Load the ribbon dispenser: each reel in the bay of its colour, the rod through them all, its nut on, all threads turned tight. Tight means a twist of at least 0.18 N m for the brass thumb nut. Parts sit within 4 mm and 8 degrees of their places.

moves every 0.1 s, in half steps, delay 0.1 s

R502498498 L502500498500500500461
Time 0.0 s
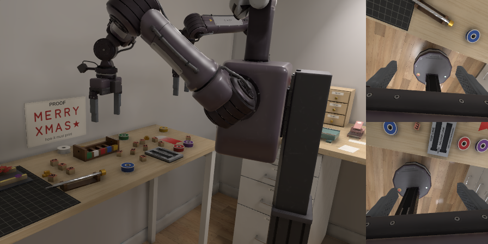C515 R502553561500600500537500593110e576478581 L442565491500600500537500593110e474485423

L502508506504508500500
L505524516510520497500
L505544528518534495500
L506560542526548495500
L509568550530556496500
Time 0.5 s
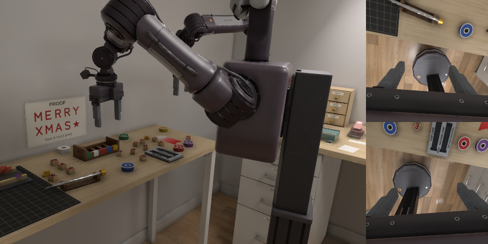C515 R502553561500600500537500593110e576478581 L442572496504600509555490583074e471488421

L509570552530558500500e474544493
L509568552532556504500e476544497
L511568552534554506500e474548497
L509568552536554508500e474552501
L507568552537554512500e476554507
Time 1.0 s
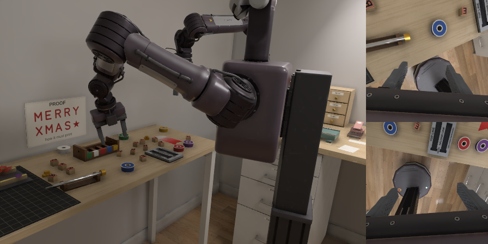C515 R502553561500600500537500593110e576478581 L444592511514593534589473537071e464501419

L507568550537552514500e476560509
L509568550539550516500e479562511
L509568550541548520500e479578511
L509568550541546524500
L506558542537538522500
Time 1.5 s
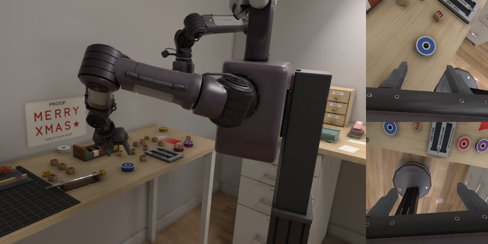C515 R502553561500600500537500593110e576477581 L446611526523579557597485482071e458518422

L506542532529528517500
L503524520517518511500
hold
L502500500502500502500
hold
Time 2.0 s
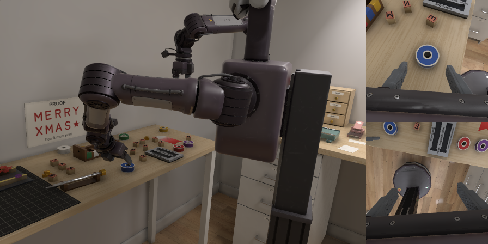C515 R502553561500600500537500593110e576477581 L447619532526571565593500463071e456528425

hold
L504504504
L509514514
L513526525
L516536535
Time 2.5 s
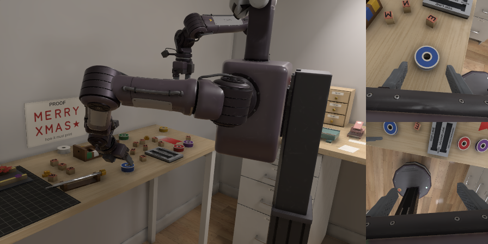C515 R502553561500600500537500593110e576477581 L448622534526571566593500463071e456530427

L518538535
L515530527
L509516516502500500500
hold
L502498498
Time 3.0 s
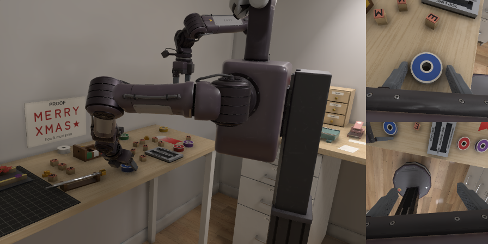C515 R502553561500600500537500593110e576477581 L451630542526571566593500463071e456537435

L502498498
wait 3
L502498496
hold
hold
L502498498500500500478
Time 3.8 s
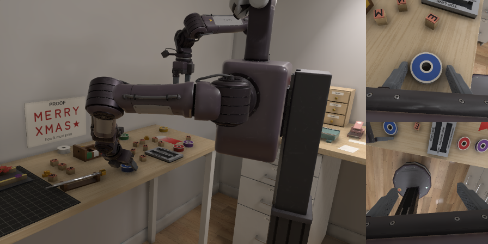C515 R502553561500600500537500593110e576477581 L451630542526571566593500463071e456537435

hold
hold
hold
hold
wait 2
L502482498e498488504
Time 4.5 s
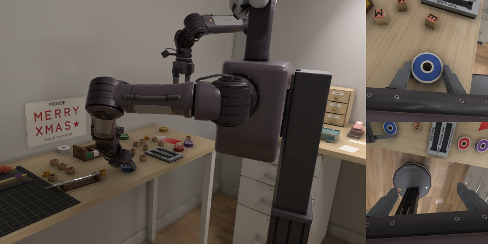C515 R502553561500600500537500593110e576477581 L451630542526571566593500463057e456537435

L502456498500500500490e498470496
L491440486503506514500e499458482
L476436471510518536500e498454458
L462448460513526551500e499466450
L456468454513530559500e501480452
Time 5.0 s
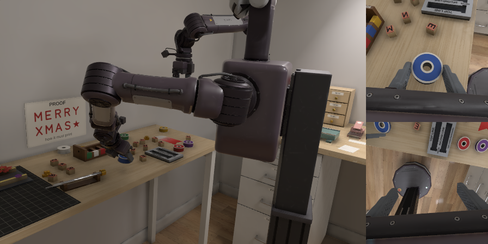C515 R502553561500600500537500593110e576477581 L448617538519572567587519455057e456528429

L453480450509532564500e503488452
L453482450503532566500e505492450
L455482450497532566500e508488454
L455480450493534566500e508488460
L453482448489536567500e508490464
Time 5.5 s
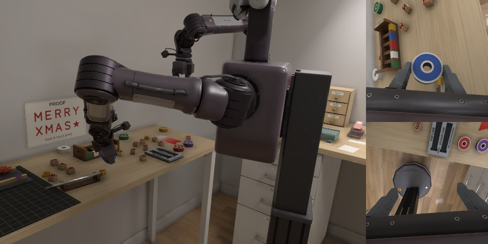C515 R502553561500600500537500593110e576478581 L434611525495573568543563435057e457523415

L453482448485536565500e508494466
L453482446479534563500e508498468
L453480448475534561500e509496472
L455482448471536558500e509492478
L455482446467538556500e509494478
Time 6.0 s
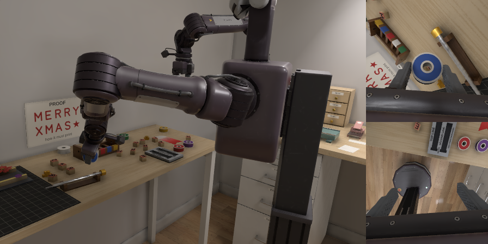C515 R502553561500600500537500593110e576478581 L420606509469575558474552419057e461520403

L455482444463538554500e507494484
L455482446459538550500e505492490
L461484452462532542500
L470486464470524530500
L485492479481514517500e500496502
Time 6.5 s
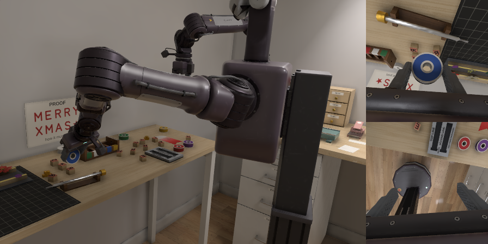C515 R502553561500600500537500593110e576478581 L409602496454576546437508423057e463518399

L496496492492506506500e498506500
hold
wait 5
L504498500
hold
L502496500500500502500
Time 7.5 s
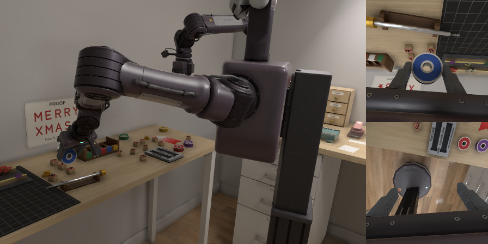C515 R502553561500600500537500593110e576478581 L407602495453577543433501426057e463518399

hold
B501500499
B505498492
B512494480
B521490466
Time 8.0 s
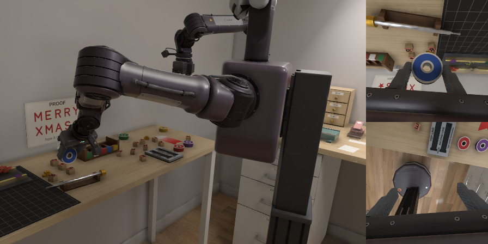C515 R503552562500600500539500592110e577477582 L407601498453576544432500427057e459518404

B529486454
B535483444
B539480437
B543478431
B545476427
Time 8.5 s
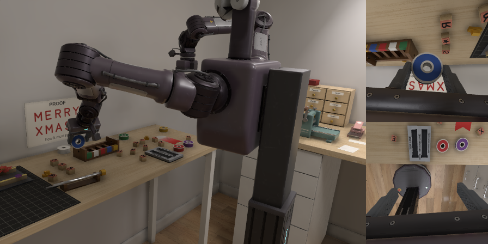C515 R508553587501600500555500584110e584477592 L402602540462577551420500440057e438518436

B544476427
L504498500 B543477429
B541479432
B537481439
B531484448
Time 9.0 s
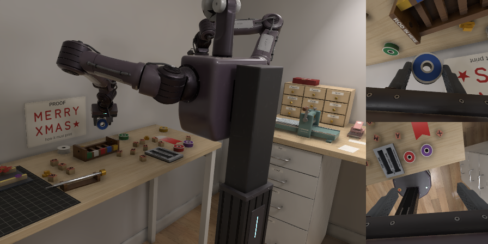C515 R528553624500600499577500564110e604478606 L413602611479577560406500467057e415518504

B525488459
B518492471
B510496484
hold
hold
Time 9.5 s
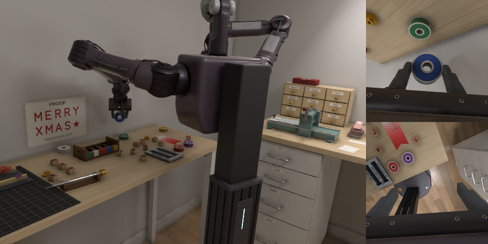C515 R539553637500600499584500554110e611478609 L423602637486577562402500478057e413518526

hold
hold
hold
hold
hold
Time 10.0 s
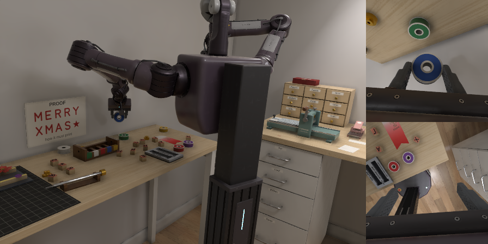C515 R538553636500600500584500554110e610477609 L423602636486577563403500478057e413518526

hold
hold
hold
L497500476498512500500
L491504448496528500500e485520437
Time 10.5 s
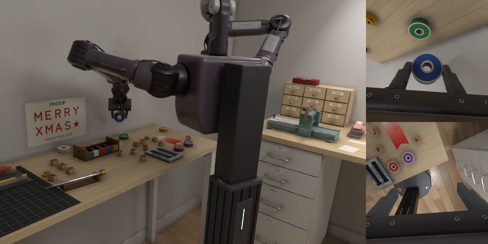C515 R538553636500600500584500554110e610478609 L423601636486577563403500478057e413518526

L484506417494544498500e483530405
L480508393492556498500e490532392
L478508381492562500500e501526400
L478510379490562503500e508518417
L480512383490562503500e509520437
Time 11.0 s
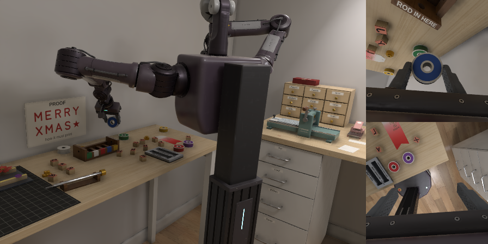C515 R538553635500600500584500554110e610478609 L418604613512580558402500521057e410524500

L480518391492558502500
L486536425494540502500
L494552460496522502500
L499550484e495516512
L502536496
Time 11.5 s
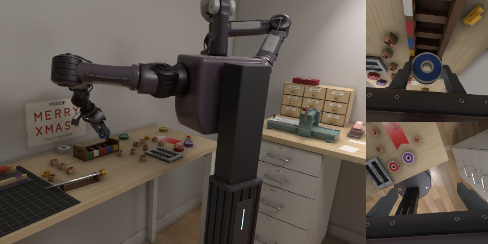C515 R538553636500600500584500554110e610478609 L413612589532584544420500560057e412528490

L502518498
hold
L502498498500500500500
hold
L502500500
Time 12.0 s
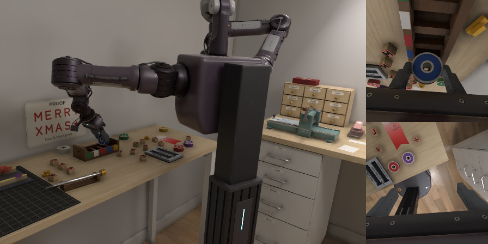C515 R538553636500600500584500554110e610477609 L413617589533584543420500560057e411530490

L502508500
L504514502
L506510504
L506502506502500500500
L504500502510500493500
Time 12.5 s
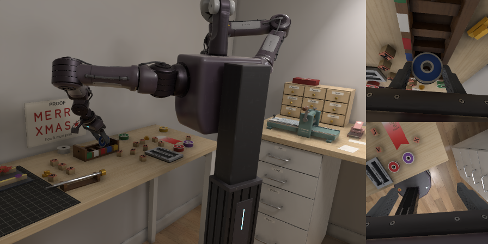C515 R538553636500600500584500554110e610477609 L414620590533584543420500560057e411531492

L500502496517500485500
L498506492521500483500
L498508492521500485500
L500510494514500491500
L500510496
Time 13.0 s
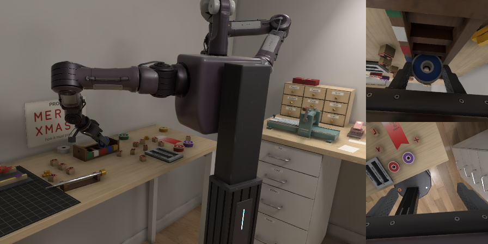C515 R538553636500600500584500554110e610477609 L413622589543571556420500560057e412534487

hold
hold
hold
hold
L502500498500500500514
hold
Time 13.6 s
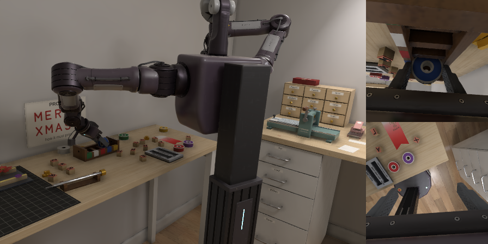C515 R538553636500600500584500554110e610477609 L413623589543571556420500560057e412534487

L502498498
hold
hold
hold
hold
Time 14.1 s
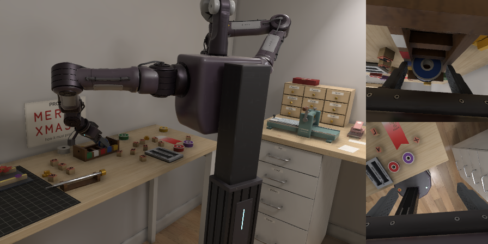C515 R538553636500600500584500554110e610477609 L413623588543571556420500560071e412534487

hold
L500484498
L498458494
L498428494498496498500
L500406496494488492500
L517420517485472481500
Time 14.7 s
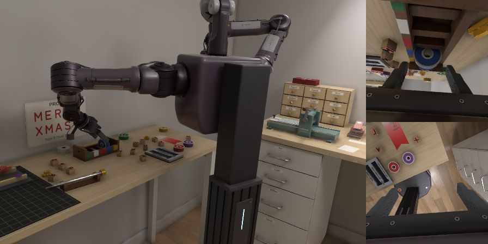C515 R538553636500600500584500554110e610477609 L412614588542571556419501559071e414533483

L541466550476452467500
L554500573472440459500
L556512579470436456500e483494557
L558512577472436453500
L558510575474436455500
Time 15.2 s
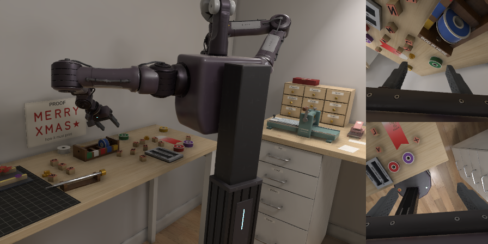C515 R538553636500600500584500554110e610478609 L422606601538571559408537515071e412532489

L560512573474434455500
L558512575474434453500
L558512575476436453500
L556512577478436453500
L556512575477434451500
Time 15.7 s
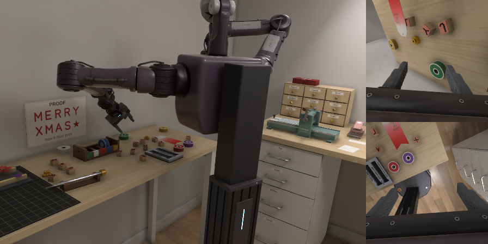C515 R538553636500600500584500554110e610478609 L439610625532571563449569448071e409537512

L556512573477434451500e510522582
L558510573479436451500
L556510573481436451500
L556512573481436451500
L556512575481436451500
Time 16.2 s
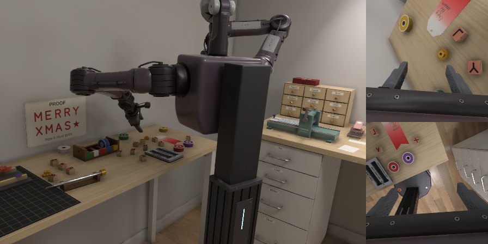C515 R538553636500600500584500554110e610478609 L453613644526571566516564425071e413543529

L556512573483436451500
L556510573485434449500e550540575
L556510573485436449500
L556510573487436449500
L549512563490442454500
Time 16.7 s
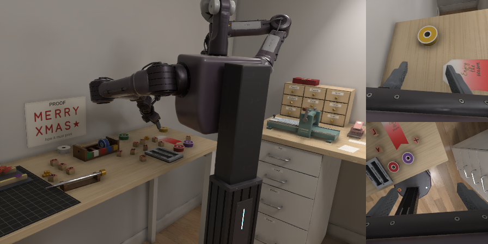C515 R538553636500600500584500554110e610478609 L469617666519571568581528448071e425554550

L537508548492456466500
L521502527495474478500
L506498508499488490500
hold
hold
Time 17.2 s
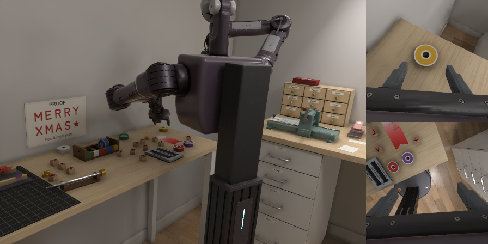C515 R539553636500600500584500554110e610478609 L477619678515571569598499480071e437562560

hold
hold
hold
hold
L498498498
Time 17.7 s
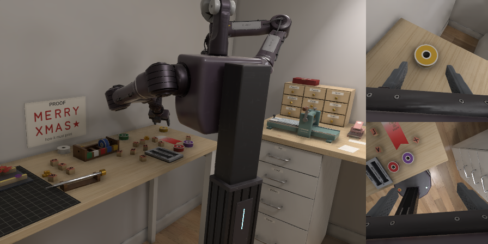C515 R539553636500600500584500554110e610478609 L477619678515571569598500480071e437562560

hold
hold
hold
L502506506
L503518518
L508532532
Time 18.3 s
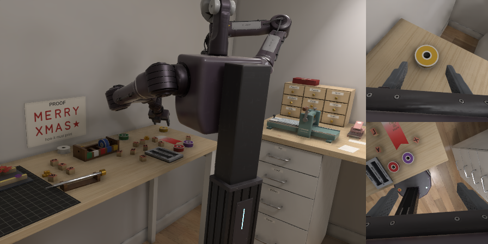C515 R539553636500600500584500554110e610478609 L477620678514571569598500480071e438562560

L508540540
L508534534
L503522522500500502500
L501510510
hold
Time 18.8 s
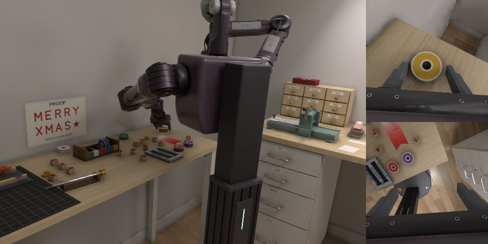C515 R539553636500600500584500554110e610478609 L479630688514571569598500479071e449563568

hold
hold
hold
hold
L500498496500500500478
L500498496
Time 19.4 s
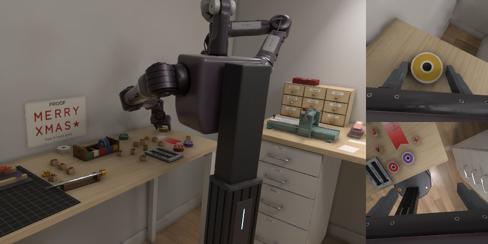C515 R539553636500600500584500554110e610478609 L479630688514571569598500480071e450563568

hold
hold
hold
hold
L500484496
L500458496e490478505
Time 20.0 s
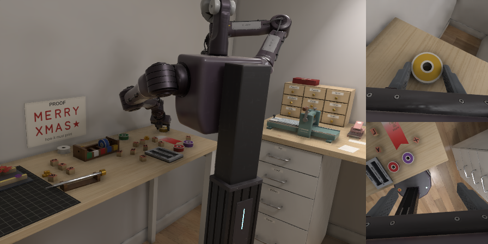C515 R539553636500600500584500554110e610478609 L479630688514571569598500480057e450563568

L489442485503512510500
L474442457507534526500
L458456434510552540500
L450476423513560547500
L448490421515564551500
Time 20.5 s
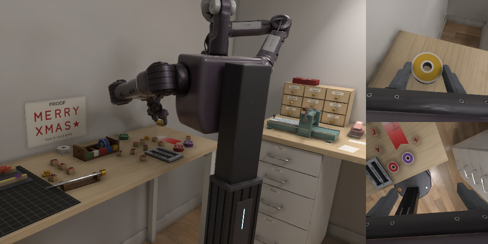C515 R539553636500600500584500554110e610477609 L473617678517571569586524454057e432554559

L450496421515566551500
L450496421515564551500e447454443
L450494421517564551500
L450494421519564549500
L450496421519564549500
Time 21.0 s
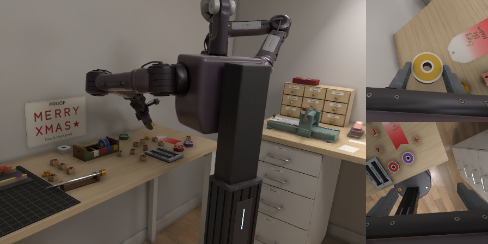C515 R539553636500600500584500554110e610478609 L458615657524571566523562425057e416542540

L448494421521566549500
L448494421521566549500
L450494421523564549500e481466435
L450494423525564549500e487468437
L452494422524564547500e491476436
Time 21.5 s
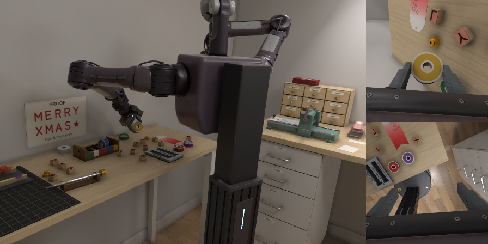C515 R538553636500600500584500554110e610477609 L444614635531571564449569448057e410533520

L452496420524564547500e495476438
L450496421526564547500e499486438
L450494423528566547500e501500434
L450494421528566547500e505506436
L450496421528564547500e507504440
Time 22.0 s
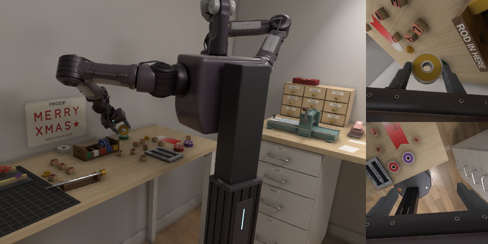C515 R538553636500600500584500554110e610478609 L430613613538570560409541510057e410530500

L452498424528562545500e507508446
L454504426528562543500e508510456
L463518442522546531500
L482532471509522516500
L498528494
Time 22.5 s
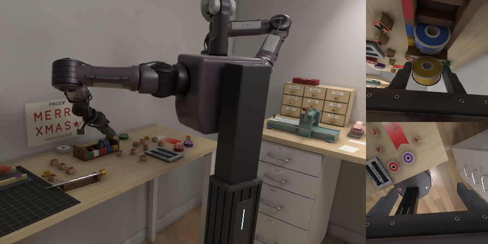C515 R538553636500600500584500554110e610477609 L418614596543570557419502558057e412532489

hold
hold
hold
L512504505
L508498502496500502490
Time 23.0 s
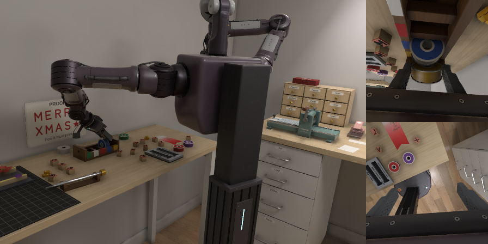C515 R538553636500600500584500554110e610478610 L416617594543570557420500560057e412532489

L502488498488500507500
L498482496483500513500
L500482496477500519500
L502486496471500522500
L502490498469500524500
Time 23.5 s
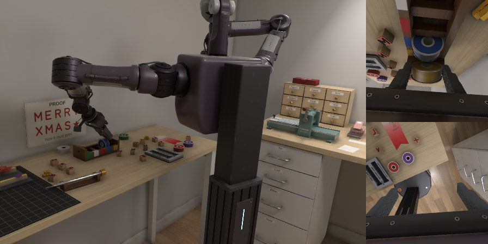C515 R538553636500600500584500554110e610477609 L416614594536580548420500560056e411530492

L502494500469500524500
L504496502471500522500
L504498502471500522500
L504500500471500524500e506464582
L502500500471500524500
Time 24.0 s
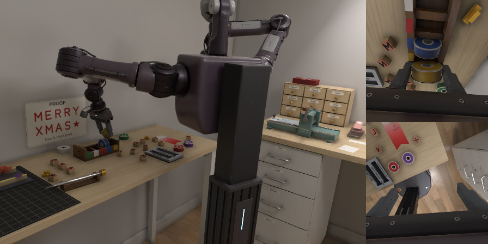C515 R538553636500600500584500554110e610477609 L416613594517596522420500560056e410522507

L502502500471500522500
L504506502473500519500
L504508500479500515500
L504504500487500511500
L502500498
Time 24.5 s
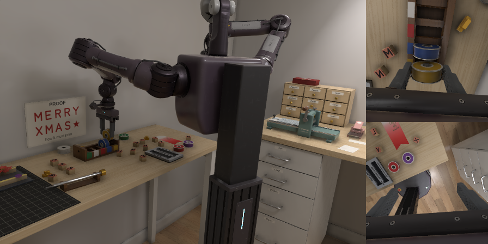C515 R538553636500600500584500554110e610478609 L417615594498600497420500560056e414516528

hold
hold
hold
L504512502492506502500
L508524506486510505500
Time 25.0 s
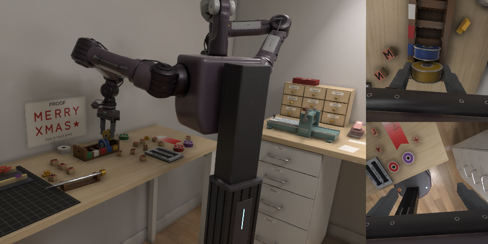C515 R538553636500600500584500554110e610478609 L417615594496600494420500560056e415515530

L510522505490506505500
L508512506
L506504502
L504502500
L502504500
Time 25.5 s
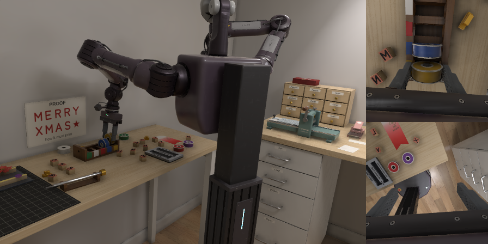C515 R538553636500600500584500554110e610478609 L419620596493599488423502563056e417517538

L502510500
L502518498
L502524498
L500516498
hold
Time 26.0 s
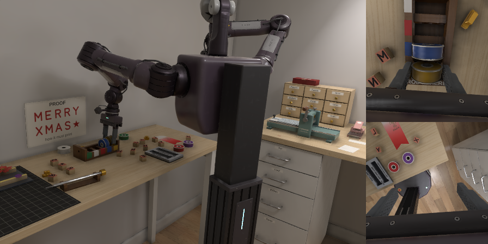C515 R538553636500600500584500554110e610478609 L419624596493599488423502563056e417520539

hold
hold
L502498498500500500515
hold
hold
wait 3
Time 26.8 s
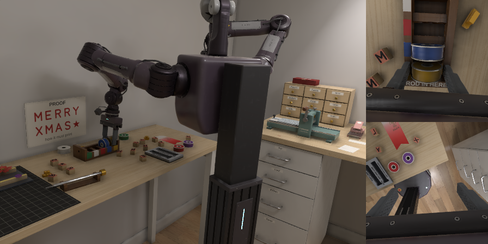C515 R538553636500600500584500554110e610478609 L419624596493599488423502563069e417520539

L500494498
L500474498
L504450500502496500500
L518434499506480500500
L536434498512462497500
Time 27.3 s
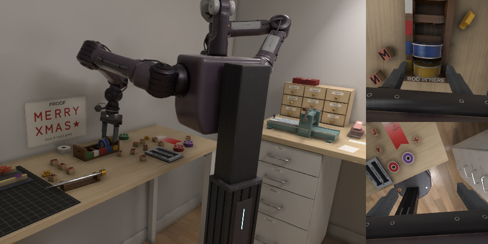C515 R538553636500600500584500554110e610478609 L419619596493599489422502562071e417517538

L550460499518444493500
L558490501520432491500
L560504501517426487500e486518469
L562506503515426483500
L564504503513426479500
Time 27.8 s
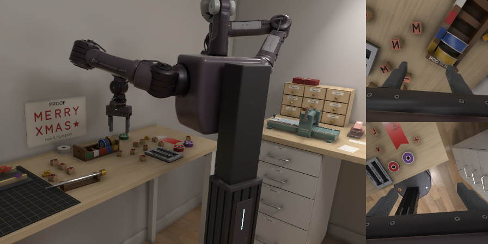C515 R538553636500600500584500554110e610478609 L434610597504600504400503506071e412518525

L564502501511426477500
L562502501509428476500
L562502501507428472500
L564502501504428468500
L564502501500430466500e493522474
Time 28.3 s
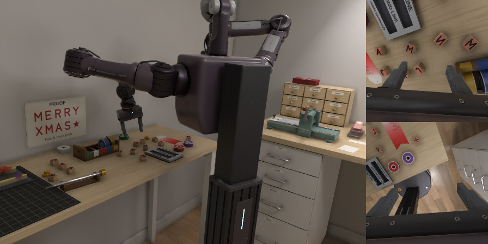C515 R538553636500600500584500554110e610478609 L449611598517597519418524448071e410525518

L562502501498432464500
L562500501494434462500
L564500501492436458500
L562500501490436456500
L562500499486438455500
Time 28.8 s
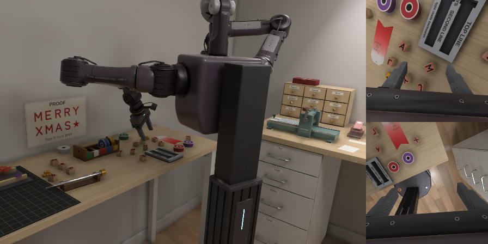C515 R538553636500600500584500554110e610478609 L469612598535588533486540410071e409534511

L562500499484442455500e499520490
L562500499480444453500
L562502499477446451500
L564510505478452455500
L563522511480462461500
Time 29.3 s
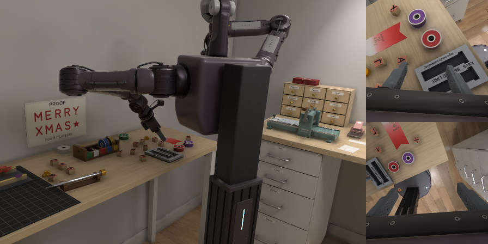C515 R538553636500600500584500554110e610478609 L484613599550577541544518412071e409540509

L551528515489478477500
L531530514496492492500
L515518509
hold
hold
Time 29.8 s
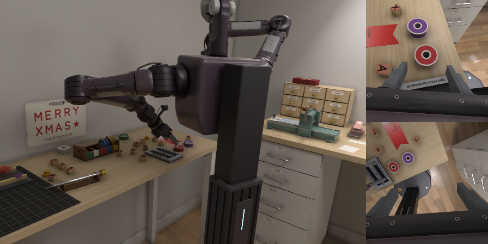C515 R538553636500600500584500554110e610478609 L495619602556571543562499422071e411548516

hold
hold
L508510506
L519522513
L529532518
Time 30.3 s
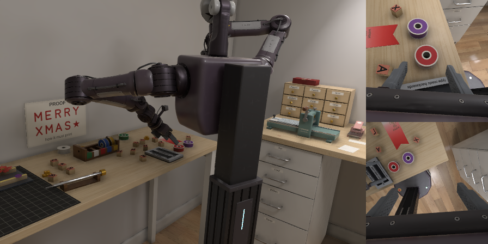C515 R538553636500600500584500554110e610478609 L496621603556571544562500422071e411550519

L533538524
L529536522
L521528515e514514531
L512514505
L504502500
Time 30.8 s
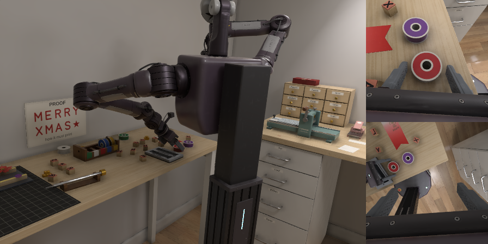C515 R538553636500600500584500554110e610478609 L503629609556571543562499421071e415555527

hold
hold
L500498498500500500478
hold
hold
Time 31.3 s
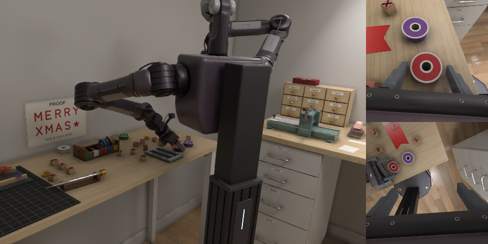C515 R538553636500600500584500554110e610477609 L503630609556571543562500421071e415555528

hold
hold
hold
L500484498
L500460498
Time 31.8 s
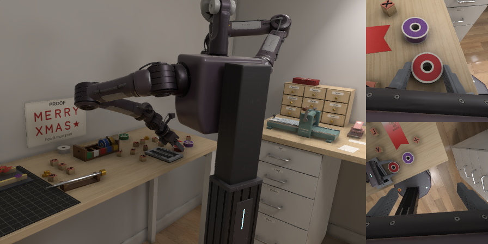C515 R538553636500600500584500554110e610477609 L503629609556571543562499421057e415555528

L500428498502502500490
L498400498502504502500
L480392493511514511500e483436485
L451408485523530523500
L427436478534544532500
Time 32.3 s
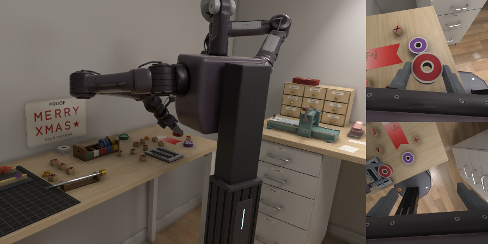C515 R539553636500600500584500554110e610478609 L498605608554572544552513415057e411541522

L412468473540552540500
L408488473542558542500
L406494473540558544500
L406494473540560544500
L408496473538560544500
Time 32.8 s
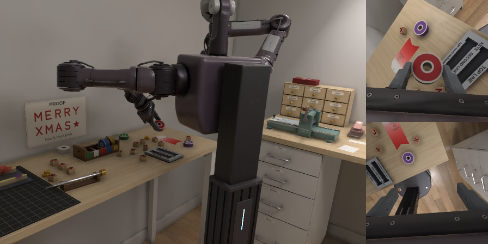C515 R538553636500600500584500554110e610478609 L475600601549575544497553415057e409535505

L410496473538560544500
L409496475538562544500e507486452
L408496473536562544500
L408496473534562544500
L408496473532564546500
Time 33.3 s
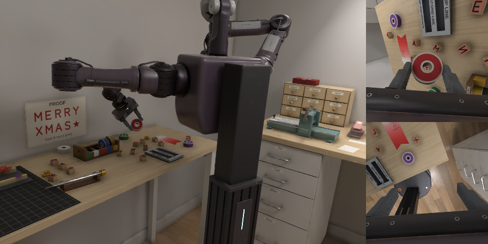C515 R538553636500600500584500554110e610478609 L447599593543578545428559465057e412532487

L409494475532564546500
L409494475532566544500
L408494473530566544500
L408498473528566545500
L411504475526566543500
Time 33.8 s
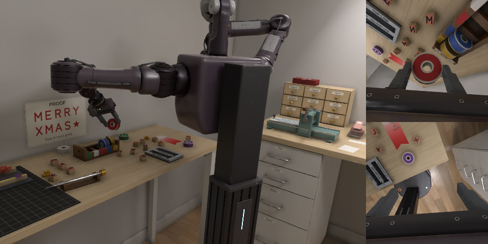C515 R538553636500600500584500554110e610477609 L423598586537582545407528525057e414532482

L427522478522556537500
L453546484515538525500
L476564491507520514500
L494566496502508506500
L502556500e495502514
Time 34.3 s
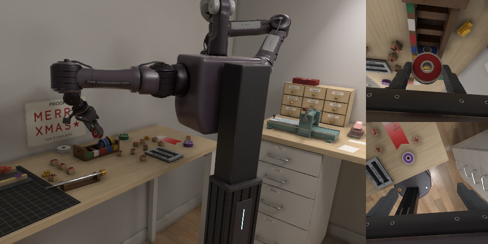C515 R538553636500600500584500554110e610477609 L408609582534584543420501560057e413533484

L504544500
L502524500
L502510498
hold
hold
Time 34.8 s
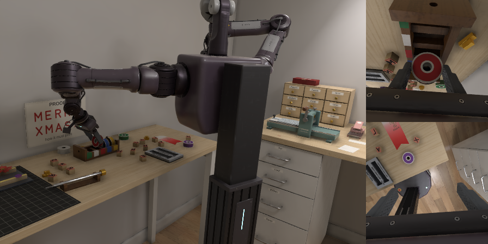C515 R538553636500600500584500554110e610477609 L408618582533584543421500561057e413533486

hold
hold
L504498500
L506498500
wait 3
L502506498
L502512498
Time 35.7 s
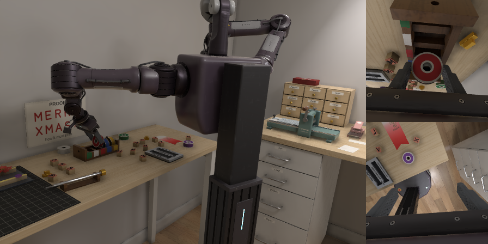C515 R538553636500600500584500554110e610477609 L408618582533584544420500561057e413534486

L504508502
L504502506502500500500
L504500502510500493500
L502502496517500487500
L500506494521500483500
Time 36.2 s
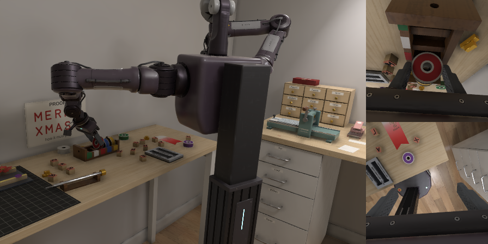C515 R538553636500600500584500554110e610477609 L408620583535582546420500561057e413534486

L498508494521498485500
L500508496514498491500
L502508498
L502506500
hold
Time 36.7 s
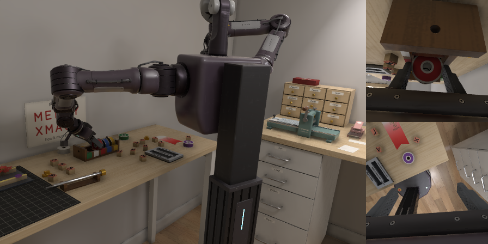C515 R538553636500600500584500554110e610477609 L408622582543570557420500560057e414536483

hold
hold
L502498498500500500514
hold
hold
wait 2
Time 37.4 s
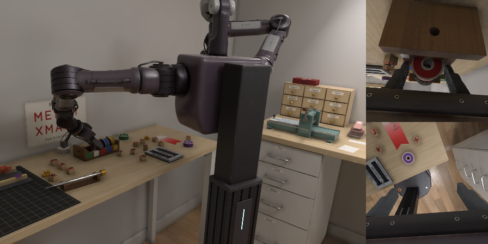C515 R538553636500600500584500554110e610477609 L408623582543570557420500560071e414536483

hold
L502484498
L498458494
L491430488500496498500
L487404481496490492500
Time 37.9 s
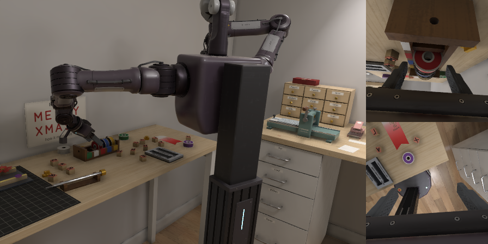C515 R538553636500600500584500554110e610477609 L406615580542570557419501559071e415535479

L481416479487474483500
L477460483476452469500
L473494487472438459500
L471504489472434455500
L473506489474434455500
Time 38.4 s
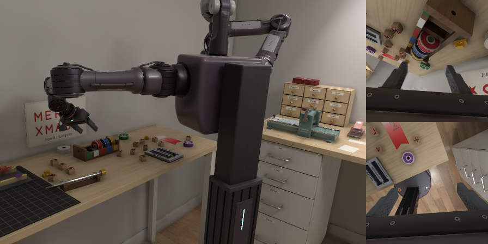C515 R538553636500600500584500554110e610477610 L399605576537571560408536514071e418534473

L475506489476434455500
L475506487476434455500
L473504487478434455500
L473504489478434453500
L473506489479434451500
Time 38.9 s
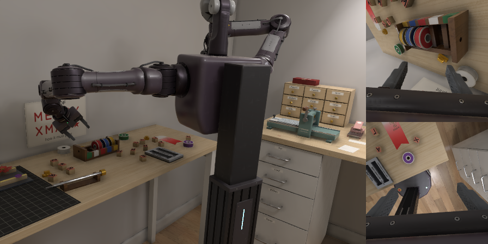C515 R538553636500600500584500554110e610477609 L392606573529571565437565457071e419535471

L473506489481434453500
L473506487481434453500
L473506487483434451500
L473506487485434451500
L475506487485434451500
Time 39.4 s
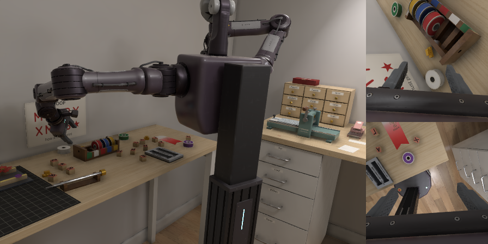C515 R538553636500600500584500554110e610477609 L384609570520570568509568427071e420535469

L475504487487434451500
L473504487489434448500
L473506487491434448500
L473506487491434448500
L473506487493434448500e502506500
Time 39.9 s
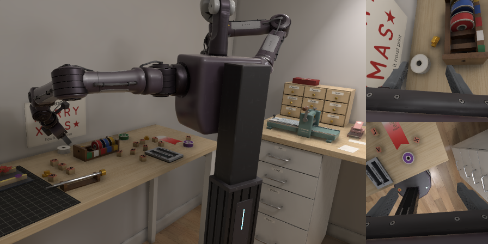C515 R538553636500600500584500554110e610477609 L375611567511570570578538450071e421535468

L476512495495436452500e498506504
L476520505496440454500
L485526517498456466500
L497534524499480484500
L501524522
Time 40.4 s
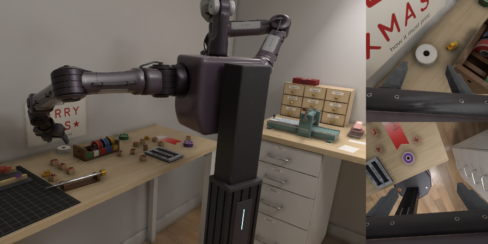C515 R538553636500600500584500554110e610478609 L369618569503570571600500496071e419536471

L505510510
hold
hold
hold
hold
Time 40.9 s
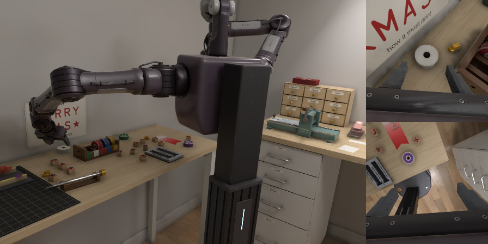C515 R538553635500600500584500554110e610478609 L369619570503570571600500496071e419536472

hold
L500498502
hold
hold
hold
L503506510
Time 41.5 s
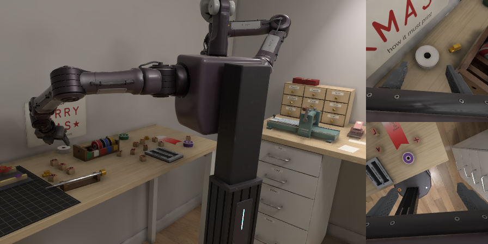C515 R538553636500600500584500554110e610478609 L369619571503570571600500496071e418536473

L503518522
L506532534
L504540542
L504534538500498500500
L503524526
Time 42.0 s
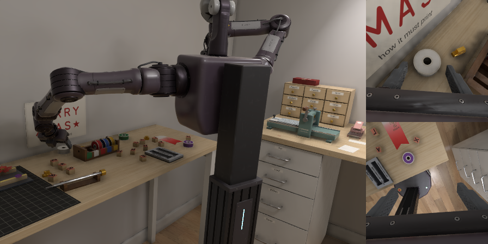C515 R538553636500600500584500554110e610478609 L369627579503571571600500496071e414538482

L505512512
hold
hold
hold
L502498500500500500478
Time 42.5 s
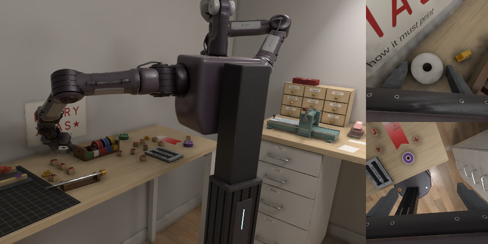C515 R538553635500600500584500554110e610478609 L370630581502570571600500497071e414539484

hold
hold
hold
hold
hold
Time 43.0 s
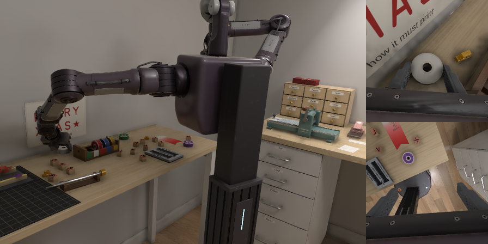C515 R538553636500600500584500554110e610478609 L370630581502571571600500497057e414539484

L502492500
L502470500
L504442500500502504500
L508414498499514512500
L514402497499530522500
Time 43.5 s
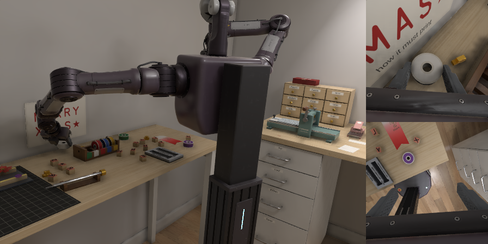C515 R538553636500600500584500554110e610478609 L370618581503571571600504493057e415537479

L522432497498550536500
L528470497499564548500
L530488496501568552500
L530494494503570552500
L530494492505570550500
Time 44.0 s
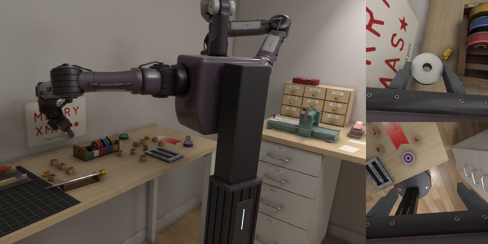C515 R538553636500600500584500554110e610478609 L376609580510574567575538447057e416535477

L532494494505570550500
L532494494507572550500
L530494494507572550500
L530494494509572548500
L530496494511574548500
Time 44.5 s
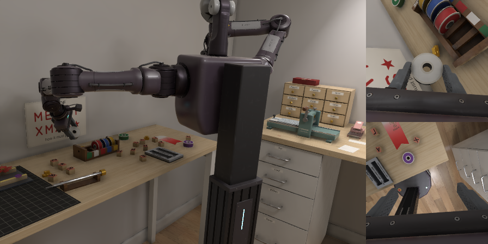C515 R538553636500600500584500554110e610478609 L384608579518577561502562422057e416535477

L530496494510574546500
L530494492512574545500
L530494492514574545500
L530494494514574543500e496492506
L528494495514574541500e497490512
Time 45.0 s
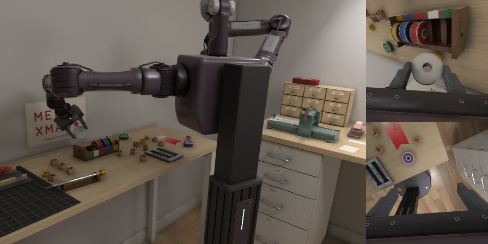C515 R538553636500600500584500554110e610478609 L391607577525580555429554455057e416535477

L528494495516574541500
L530496492516574541500
L530494492518576539500
L528494495518578537500
L528500495518574535500
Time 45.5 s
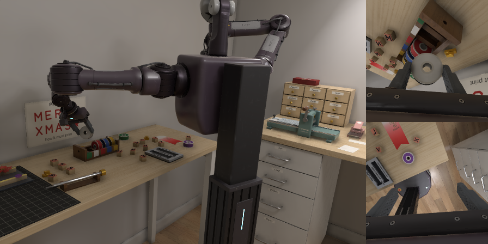C515 R538553636500600500584500554110e610478609 L398606575531583547405521525057e416533478

L522526495515556527500
L516552495509536518500
L508550498505518510500
L502536500
L502520498
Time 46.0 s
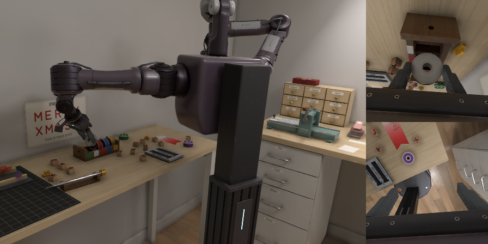C515 R538553636500600500584500554110e610478609 L402617575533584543420500560057e414534481

hold
hold
hold
L504506502
L504514502
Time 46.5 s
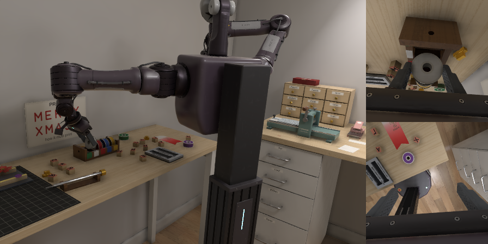C515 R538553636500600500584500554110e610478609 L402618575532584543420500560057e414534482

L504510504
L506502506502500500500
L504502502510500493500
L502504496519500487500
L500506494523500483500
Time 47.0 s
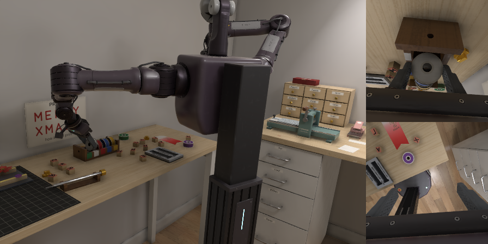C515 R538553636500600500584500554110e610478609 L403620575535581547420500560057e414535482

L500506494521500485500
L500508496512500491500
L502508496504500498500
hold
hold
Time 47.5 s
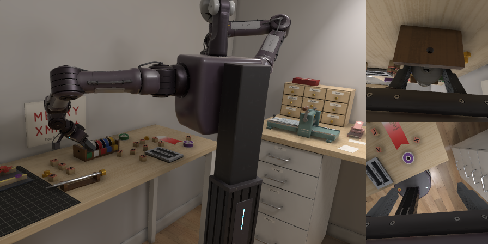C515 R538553636500600500584500554110e610478609 L402623574543571556420500560057e415536480

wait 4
L502498498
hold
hold
L502498498500500500514
hold
hold
hold
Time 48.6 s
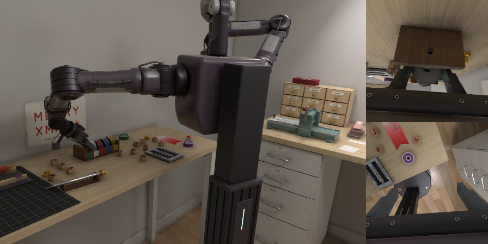C515 R538553636500600500584500554110e610478609 L402623574543571557420500560058e415536480

hold
L502498500
L500484498
L498456492
L493426488498494496500
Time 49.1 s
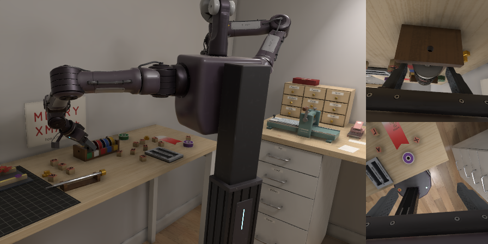C515 R538553636500600500584500554110e610478609 L402620574542571556420500560071e415536479

L491404486491486490500
L494414494483470479500
L498454508472448465500
L503488520466436456500
L505498522466432454500
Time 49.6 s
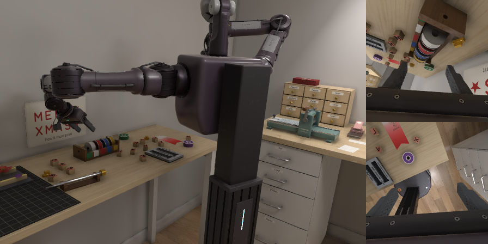C515 R538553635500600500584500554110e610478609 L400603573539572557408525531071e418534473

L505498520468430454500
L507496520469430452500
L505494520469430452500
L505496520470430454500
L505498520471430451500
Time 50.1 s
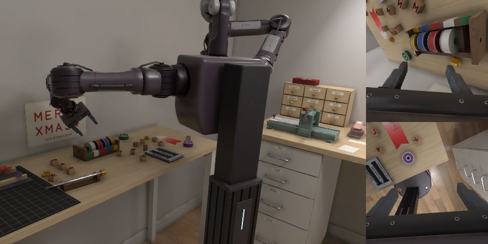C515 R538553636500600500584500554110e610478609 L400602580533573559439564454071e417534475

L505496520471430451500
L505496520471430451500
L505496520473428451500
L505496520475428451500e496494508
L505498518475428451500e495494510
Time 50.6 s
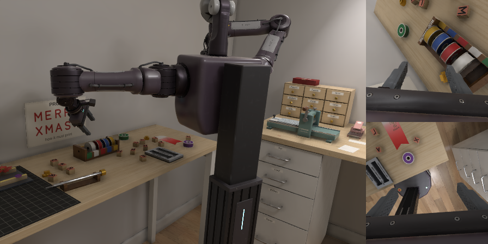C515 R538553636500600500584500554110e610477609 L401602585527575561515559421071e417534476

L505496520477428451500e495498510
L505498520477428449500e495498512
L505496520479428449500
L503496520479428451500
L505498516482436455500
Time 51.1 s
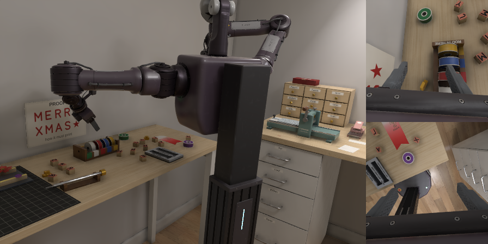C515 R538553636500600500584500554110e610478609 L401602591521576561583519448071e415534479

L505496512488450465500
L504496508493468478500
hold
hold
hold
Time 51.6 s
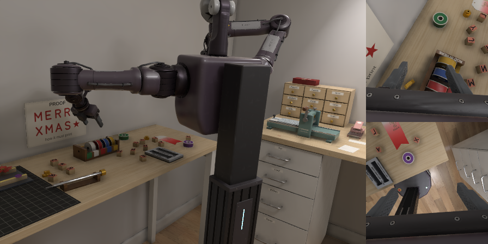C515 R538553636500600500584500554110e610478609 L402601593519577561596500471071e415534480

L502498500500500500500
R504498504500500502500
R505496510498502506500
R507494516499504510500
R511492523499506512500e522512499
R514492529499506516500e528516497
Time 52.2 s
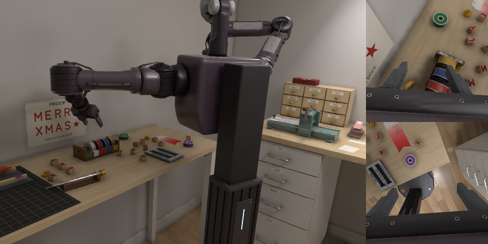C515 R539552638495600499585505553110e612480610 L402602593519577561596500471071e415534480

R514490535497506520500e536524498
R516490541497508524500e540530498
R519492547497508528500e544538498
R521496551498510530500e546546500
R523500555498510532500e546554504
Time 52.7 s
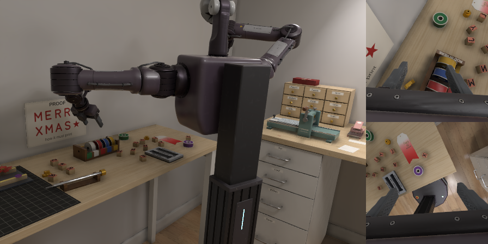C515 R542550650473596497585526546110e624487608 L402602593519577561596500471071e415534480

R523506557498508534500e546562504 L502498498
R521514559498508536500e542570506
R519522559498508536500e538576508
R513532557496506538500e533584512
R503544552496506538500e523590515
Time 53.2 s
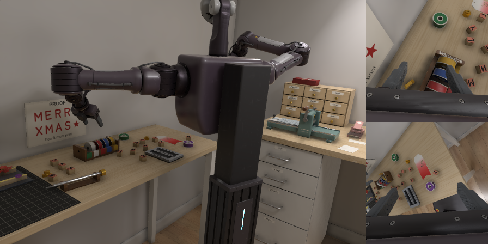C515 R548553667442581497574555538110e636506609 L402601593519577561596500471071e415534480

R491554549496504536500
R476562543498502534500
R460570534498500532500
R439574523498496532500e476600531
R421578512497494528500e462596536
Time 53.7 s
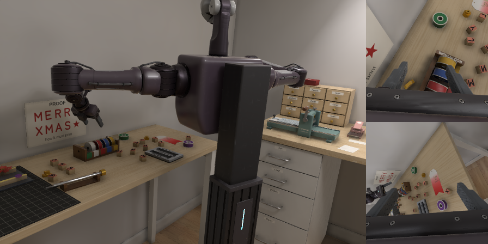C515 R540571679418557495552578535110e639533615 L402601593519577561596500471071e415534480

R400574501501492524500e448590543
R387576492505488520500e436582541
R377572482513486515500e426572544
R370572475520484507500e418562540
R370570467528482501500e412552539
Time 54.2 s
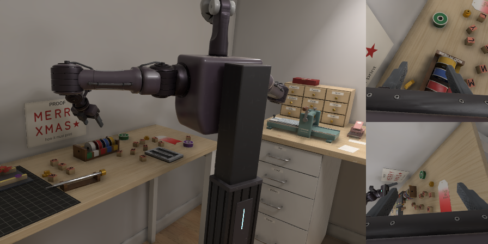C515 R510592678409540487531584544110e624556626 L402601593519577561596500471071e415534480

R372562461536480496500e408540535
R373556453540478494500e404530533
R379550446542476492500
R389544444542474490500
R397536443542474490500
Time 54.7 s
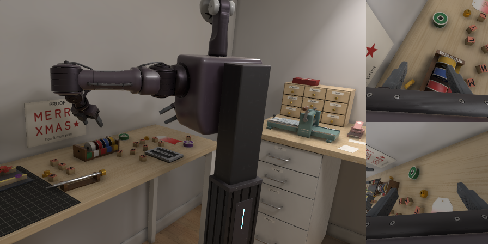C515 R474609666415550483521562576110e599566635 L402602593519577561596500471071e415534480

R407528443542474490500
R419524444540474492500
R431518450538474492500e424484508
R440514455536476492500e430480506
R448510463534480494500 L504498500
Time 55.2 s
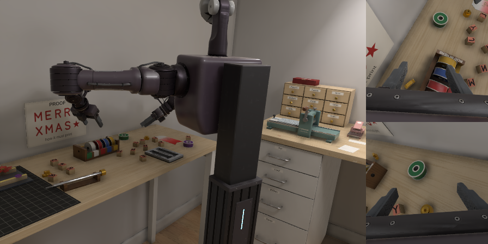C515 R450617651424563484502527596110e576566638 L402601593519577561596500471071e415534480

R458510468530482494500
R469506474526484495500
R477502479520488495500
R483500485514492497500
R489500489510494499500
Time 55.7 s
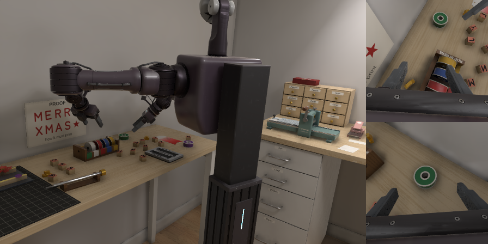C515 R439619644429570489488503599110e563562638 L402602593519577561596500471071e415534480

hold
R502498498502500500500
hold
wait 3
R504496500
hold
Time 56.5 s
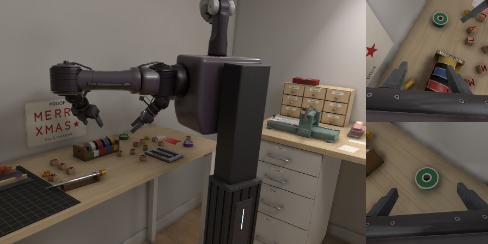C515 R438619643430571490486500599110e561562638 L402602593519577561596500471071e415534480

R504496500
hold
hold
R494508496500500500461
R484520495
R472534493
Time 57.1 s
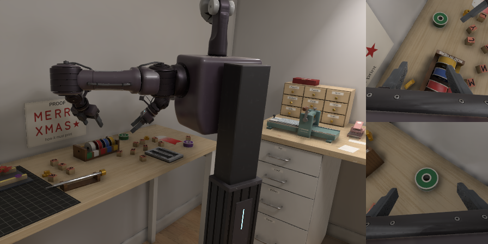C515 R437621643430571490486500599110e559563637 L402601593519577561596500471071e415534480

R462540492
R468538492
R478526495500500500500
R490512499
hold
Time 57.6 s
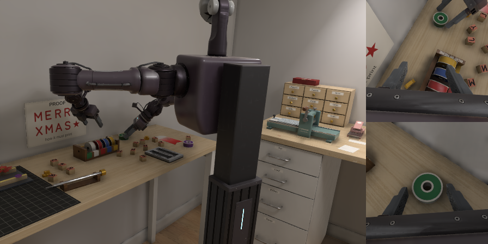C515 R429630641430571490486500599071e550565632 L402602593519577561596500471071e415534480

hold
hold
R504498498500500500478 L502498500500500500473
hold
hold
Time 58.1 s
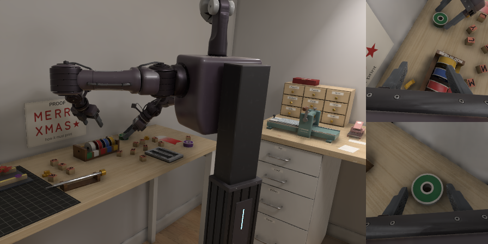C515 R428630641430571490486500599071e549565632 L402602593519577561596500471071e415534480

hold
hold
hold
R502492500 L506498502
R502470500500500500492 L521502517500508500500
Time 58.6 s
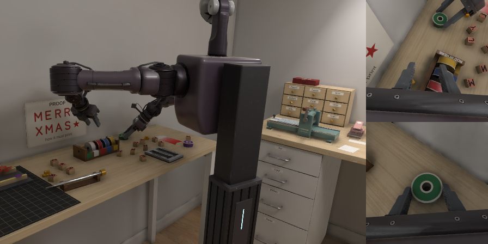C515 R428630641430571490486500599056e549565632 L402602593519577561596500471044e415534480

R508448502504496502500 L540508538502518500500
R531436510522484503500 L561512561504530500500
R557436519544472504500e556456539 L578516578504538500500e477494593
R575454524558462501500 L589516585504542498500e480492611
R581474526564456499500 L587516584504542498500
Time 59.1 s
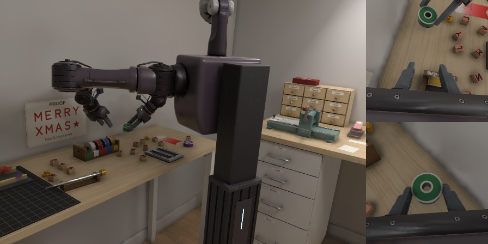C515 R436616644430572496471477593056e558558638 L416605609535575556585500447044e411533494

R581482526566454497500 L584520580504540498500
R583482526566454493500 L584518580504540498500
R584482528566452491500 L584518582504540496500
R586482528565452487500 L582520578504538496500e533506630
R586482528563454485500 L573534564502530498500
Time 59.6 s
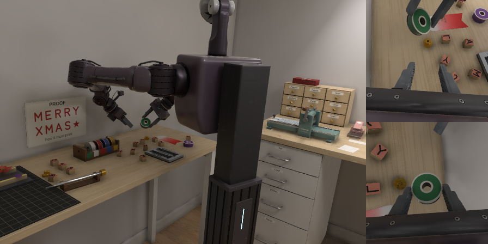C515 R461610653434574513433434534056e582544645 L441612634559571538555499417044e413535533

R586482528563452481500 L563544549502520500500
R584482528563450477500e556454497 L546546530
R583480526561450475500 L529536515
R583480524559452473500 L512518503
R585482526558450469500 L502506498500500500500
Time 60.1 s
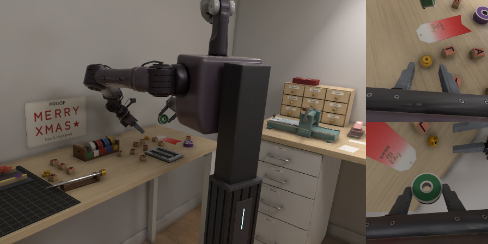C515 R485606661440575528421451462056e600533642 L453622642562571533547500412044e419540546

R584482528556450467500
R581484526552452465500
R567486520542460470500
R547488514529470478500
R524494507515484489500
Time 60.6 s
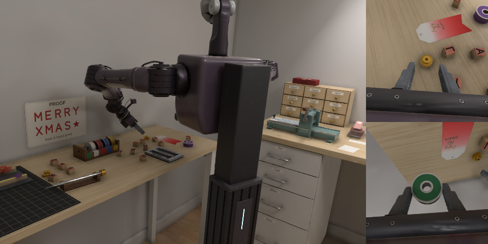C515 R504602667448576538437495423056e612530637 L452622642562571533547500412044e420540547

hold
hold
hold
hold
hold
R500498496 L502498496
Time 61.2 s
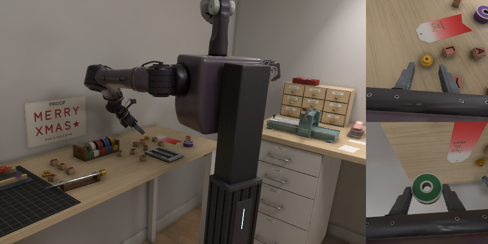C515 R505602668448576538440500420056e615529636 L452622642562571533547500412044e420540547

R498498494
L500498496
hold
hold
hold
L508506502500506500500
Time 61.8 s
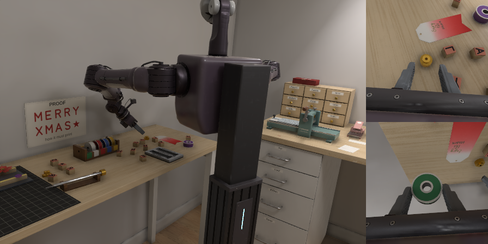C515 R505602667448576538440500420056e614529636 L452622642562571533547500412044e419540546

L514516507500510500500
L525528513500510500500
L533536514
L531530510
L518518507502500500500
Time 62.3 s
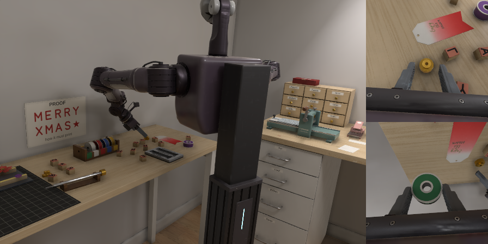C515 R505602668448576538440500420056e614529636 L457628645564571529541499409044e424543553

L510508499
hold
hold
hold
L500500498500500500476
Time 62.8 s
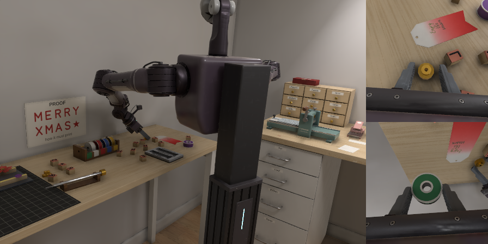C515 R505602667448576538440500420056e614529636 L460631646564571529541500409044e426545554

R500498498
hold
hold
hold
hold
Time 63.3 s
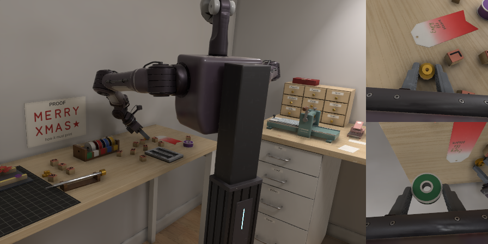C515 R505602668448576538440500420056e614529636 L460631646565571529541500409029e426545555

L500494496
L500478496
L500458496500502502500
L496438492500506508500
L491432486503510518500
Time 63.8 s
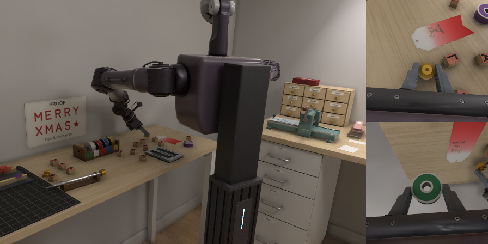C515 R505602668448576538440500420056e614529636 L459623646563572528539501408028e424540553

L483454479506518532500
L476486471506524544500
L474500469507528550500
L472502467509528552500e515440509
L472502467509528552500e512444503
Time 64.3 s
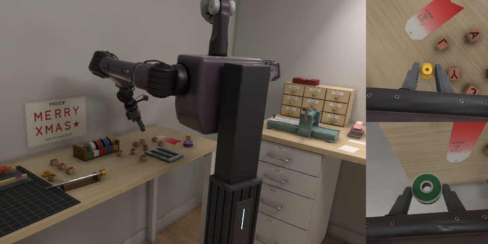C515 R505602668448576538440500420056e614529636 L454618640539589523517517403028e423527552

L472502467509528552500e514454505
L470502468507528552500e512470505
Re492492504 L470500468507528550500e508480504
L470502468507528550500e508482504
L468502468509528552500e502496502
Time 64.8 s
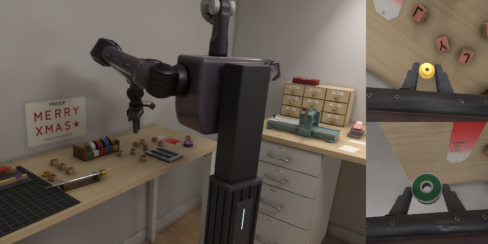C515 R505602668448576538440500420056e614529636 L446619631498597525480524405028e425515552

L470502468509528552500e494516498
L470500470509526550500e496514500
L468502470509526550500e498516504
L468502470509528550500e494526502
L470510472507526548500e490538499
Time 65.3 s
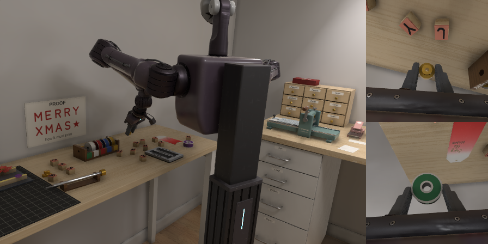C515 R505602668448576538440500420056e614529636 L437620623461584538446513417028e425516551

L473518475506522542500e490548501
L483528483505514526500e488552497
L494536492503506510500e488552495
L498538498
L500536498
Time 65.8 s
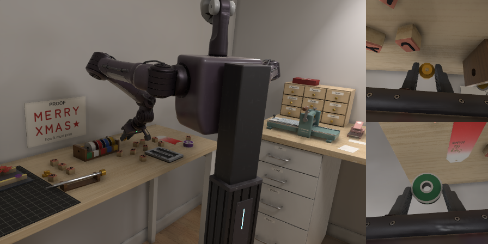C515 R505602668448576538440500420056e614529636 L433627619448571547433500426028e422528550

L502520498
hold
L500498496
hold
hold
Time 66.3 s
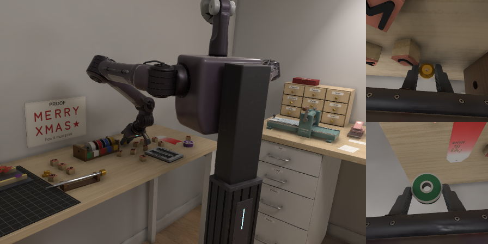C515 R505602667448576538440500420056e614529636 L433631619448571547433500426028e422532551

hold
hold
L500500500
hold
hold
L500500496500500500516
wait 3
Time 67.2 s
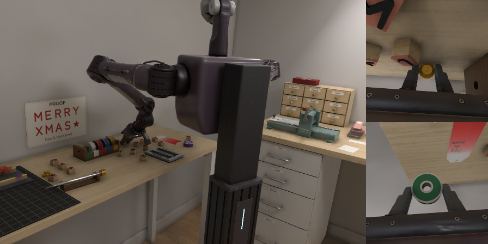C515 R505602668448576538440500420056e614529636 L432631619447571547433500426028e422532551

hold
L500498498
hold
L500498500494500492500
L500498500485500483500
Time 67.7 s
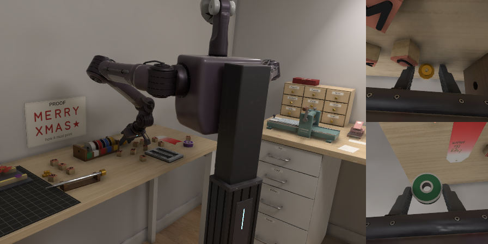C515 R505602667448576538440500420056e614529636 L432631619448571547433500426044e422532551

L498498498477498475500
L498500498470500468500
L498500500468500464500
L500498500468500462500
L500498498466500462500
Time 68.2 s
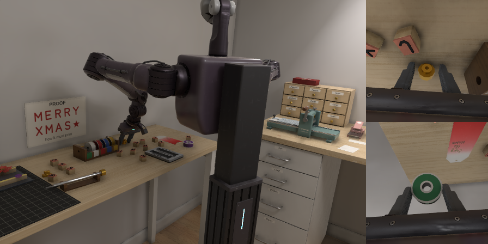C515 R505602667448576538440500420056e614529636 L432632620471592525433499426044e420529547

L500498498466500462500
L502498498466500464500
L502498498468500464500
L502498498474498469500
L502498496483498479500
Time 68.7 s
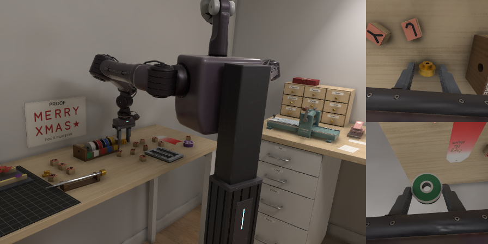C515 R505602668448576538440500420056e614529636 L432631620506600494433500426044e426532557

L502498496491500490500
hold
L500498496500500500500
hold
L500500498500500500476
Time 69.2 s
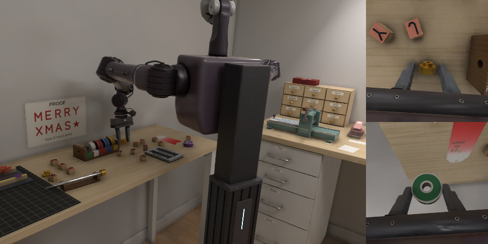C515 R505602667448576538440500420056e614529636 L432631620513599489433500425044e429533559

hold
hold
hold
hold
hold
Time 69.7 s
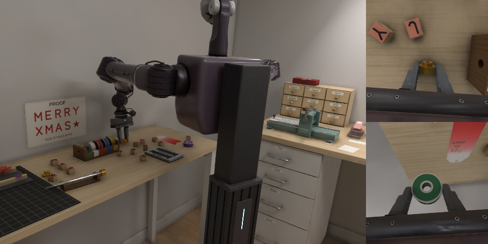C515 R505602668448576538440500420056e614529636 L432631620513599488433500425028e429533560

L500496496500498502500
L498490494502486506500
L496484492505470512500e483486483
L491476490511452519500
L489468489517438521500
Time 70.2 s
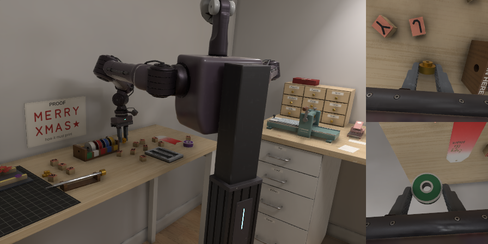C515 R505602668448576538440500420056e614529636 L431629620507599493447498415028e426531557

L489464491523434517500
L488464493527432511500
L490466493530432502500
L492466492532432494500
L494464492533434486500
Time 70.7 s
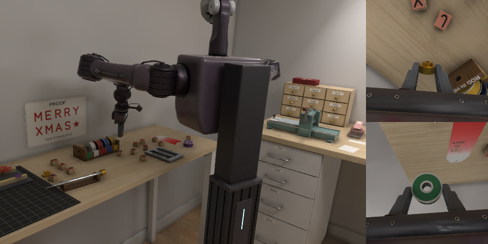C515 R505602668448576538440500420056e614529636 L428620618494598517507518402028e416530539

L496464492533438480500e478506427
L496466492533440472500
L496464492530442466500
L498464494528446460500
L500466494526450455500
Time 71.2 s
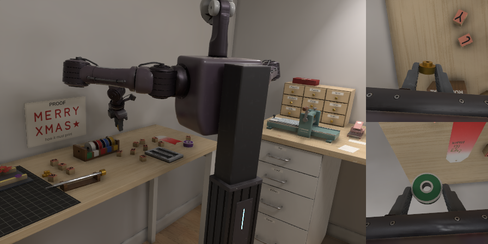C515 R505602667448576538440500420056e614529636 L426610616499590544566533432028e410533517

L500466492521454449500
L500468492517458447500
L502474494512468455500
L502480496506478468500e503500478
L502490496503488482500e500496494
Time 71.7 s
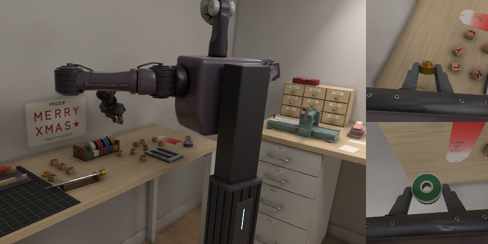C515 R505602667448576538440500420056e614529636 L426602615517578560594505468028e410537499

L502496498
hold
hold
hold
B500501506
B500503517
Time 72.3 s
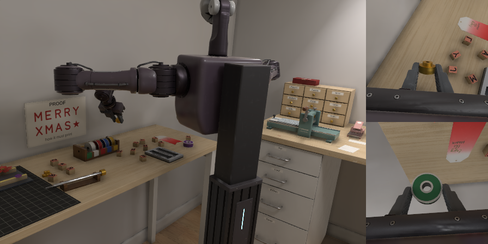C515 R505602667448576538440500420056e614529636 L426602615519577561596500471028e410536497

B500505530
B500507542
B500509552
B500511560
B499512566
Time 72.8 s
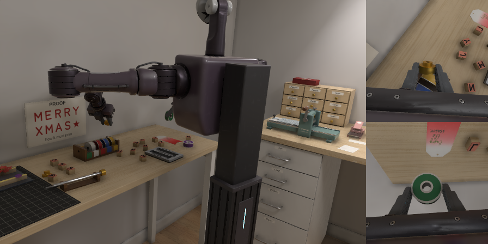C515 R485602660444576531451499413056e597529643 L413602598511577563599500483028e412536479

B499513571
B499513574
B499513575
B499513574
B499513570
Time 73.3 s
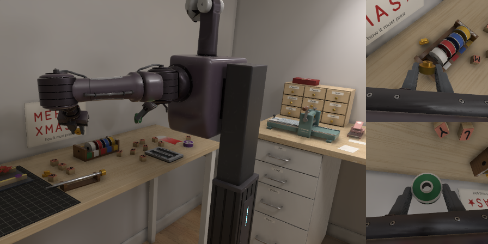C515 R444602635437576515476500403056e557529649 L393602555493577564599500511028e424536441

B500511565
B500510557
R504498502500500500500 B500508549
B499507538
B500505527
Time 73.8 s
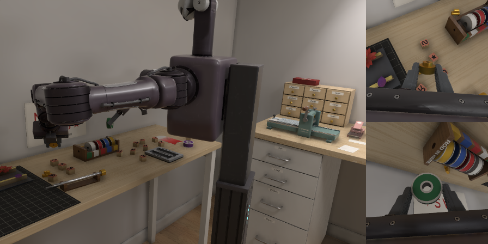C515 R416602605436577500500500400056e522529646 L385602515478577561594500534028e443536412

B500503514
hold
hold
hold
hold
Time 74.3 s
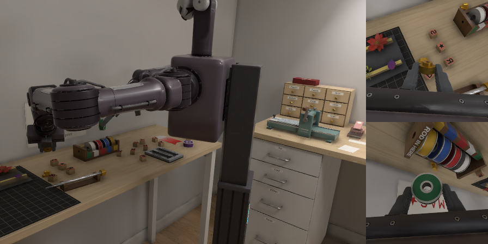C515 R411602597436577496505500400056e515529643 L385602507475577559592500539028e447536406

hold
hold
R493500484500486502500
R484502467500472504500
R477504449498456504500
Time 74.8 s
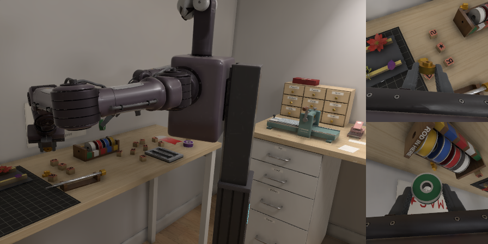C515 R411602596436576494510500400056e515529643 L385602507475577559592500539028e447536406

R471506435498444506500
R468506430498440506500
R470506429496440506500
R472508429496438506500e437496477
R477516435496442506500
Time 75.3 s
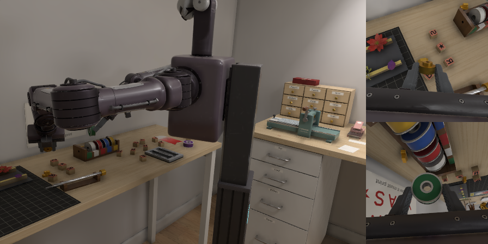C515 R402604579444573461557500418056e505530641 L385602507475577559592500539028e447536406

R484536457496462504500
R495556478498482500500
R502552494500494500500
R504536502
R504518502
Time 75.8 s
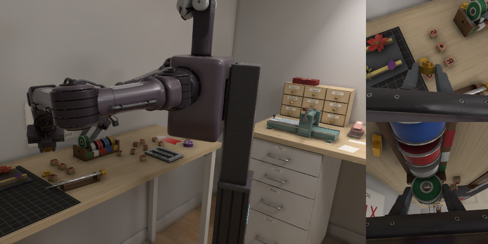C515 R398615568457571444580500440056e493534635 L385602507475577559592500539028e448536406

hold
hold
hold
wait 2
R502498504
hold
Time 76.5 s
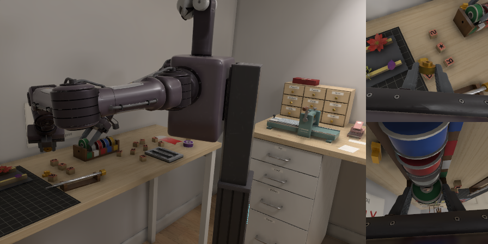C515 R398617569457571444579500439056e492535635 L385602507475577559592500539028e448536406

hold
hold
R500502498
R498506494
R498506494
R498502496
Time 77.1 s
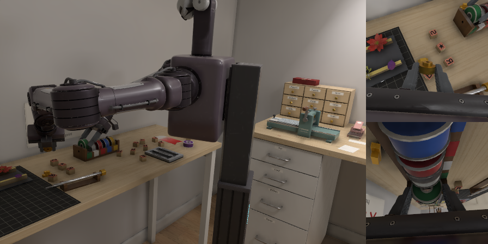C515 R398618568457571444580500439056e492535635 L385602507475577559592500539028e448536406

R500504498
R502510500
R504518500
R504522502
R504514502
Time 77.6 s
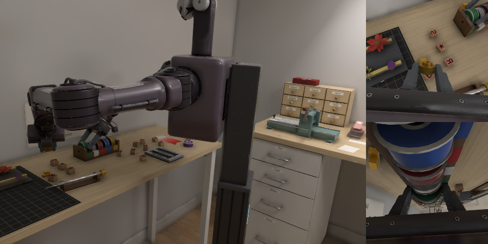C515 R397622568457571444579500439056e491537634 L385602507475577559592500539028e448536406

hold
R502498500
hold
R502498500498498500515
hold
R502498502500500502500
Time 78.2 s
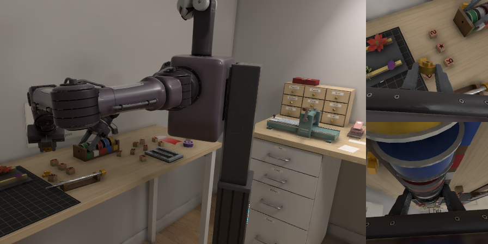C515 R397623568458570443580500440056e490538634 L385602507475577559592500539028e448536406

hold
hold
hold
R502494500
R506474504
R511446509500502498500
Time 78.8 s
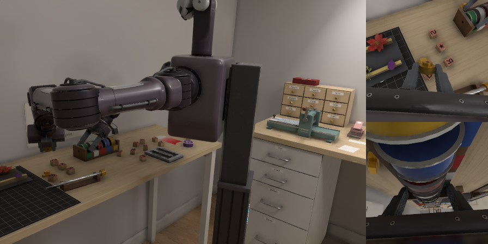C515 R397623568457570443580500440071e491538634 L385602507475577559592500539028e448536406

R517416511496506494500
R524404509491514488500
R534438490483534475500
R537482472472552459500e515504509
R538504462466560454500e506510506
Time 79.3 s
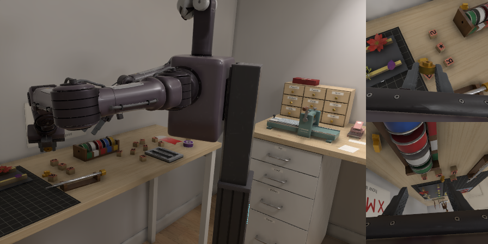C515 R404604568456571445565482426071e500532639 L385602507475577559592500539028e448536406

R536508462466562454500
R538510462466562454500
R538508462466562456500
R538506462466562458500
R538506464466562456500
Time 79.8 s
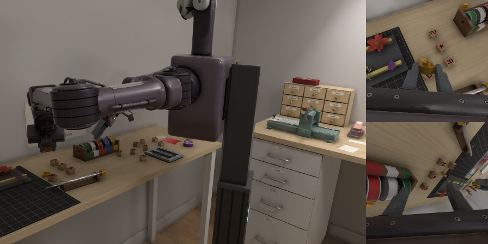C515 R412606559456572447506443418071e502536640 L385602507475577559592500539028e447536406

R538508464466562456500
R538508462466562458500e494516496
R538508462464564458500e492514494
R538508462464564458500e492516496
R540506462466564458500
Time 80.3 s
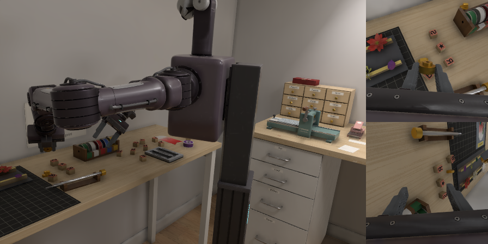C515 R422608548455574450439433457071e502540639 L385602507475577559592500539028e447536406

R538506462466564460500
R538508462464564460500
R538508464464564460500
R538508464464564460500e481520487
R536510462464564462500
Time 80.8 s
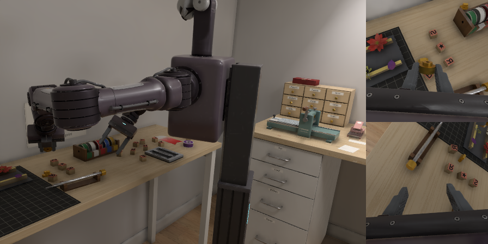C515 R433611538454575453411461525071e499547637 L385602506475577559592500539028e447536406

R530518458466560464500
R518526457470554468500
R502532466483532481500
R489532479494510494500
R491518490
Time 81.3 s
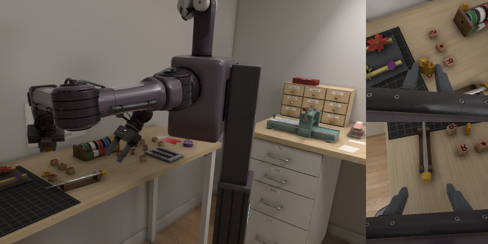C515 R438618526454577455430500572071e491557630 L385602506475577559592500539028e447537406

R500504498500500500500
hold
hold
R496508496500500500462
R489520489
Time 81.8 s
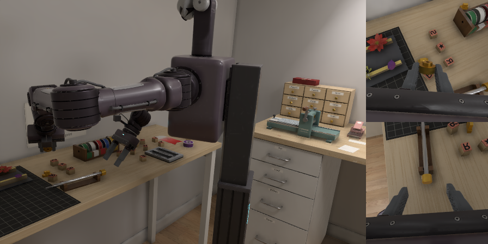C515 R436620525454577455430500572071e490558629 L385602506475577559592500539028e447536406

R485532481e481514481
R481538479
R483532483500500502500
R489522487
hold
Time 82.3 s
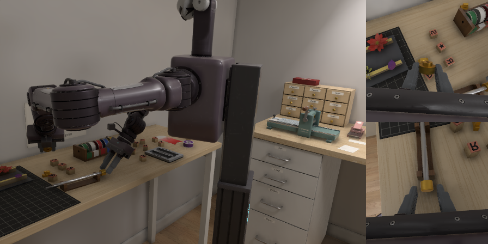C515 R432628521454577455430500572033e487562625 L385602506475577559592500539028e447536406

R500502500
hold
hold
R502498502500500500467
hold
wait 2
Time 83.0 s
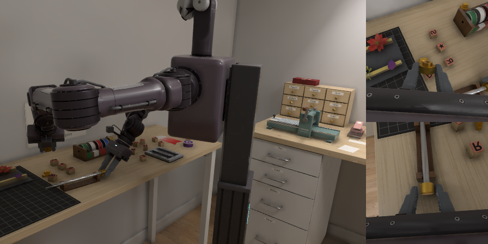C515 R431629520454577455430500572033e486563624 L385602506475577559592500539028e447536406

hold
hold
R502496500
R502490500
R502480502
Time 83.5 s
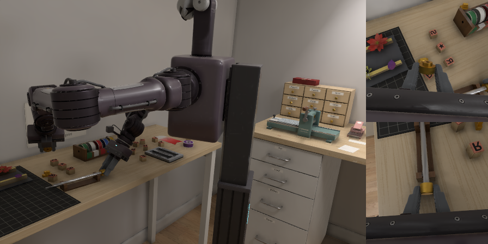C515 R431629520454577456430500572023e486563624 L385602506475577559592500539028e447536406

R502458500
R504442500
R504440500e488470505
R502448502
R502468500
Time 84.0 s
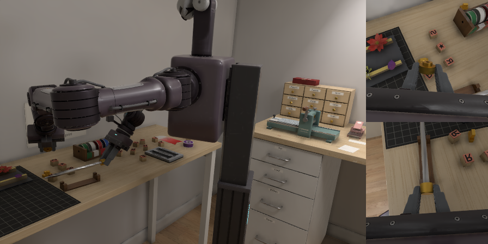C515 R431617520454577456430500572023e484558624 L385602506475577559592500539028e447536406

R502488500
hold
R502498502498500502500
hold
hold
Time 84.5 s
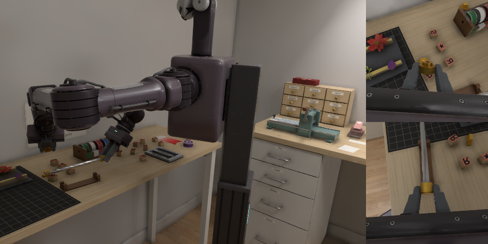C515 R431615520454577456430500572023e483556624 L385602506475577559592500539028e447536406

R507478514
R510464534498498502500
R518472573
R526486609498496502500
R531492625e626464567
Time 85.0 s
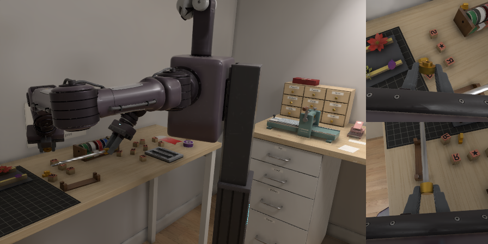C515 R433610531454577455429500571023e490553631 L385602506475577559592500539028e447536406

R531494627498498502500
R528494623500496502500
R526494623500496500500
R526494623500498500500
R529494625500498500500
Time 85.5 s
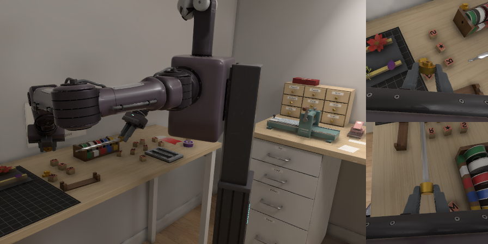C515 R441608566456576452426500567023e527542645 L385602507475577559592500539028e447536406

R529494625500498502500
R528494623498498502500
R528496623498496500500
R528494623500496500500
R526494623
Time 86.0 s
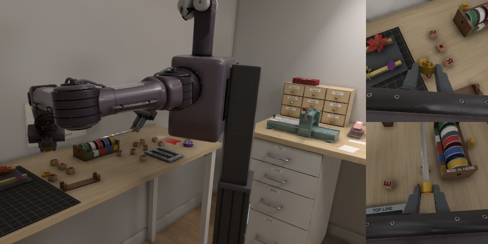C515 R449607601458575450423500564023e550534642 L385602507475577559592500539028e447536406

R528494623500498500500
R528494621500496502500
R528494621500496502500
R526498621500498500500
R526512611498498500500
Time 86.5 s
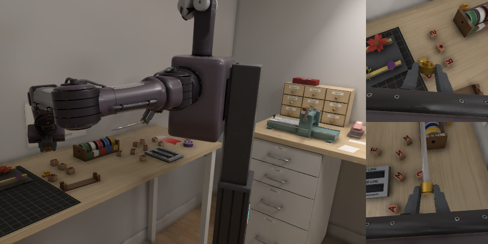C515 R457606639459575448421500562023e553532642 L385602507475577559592500539028e447536406

R516552575
R506590534
R498590502
R491564484
R493532484
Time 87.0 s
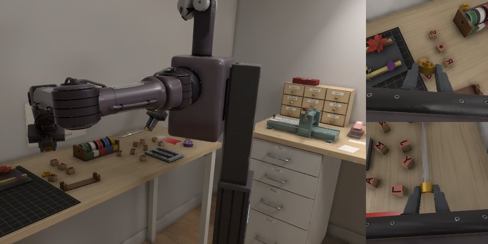C515 R459623649460575448421500561023e545537644 L385602507475577559592500539028e447536406

R500508492500498500500
R502498496
hold
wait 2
R502496494
R500496494
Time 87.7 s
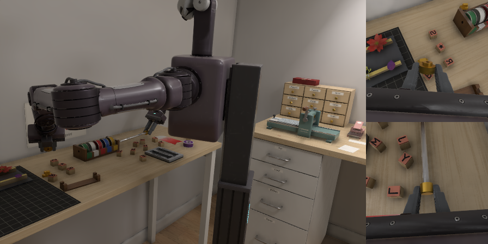C515 R458626648460575448420500561023e543539644 L385602507475577559592500539028e447536406

hold
hold
hold
R498496492496500504500
R491496486492500506500
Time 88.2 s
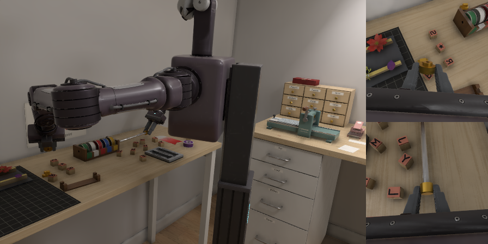C515 R458626647460575447420500561023e543539644 L385602507475577559592500539028e447536406

R489496483
R487498481498500502500
R487496479498500502500
R489496479
R493496486
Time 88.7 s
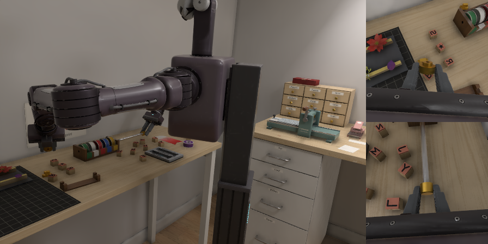C515 R454626642458572445420500561023e543539644 L385602507475577559592500539028e447536406

hold
hold
hold
R495496490
R487496481 L502500500500502500500
R474496461 L503502510496508500500
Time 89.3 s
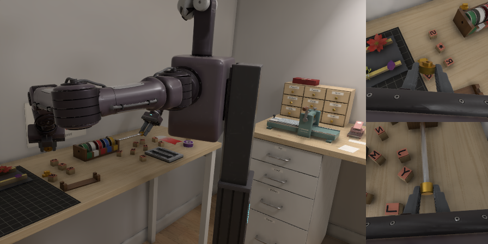C515 R453626641458572445420500561023e542539644 L385602507475577559592500539028e447536406

R461496446 L503508522492514498500
R457496438 L504510532490518499500
R457498440 L504512536488522501500
R457496438 L504514542484528501500
R459496440 L505516550482534501500
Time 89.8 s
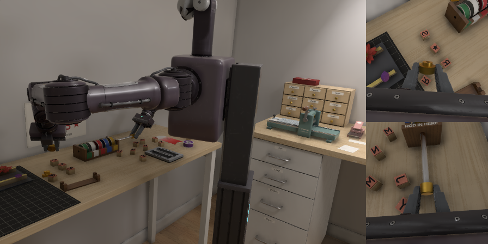C515 R441626626458573445420500561023e539542644 L385605515485582555597503523028e440536414

R459496442 L505518556482536501500
R461496444 L505520556480536501500
R465496448496500504500 L505518554480536503500
R470496454 L503516554482536505500e465476602
R480498467 L503518554482536505500e474480610
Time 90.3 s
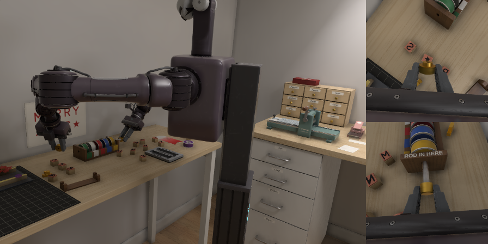C515 R429626610458571444421500561023e530547644 L386611532502592540598505483028e425532443

R489496481e482508499 L503516554480536505500e482486615
R495496488 L503518554482536507500e492492619
R498494494502500500500 L501518554484536507500e500490618
R500496494 L505524548484532507500
R498494492502500500500 L502522544486528507500
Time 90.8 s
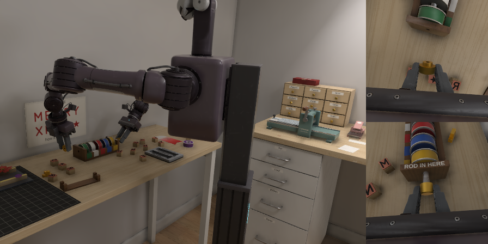C515 R427626608458572445421500561023e529547644 L386616547508597523588504453028e422529468

R497496490 L506524534490522507500
R495496488 L509526524494514504500
R491496482 L509528516498506502500
R487496479 L509526510
R489496483 L506514504
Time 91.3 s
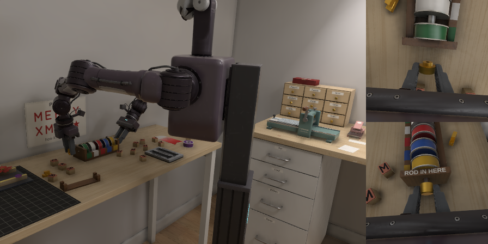C515 R425626604458573446420500561023e526549644 L387625555507599515580503440028e426533487

R493496488
L504498498
hold
hold
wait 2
L504498494
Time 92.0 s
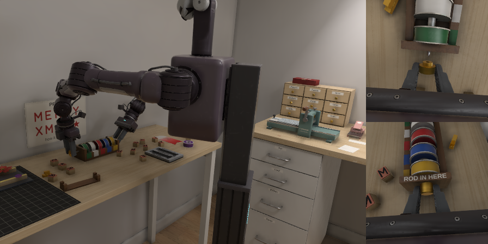C515 R424626603458573446421500561023e525549643 L388626556507599515580504440028e426533487

hold
L504498494
L504498496500502500500
hold
hold
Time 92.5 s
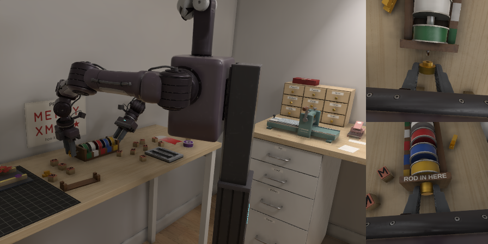C515 R424626603458573446420500561023e525549643 L388626555507599515580503440028e426533487

L506496500
L508496506500498500500
L511498509
L510498507
L508498504
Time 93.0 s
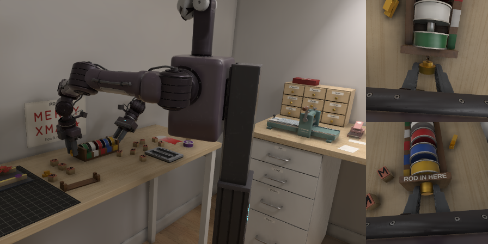C515 R424626603458573445420500561023e525549643 L389625558507599515580503440028e427533489

L506498502
L506500502
L504502498
L504502498
L504502498
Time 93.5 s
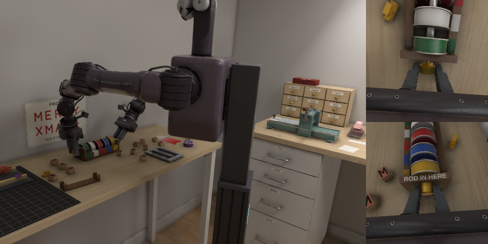C515 R424626603458573446420500561023e525549643 L390626559507599515580503440028e427534489

L506498500
L508496502500500502500
L508496502507500510500
L506496504515500519500
L504496502519500525500
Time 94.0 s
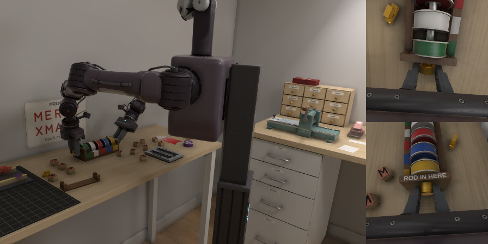C515 R424626603458572445420500560023e525549643 L390626559502598518580509441028e426534487

L504496502521502527500
L504496504524502529500
L504496504524502529500
L504496504524502529500e497508452
R500498494 L504496502521502527500
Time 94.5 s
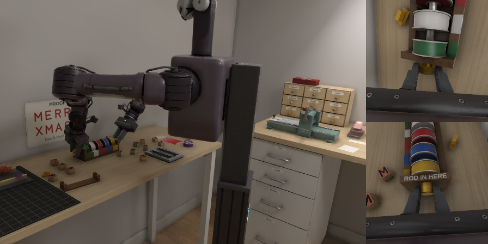C515 R424626603458573445420500560023e525549643 L390626560476590537573542446028e422535467

L504496500513502517500
L504496498
L502496496502502500500
L500498492
hold
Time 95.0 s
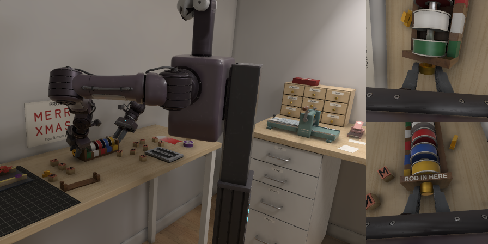C515 R424626603458572445420500560023e525549643 L390626560468584544568553449028e422536461

hold
R500498496500500500508 L500498494500500500512
hold
hold
hold
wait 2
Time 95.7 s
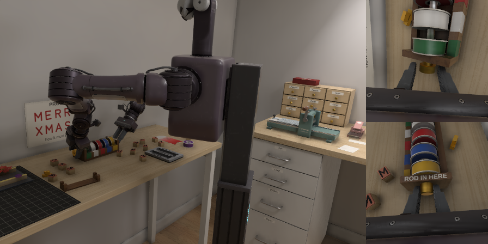C515 R424626603459573445420500560023e525549643 L389626559468584544568553449040e422536460

L504496496498498500500
L506490492490496499500
L508482492484494499500
L512476491482494499500
L512476491482494497500
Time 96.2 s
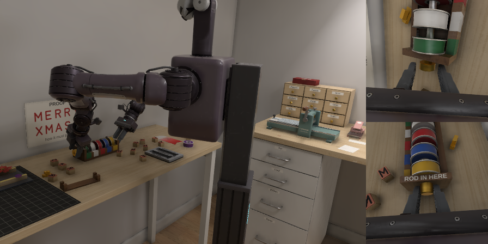C515 R424626603459573445420500560023e525549643 L391623558467587536570548447040e422532465

L508480494482494497500
L506486496488494499500
hold
L502498496498500500500
hold
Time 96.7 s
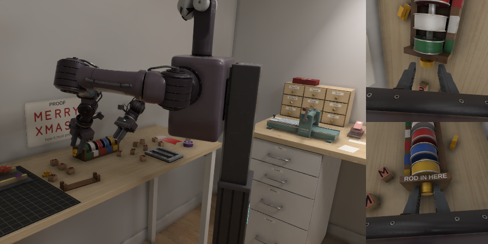C515 R424626603459572445420500560023e525549643 L392620557467591525573541446040e423530470

hold
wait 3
L500498500
hold
hold
L502500496
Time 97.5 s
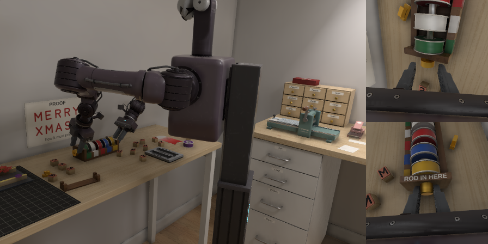C515 R424626603459573445420500560023e525549643 L392620558467591524573541445040e423530471

L502500496500500500473
L502498496
hold
hold
hold
hold
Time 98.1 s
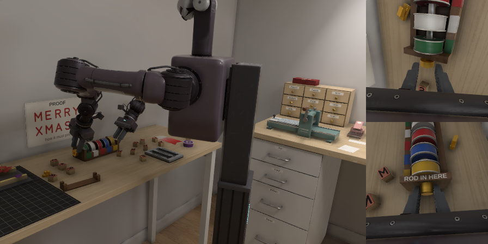C515 R424626603459573445420500560023e525549643 L392620558467591524573540445015e423530471

L500498498
L492496504
L484494509502500500500
L484502509
L492510504
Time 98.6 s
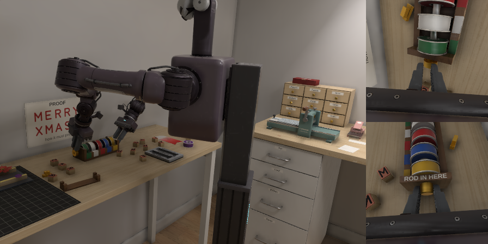C515 R424626603459573445420500560023e525549643 L389619559468591525573541445013e423530473

L510514491
L527520479
L535526472e497506486
L531520474
L523510481
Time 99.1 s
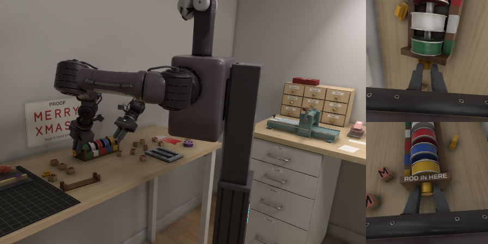C515 R424626603458573445420500560023e525549643 L393622557467591525573542446014e422531470

L506492494
L479474513
L461470528
L467486524
L484506509
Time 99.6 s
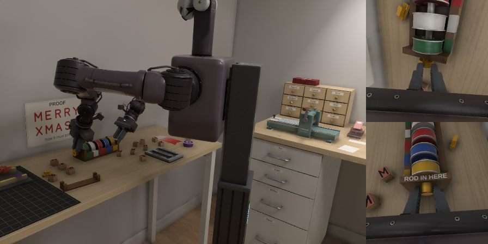C515 R424626603458573445420500560023e525549643 L391620558467591525573541445013e423530471

L510516491
L527520479
L535526472
L531520472
L523510479
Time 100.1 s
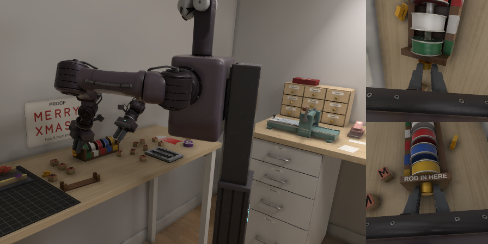C515 R424626603458573445420500560023e525549643 L393622557467591525573542446014e422531470

L506492492
L479474515e503484522
L462472530
L467486524
L484504509
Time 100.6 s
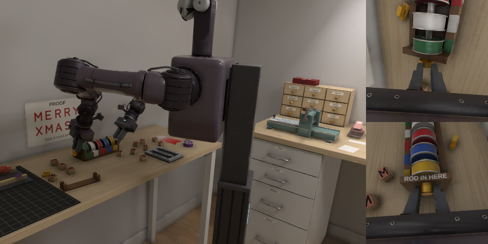C515 R424626603458573445420500560023e525550643 L391620558468591525573541445013e423529472

R502496496 L507514490
L527520479
L535526472
L533522472
L525510479
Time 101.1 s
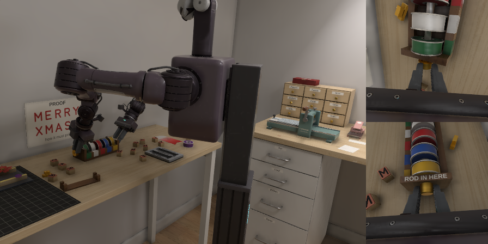C515 R424626603458573445420500560023e525549643 L394622556467591525573542446014e422531469

L506492494
L479474515
L461472528
L467488522
L484504509e503498522
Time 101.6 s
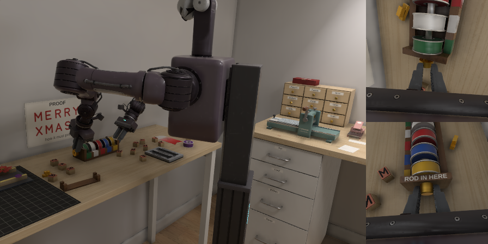C515 R424626603458573445420500560023e525549643 L390619559468591525573541445013e423530473

L508514492e500504504
L527520479e497508490
L537526472e497510484
L533520474e497510484
L523510479
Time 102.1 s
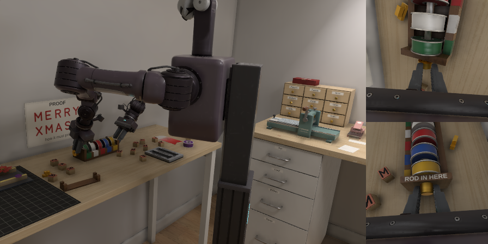C515 R424626603458573445420500560023e525549643 L393622557467591525573542446014e423530470

L506490494
L479474515
L461472528
L467486524
L484504509
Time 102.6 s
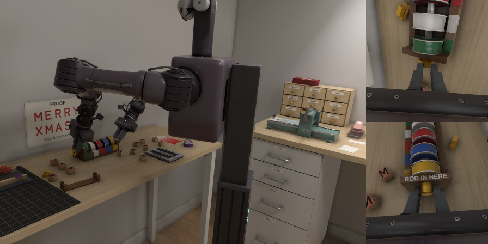C515 R424626603458572445420500560023e525549643 L390619559468591525573541445013e423530473

L508516492
L525520479
L534526470
L533520472
L525510479
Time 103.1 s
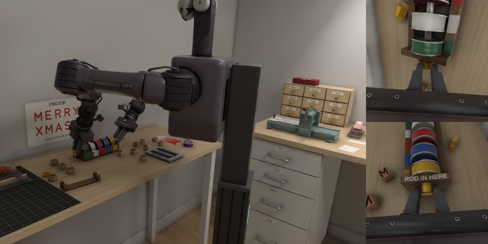C515 R424626603458573445420500560023e525549643 L394623556467591525573542445014e422531469

L506490494
L479474515
L459472528e504488538
L467488524
L487504511
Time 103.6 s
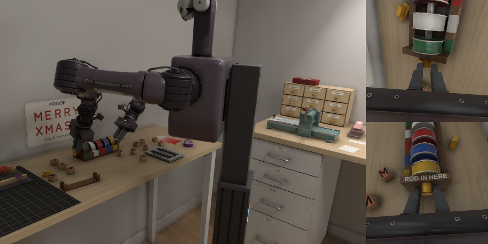C515 R424626603458573445420500560023e525549643 L391620558468591525573541445013e423530472

L510514491
L525520479
L535524472
L533520474
L525510479
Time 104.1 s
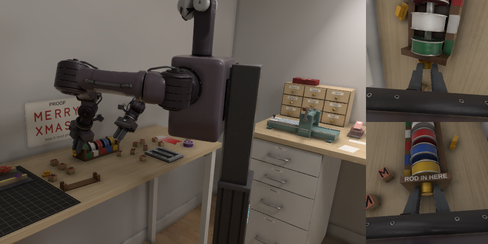C515 R424626603458573445420500560023e525549643 L394623556467591525573542445014e422531469

L504490494
L479474515
L461472528
L467488524
L485504511
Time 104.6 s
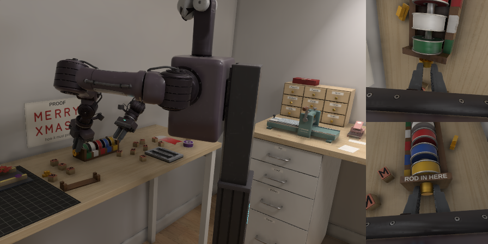C515 R424626603458573445420500560023e525549643 L391620558467591525573541445013e423530471

L510514491e500500506
L525520479e497506490
L535524472e495512484
L533520472
L525510479
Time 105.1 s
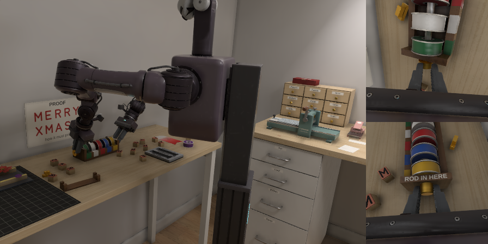C515 R424626603458573445420500560023e525549643 L393622557467591525573541446014e422531470

L506490494
L479474515
L461472528
L473480519
L492492504
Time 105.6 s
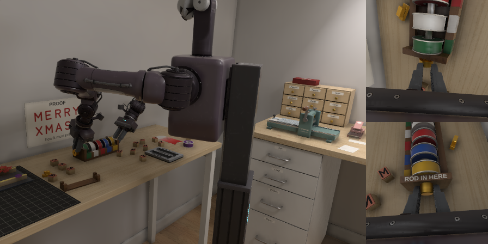C515 R424626603458572445420500560023e525549643 L390619559468591525573541445013e423530472

hold
hold
L498504500
L494512504
L510516493
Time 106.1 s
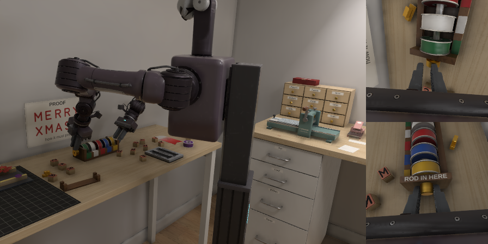C515 R424626603458573445420500560023e525549643 L389619559467591525573541445013e423530473

L527520481
L535524474
L533520474
L523510481e500500494
L506492494e500490506
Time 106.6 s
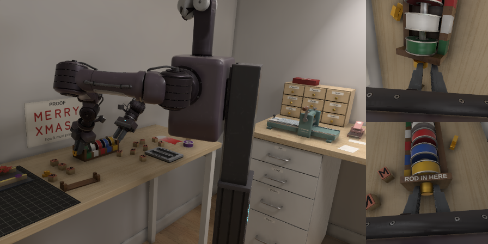C515 R424626603458573445420500560023e525549643 L396624555467591525573541445013e422531468

L479474515
L461470528
L467486524
L484506509
L508516492
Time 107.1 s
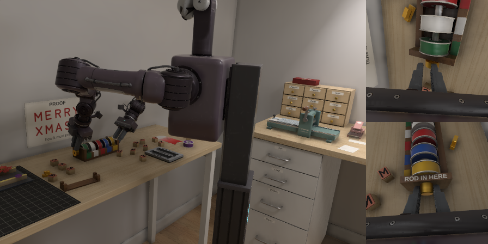C515 R424626603458572445420500560023e525549643 L389619560468591525573541445013e423530473

L525520479
L535526472
L533522472
L525510479
L506492494
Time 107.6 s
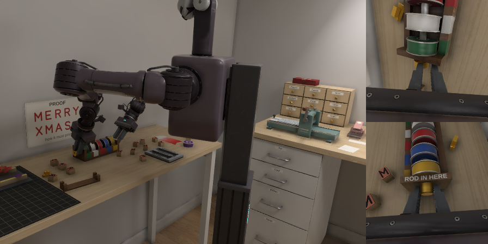C515 R424626603458572445420500560023e525549643 L395623556467591525573541445014e422532469

L479474515
L461470528e504484540
L467486522e504492536
L484506509
L510516491
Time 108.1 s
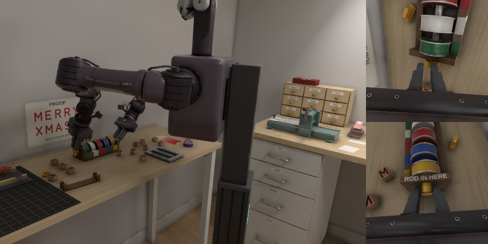C515 R424626603458572445420500560023e525549643 L389619560468591525573541445013e423529473

L527520477
L535526472
L533520474
L525510481
L506492494
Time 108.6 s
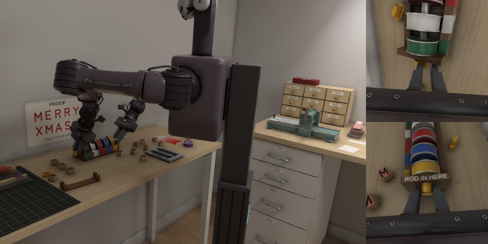C515 R424626603458573445420500560023e525549643 L395623556467591525573541445014e422531469

L479474515
L461470528
L467486522
L484506509
L508516492
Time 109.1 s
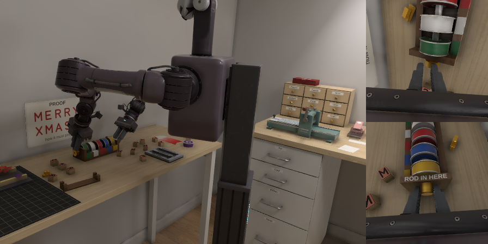C515 R424626603458572445420500560023e525549643 L389619560468591525573541445013e423530473

L525520479
L535524472
L533520474e499504484
L525510481
L506492494
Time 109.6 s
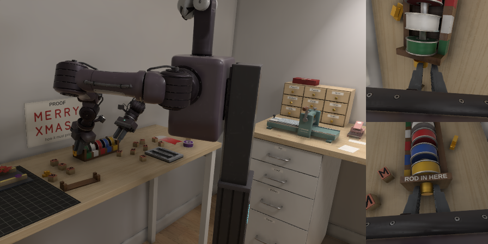C515 R424626603458572445420500560023e525549643 L395623556467591525573542446014e422531469

L479474515
L461472528
L467488522
L484504509
L510514491
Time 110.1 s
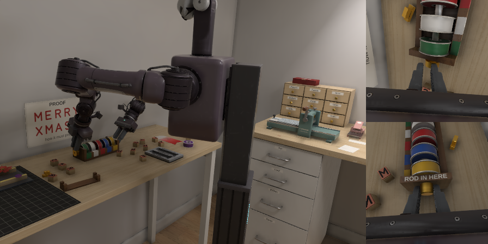C515 R424626603458572445420500560023e525549643 L389620560468591525573541445013e423530473

L525520479
L535526472
L533522474
L525510481
L506492494e500490506
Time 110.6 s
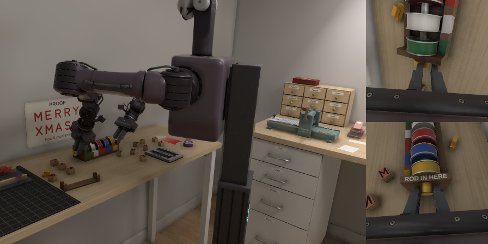C515 R424626603458573445420500560023e525549643 L395623556467591525573542445014e422532469

L479474515
L461470528
L467486524
L484506509
L509514489
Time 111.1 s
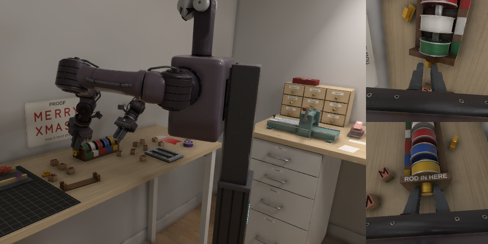C515 R424626603458572445420500560023e525549643 L389619560468591525573541445013e423530473

L525522477
L533524472
L533520472
L525510479
L506492494
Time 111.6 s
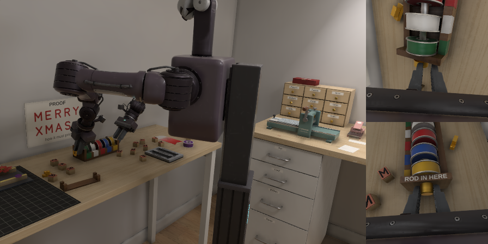C515 R424626603458572445420500560023e525549643 L395624555467591525573541445014e422532468

L479474515
L461472528
L467488524
L485506511e503504522
L510514491e500500506
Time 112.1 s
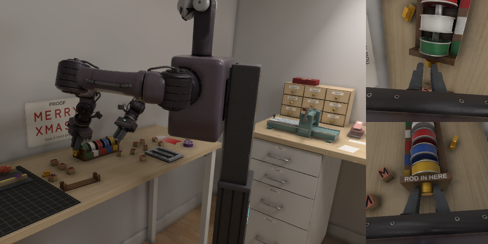C515 R424626603458572445420500560023e525549643 L389620560468591525573541445013e423531473

L527520477e497504490
L534526470e495514482
R500498498 L531520474
L523510479
L510496491
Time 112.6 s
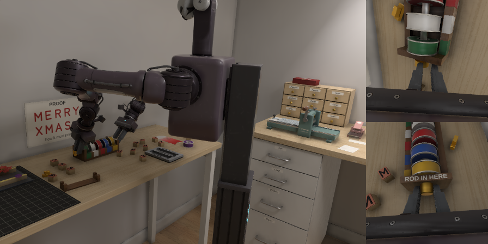C515 R424626603458572445420500560023e525549643 L394623556467591526573542446014e422531469

L481478513
R500498498500502500500 L462470530
L467488524
L484506509
L508514492
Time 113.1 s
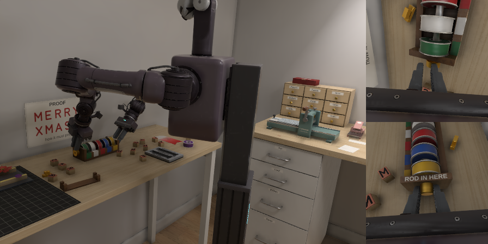C515 R424626603459572445420500560023e525549643 L389620560468591525573541445013e423530473

L525522479
L536530470
L538528468
L525512477
L509496489e500490506
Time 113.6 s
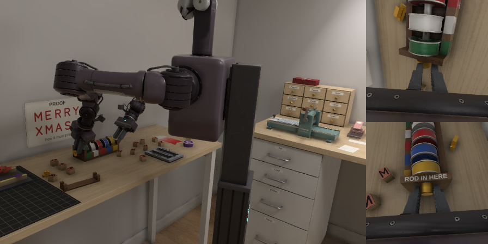C515 R424626603458572445420500560023e525549643 L394622556466591526573542446014e422532469

L481478515
L462470530
L471480520
hold
hold
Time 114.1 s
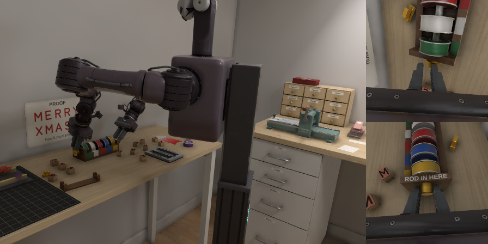C515 R424626603459572445420500560023e525549643 L390619560468591525573541445013e423529473

hold
L500504502
L500512504
L514516493
L529520478
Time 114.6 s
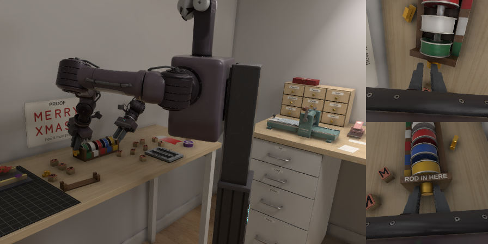C515 R424626603458572445420500560023e525549643 L389620560467591525573541445013e423530474

L537526472
L533522472
L525510479
L506492494
L479474517
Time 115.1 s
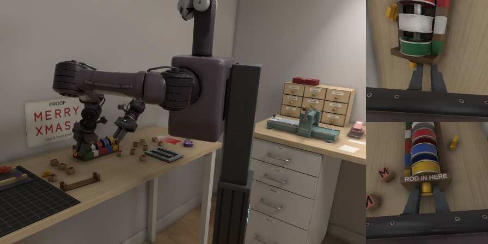C515 R424626603458572445420500560023e525549643 L397623555467591525573541445013e422531468

L459472528
L467488522
L490506507
L511516489e500504500
L527520479
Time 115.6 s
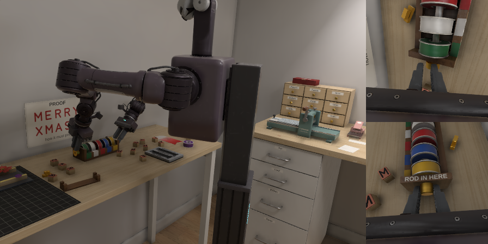C515 R424626603458572445420500560023e525549643 L390620560467591525573541445013e423530472

L533524472
L529518474
L523510481
L506492494
L481476513
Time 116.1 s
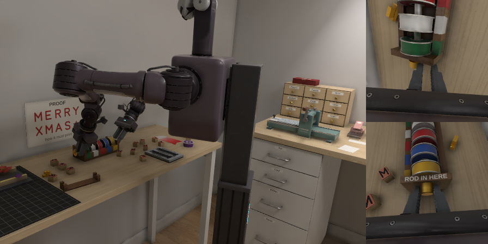C515 R424626603458572445420500560023e525549643 L397623555467591525573541445013e422531468

L463472526
L469488522
L486506509
L508514492
L523518479
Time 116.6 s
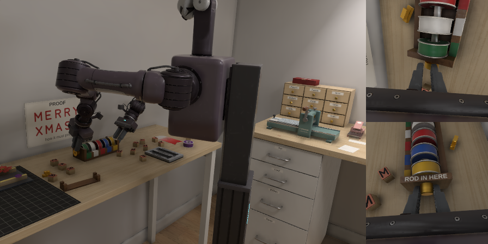C515 R424626603458572445420500560023e525549643 L391620560467591525573541445013e423531472

L533524474e499504486
L531518476
L525510479
L506492492
L479476515
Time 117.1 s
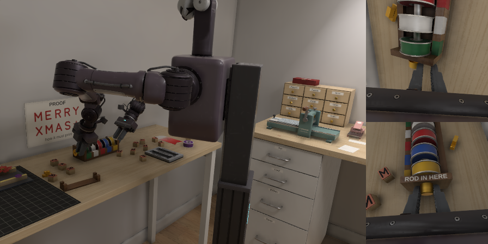C515 R424626603458572445420500560023e525549643 L397624555467591525573541445013e422531469

L463474528
L471488522
L486506509
L508514492
L525518479
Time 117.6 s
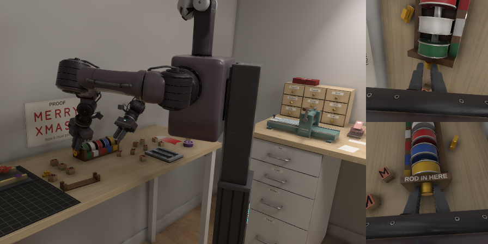C515 R424626603458572445420500560023e525549643 L390620560468591525573541445013e423530473

L533524472
L531518474
L523510481
L506492494
L479476513
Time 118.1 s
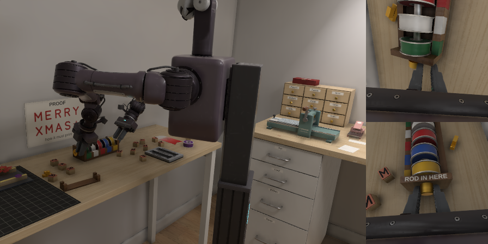C515 R424626603458572445420500560023e525549643 L397623555467591525573541445013e422532468

L463474526e504484536
L469488522e504494532
L486504509
L508514492
L523518481
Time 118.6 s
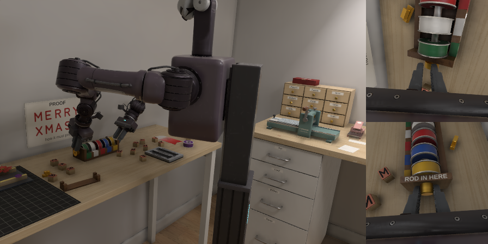C515 R424626603458572445420500560023e525549643 L390620560468591525573541445014e423530473

L533524474
L531518474
L527512479
L508494492
L486478509
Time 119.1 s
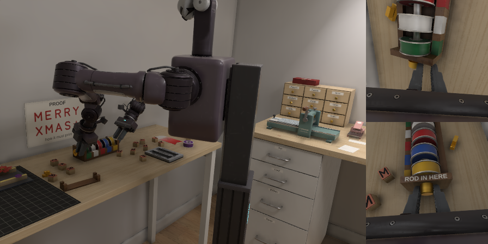C515 R424626603458572445420500560023e525549643 L397624555467591525573541445013e422532468

L477478515
L485486511
hold
hold
hold
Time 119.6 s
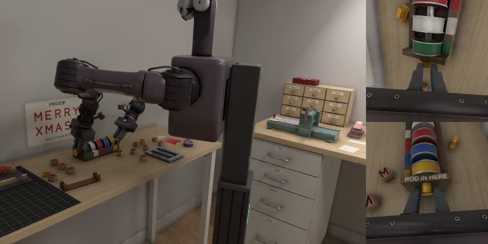C515 R424626603458572445420500560023e525549643 L393620558468591525573541445013e423530471

R500498498500500500490 L500498498500500500524
hold
hold
hold
hold
hold
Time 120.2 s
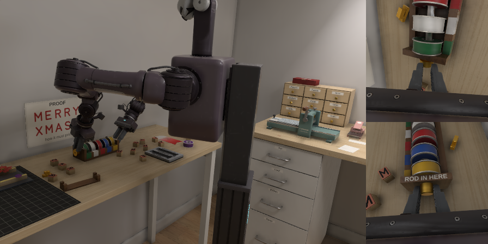C515 R424626603459572445420500560023e525549643 L393620558468591525573541445020e423530471

hold
hold
L500502498497500490500
L494508500495502472500
L492514504492504460500
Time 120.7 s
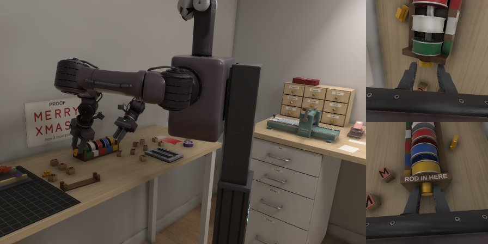C515 R424626603459572445420500560023e525549643 L393620558473593523575535444037e423531473

L494522504492506456500
L498522504494504462500
L502516504497502478500
L502508500499500490500
hold
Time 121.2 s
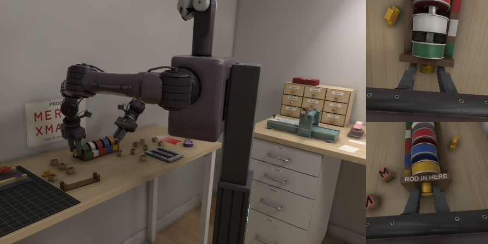C515 R424626603459572445420500560023e525549643 L391626560504598518580508440037e426536486

L502500496500500500500
hold
hold
L502498498500500500463
hold
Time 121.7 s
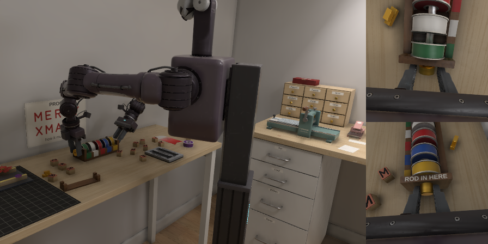C515 R424626603459572445420500560023e525549643 L391626560505598518580507440037e426536486

hold
hold
hold
hold
L500500496504500508500
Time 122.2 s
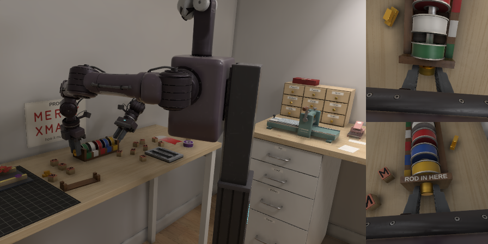C515 R424626603459572445420500560023e525549643 L391626560505598518580507440028e426536486

L500500496513500521500e485494447
L500500496522500529500
L500500496524502529500
R502498498 L500500496522502529500
L500500496522502529500
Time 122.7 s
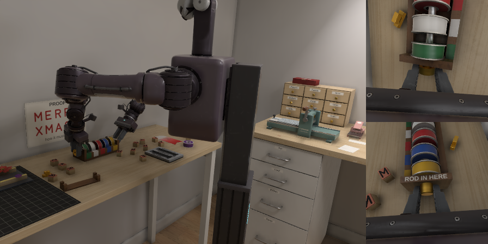C515 R424626603459572444420500560023e524549643 L391626560484593533576533444028e422535471

L502500496517500523500
L502500496509500512500
hold
R502498498502504498500
hold
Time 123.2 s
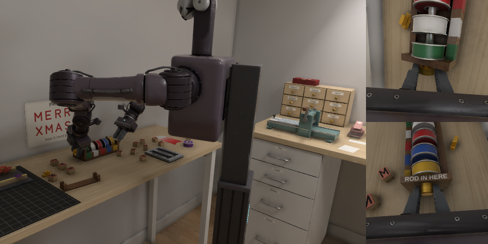C515 R424626603459572445420500560023e525549643 L391625560472586543570549448028e422537461

hold
L502500496509500512500
L500500496519502525500
L502500496524500531500
L502498496524500531500
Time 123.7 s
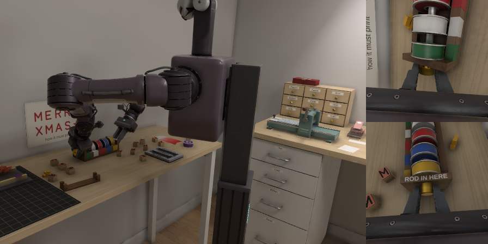C515 R424626603459573445420500560023e524549643 L391625561462577550563562453028e422539457

L502500496522500529500e505518478
L502500496519500527500
L502500496513500517500
L504500494
hold
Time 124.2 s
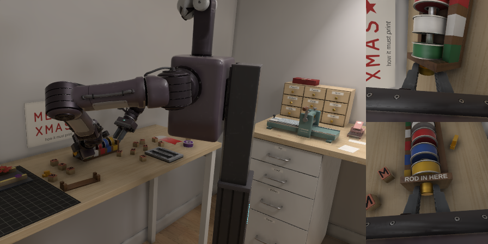C515 R424626603459573445420500560023e525549643 L390625561446557562547581465028e424544450

hold
L502498498
hold
hold
hold
L502498496500500500510
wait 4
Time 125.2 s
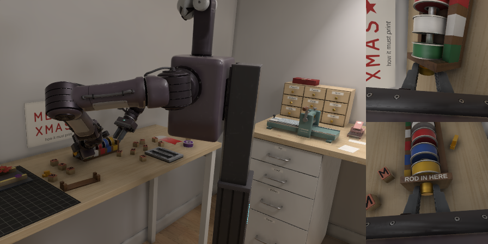C515 R424626603459573445420500560023e525549643 L390625561447558562547581465038e424544450

hold
L502498500498500498500
L502500498493500490500
L502502496485500481500
L502502498478500471500
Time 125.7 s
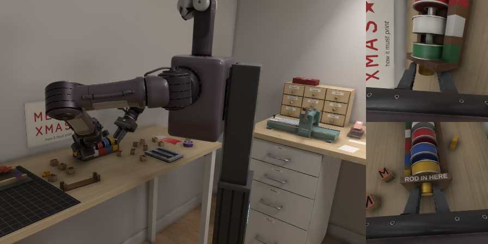C515 R424626603459573445420500560023e524549643 L390625561448561560549579463038e424544451

L504500500474500465500
L502498498472500461500e493474556
L504498496474500465500
L504496496479500473500
L504500496485500483500
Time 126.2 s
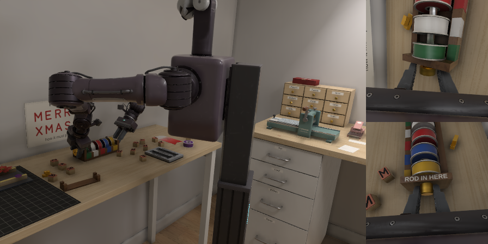C515 R424626603459573445420500560023e524549643 L391625561472586543570549448038e422538461

L500498496494500492500
hold
L502498498500500500500
hold
L502498498500500500462
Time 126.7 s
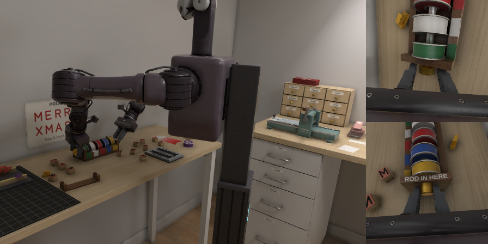C515 R424626603459573445420500560023e525549643 L391626560479590537573540445038e422537466

hold
hold
hold
hold
hold
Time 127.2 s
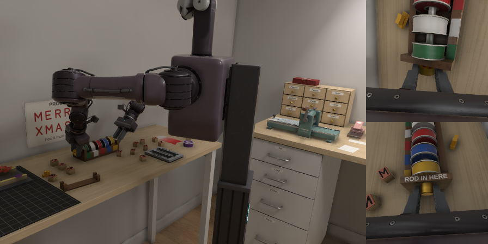C515 R424626603459573445420500560023e525549643 L391626560479591537573539445028e422537466

L502500498504500506500
L500500498513500517500
L500500498519500527500
L500500498524500529500
L502500498524500531500
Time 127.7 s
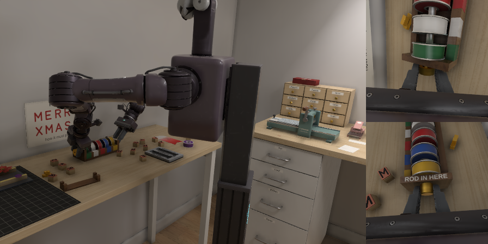C515 R424626603459573445420500560023e524549643 L391625561467582546566555450028e422539460

L502500498524500531500e504516466
L502498498519500525500
L502500496511500513500
hold
L504500496
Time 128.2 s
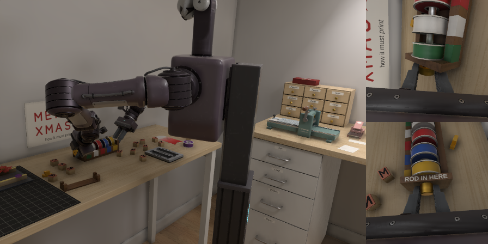C515 R424626603459573446420500560023e525549643 L390625561452567557554574459028e423542452

hold
L502498498500500500500
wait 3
L502498496500500500510
hold
hold
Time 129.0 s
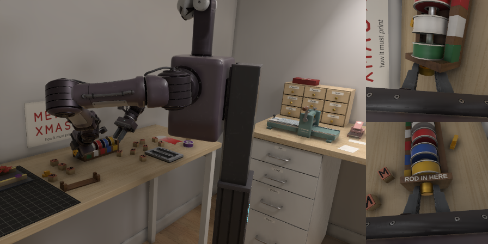C515 R424626603459573445420500560023e525549643 L390625561453567557554573459028e423542452

hold
hold
hold
hold
L502498498496500494500
L504500498487500485500
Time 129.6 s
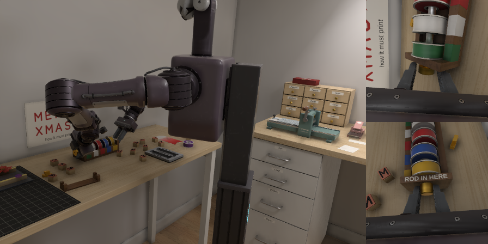C515 R424626603459573445420500560023e525549643 L390625561453567557554573459038e423542452

L502500500479500473500
L502502498472500463500
L502500496470500460500
L504498496472498461500
L504498496476498469500
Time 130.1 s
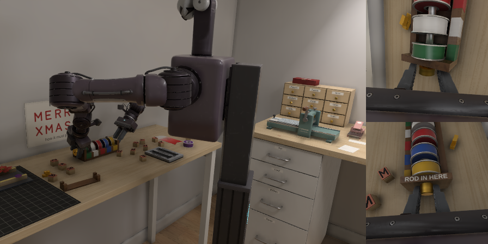C515 R424626603459573445420500560023e525549643 L390626561474587541570546446038e422539462

L504498496483500479500e505484560
L504496498491500488500
hold
hold
L500500496502500502462
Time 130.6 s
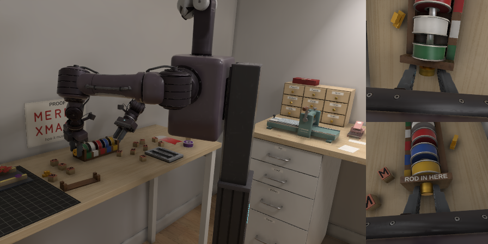C515 R424626603459573445420500561023e525549643 L391626561490595529578526442038e423535474

hold
L502498498
hold
hold
hold
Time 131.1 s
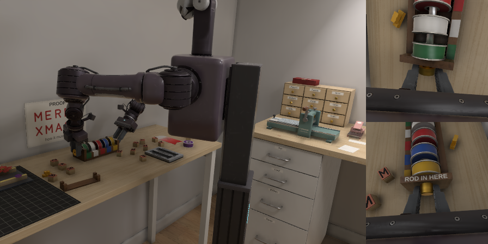C515 R424626603459573445420500561023e525549643 L391626560489595529577527442029e423536473

L502498498502502502500
L502498498511502513500
L502498498519502527500
L502498498526500533500
L502498498526500533500
R500498498500500500500 L502498498524500531500
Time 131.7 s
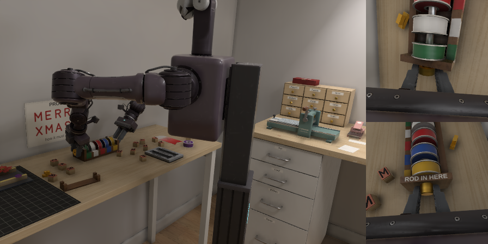C515 R424626603458573445420500561023e525549643 L391626561475588540572545446030e422538464

L502498498522500529500
L504498498513500517500
hold
hold
R502498498500500500521 L504498498500500500515
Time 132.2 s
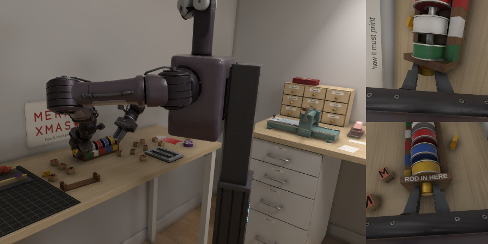C515 R424626603459573445420500560023e525549643 L390625561459575552561565454029e423541455

hold
hold
hold
L502500496
hold
R502496500 L504496494
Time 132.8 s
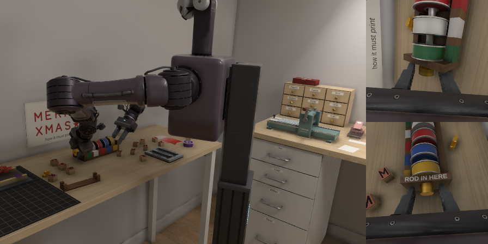C515 R424626603459573445420500560044e525549643 L391625561459575552561565454044e423541455

R508486508 L509482485
R515470515502502500500 L515466473502498498500
R515448517502508500500 L515452449509490489500e509478443
R507430512502518500500 L510446423517478479500e518476415
R485422489504532496500 L497452404524464465500
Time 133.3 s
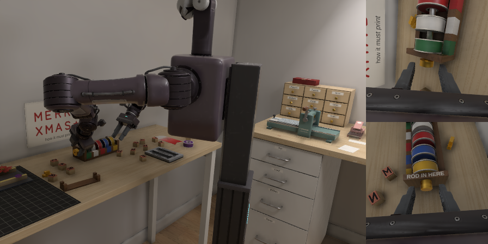C515 R426620606457573447422500563044e529546644 L393619555460575552565564458044e424538447

R468426472506542494500 L482460393528454454500
R466438470504536496500 L476466389529450450500
R477458479502526498500 L476466391529450448500
R489478491 L476466393527450448500e554490425
R500494498500504500500 L479466399523452451500
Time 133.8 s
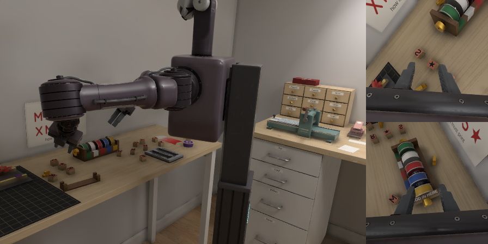C515 R419602601446576464445500583044e530543645 L389608526469576557594534506044e437537418

R502498500 L484472419518462461500
L489480443511474471500
L494490470505486484500
hold
hold
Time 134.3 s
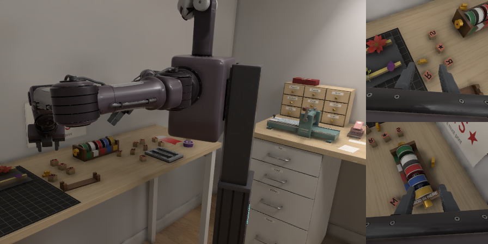C515 R419601601445576465446500584044e529543645 L385601507475576560592500539044e447535407

hold
hold
hold
hold
R504500500 L502500502
hold
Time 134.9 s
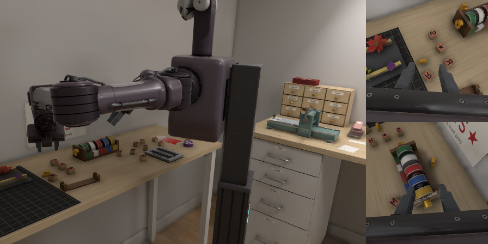C515 R419602601445576465446500584044e530543645 L385602507475577559592500539044e447535407

L502498500
hold
hold
R514498505
R533496514
R556494527
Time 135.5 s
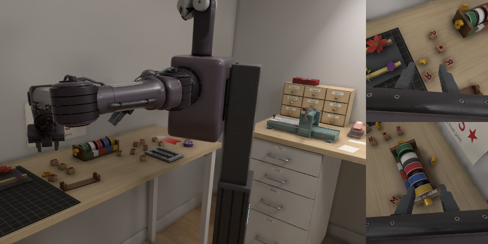C515 R421602602446576465446500584044e531542645 L384602507475577559592500539044e447535407

R578492538
R590490543
R592490541
R578492536
R558496527
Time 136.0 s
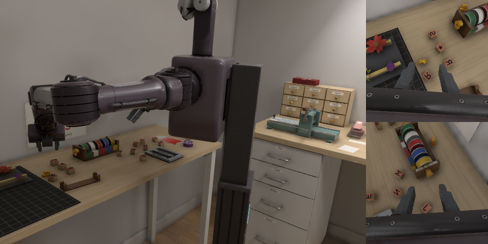C515 R443600613445576465446500584044e553531642 L385601508475577559592500539044e447535407

R535498516
hold
hold
hold
hold
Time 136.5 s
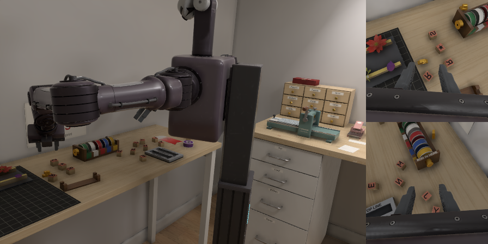C515 R449599616445576465446500584044e561526638 L385602508475577559592500539044e446535407

R504498498
hold
hold
hold
hold
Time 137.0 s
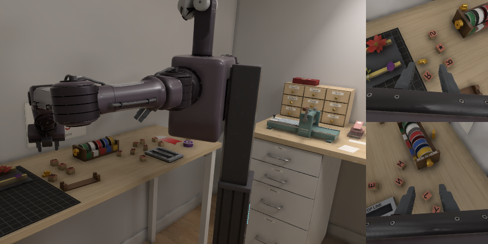C515 R449599616445576465446500584044e561526638 L385602508475577559592500539044e447535407

hold
hold
hold
hold
hold
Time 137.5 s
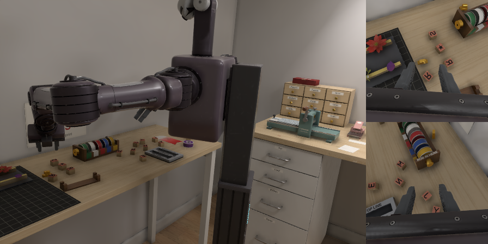C515 R449599616445576465446500584044e561526638 L385602508475577559592500539044e447535407

done
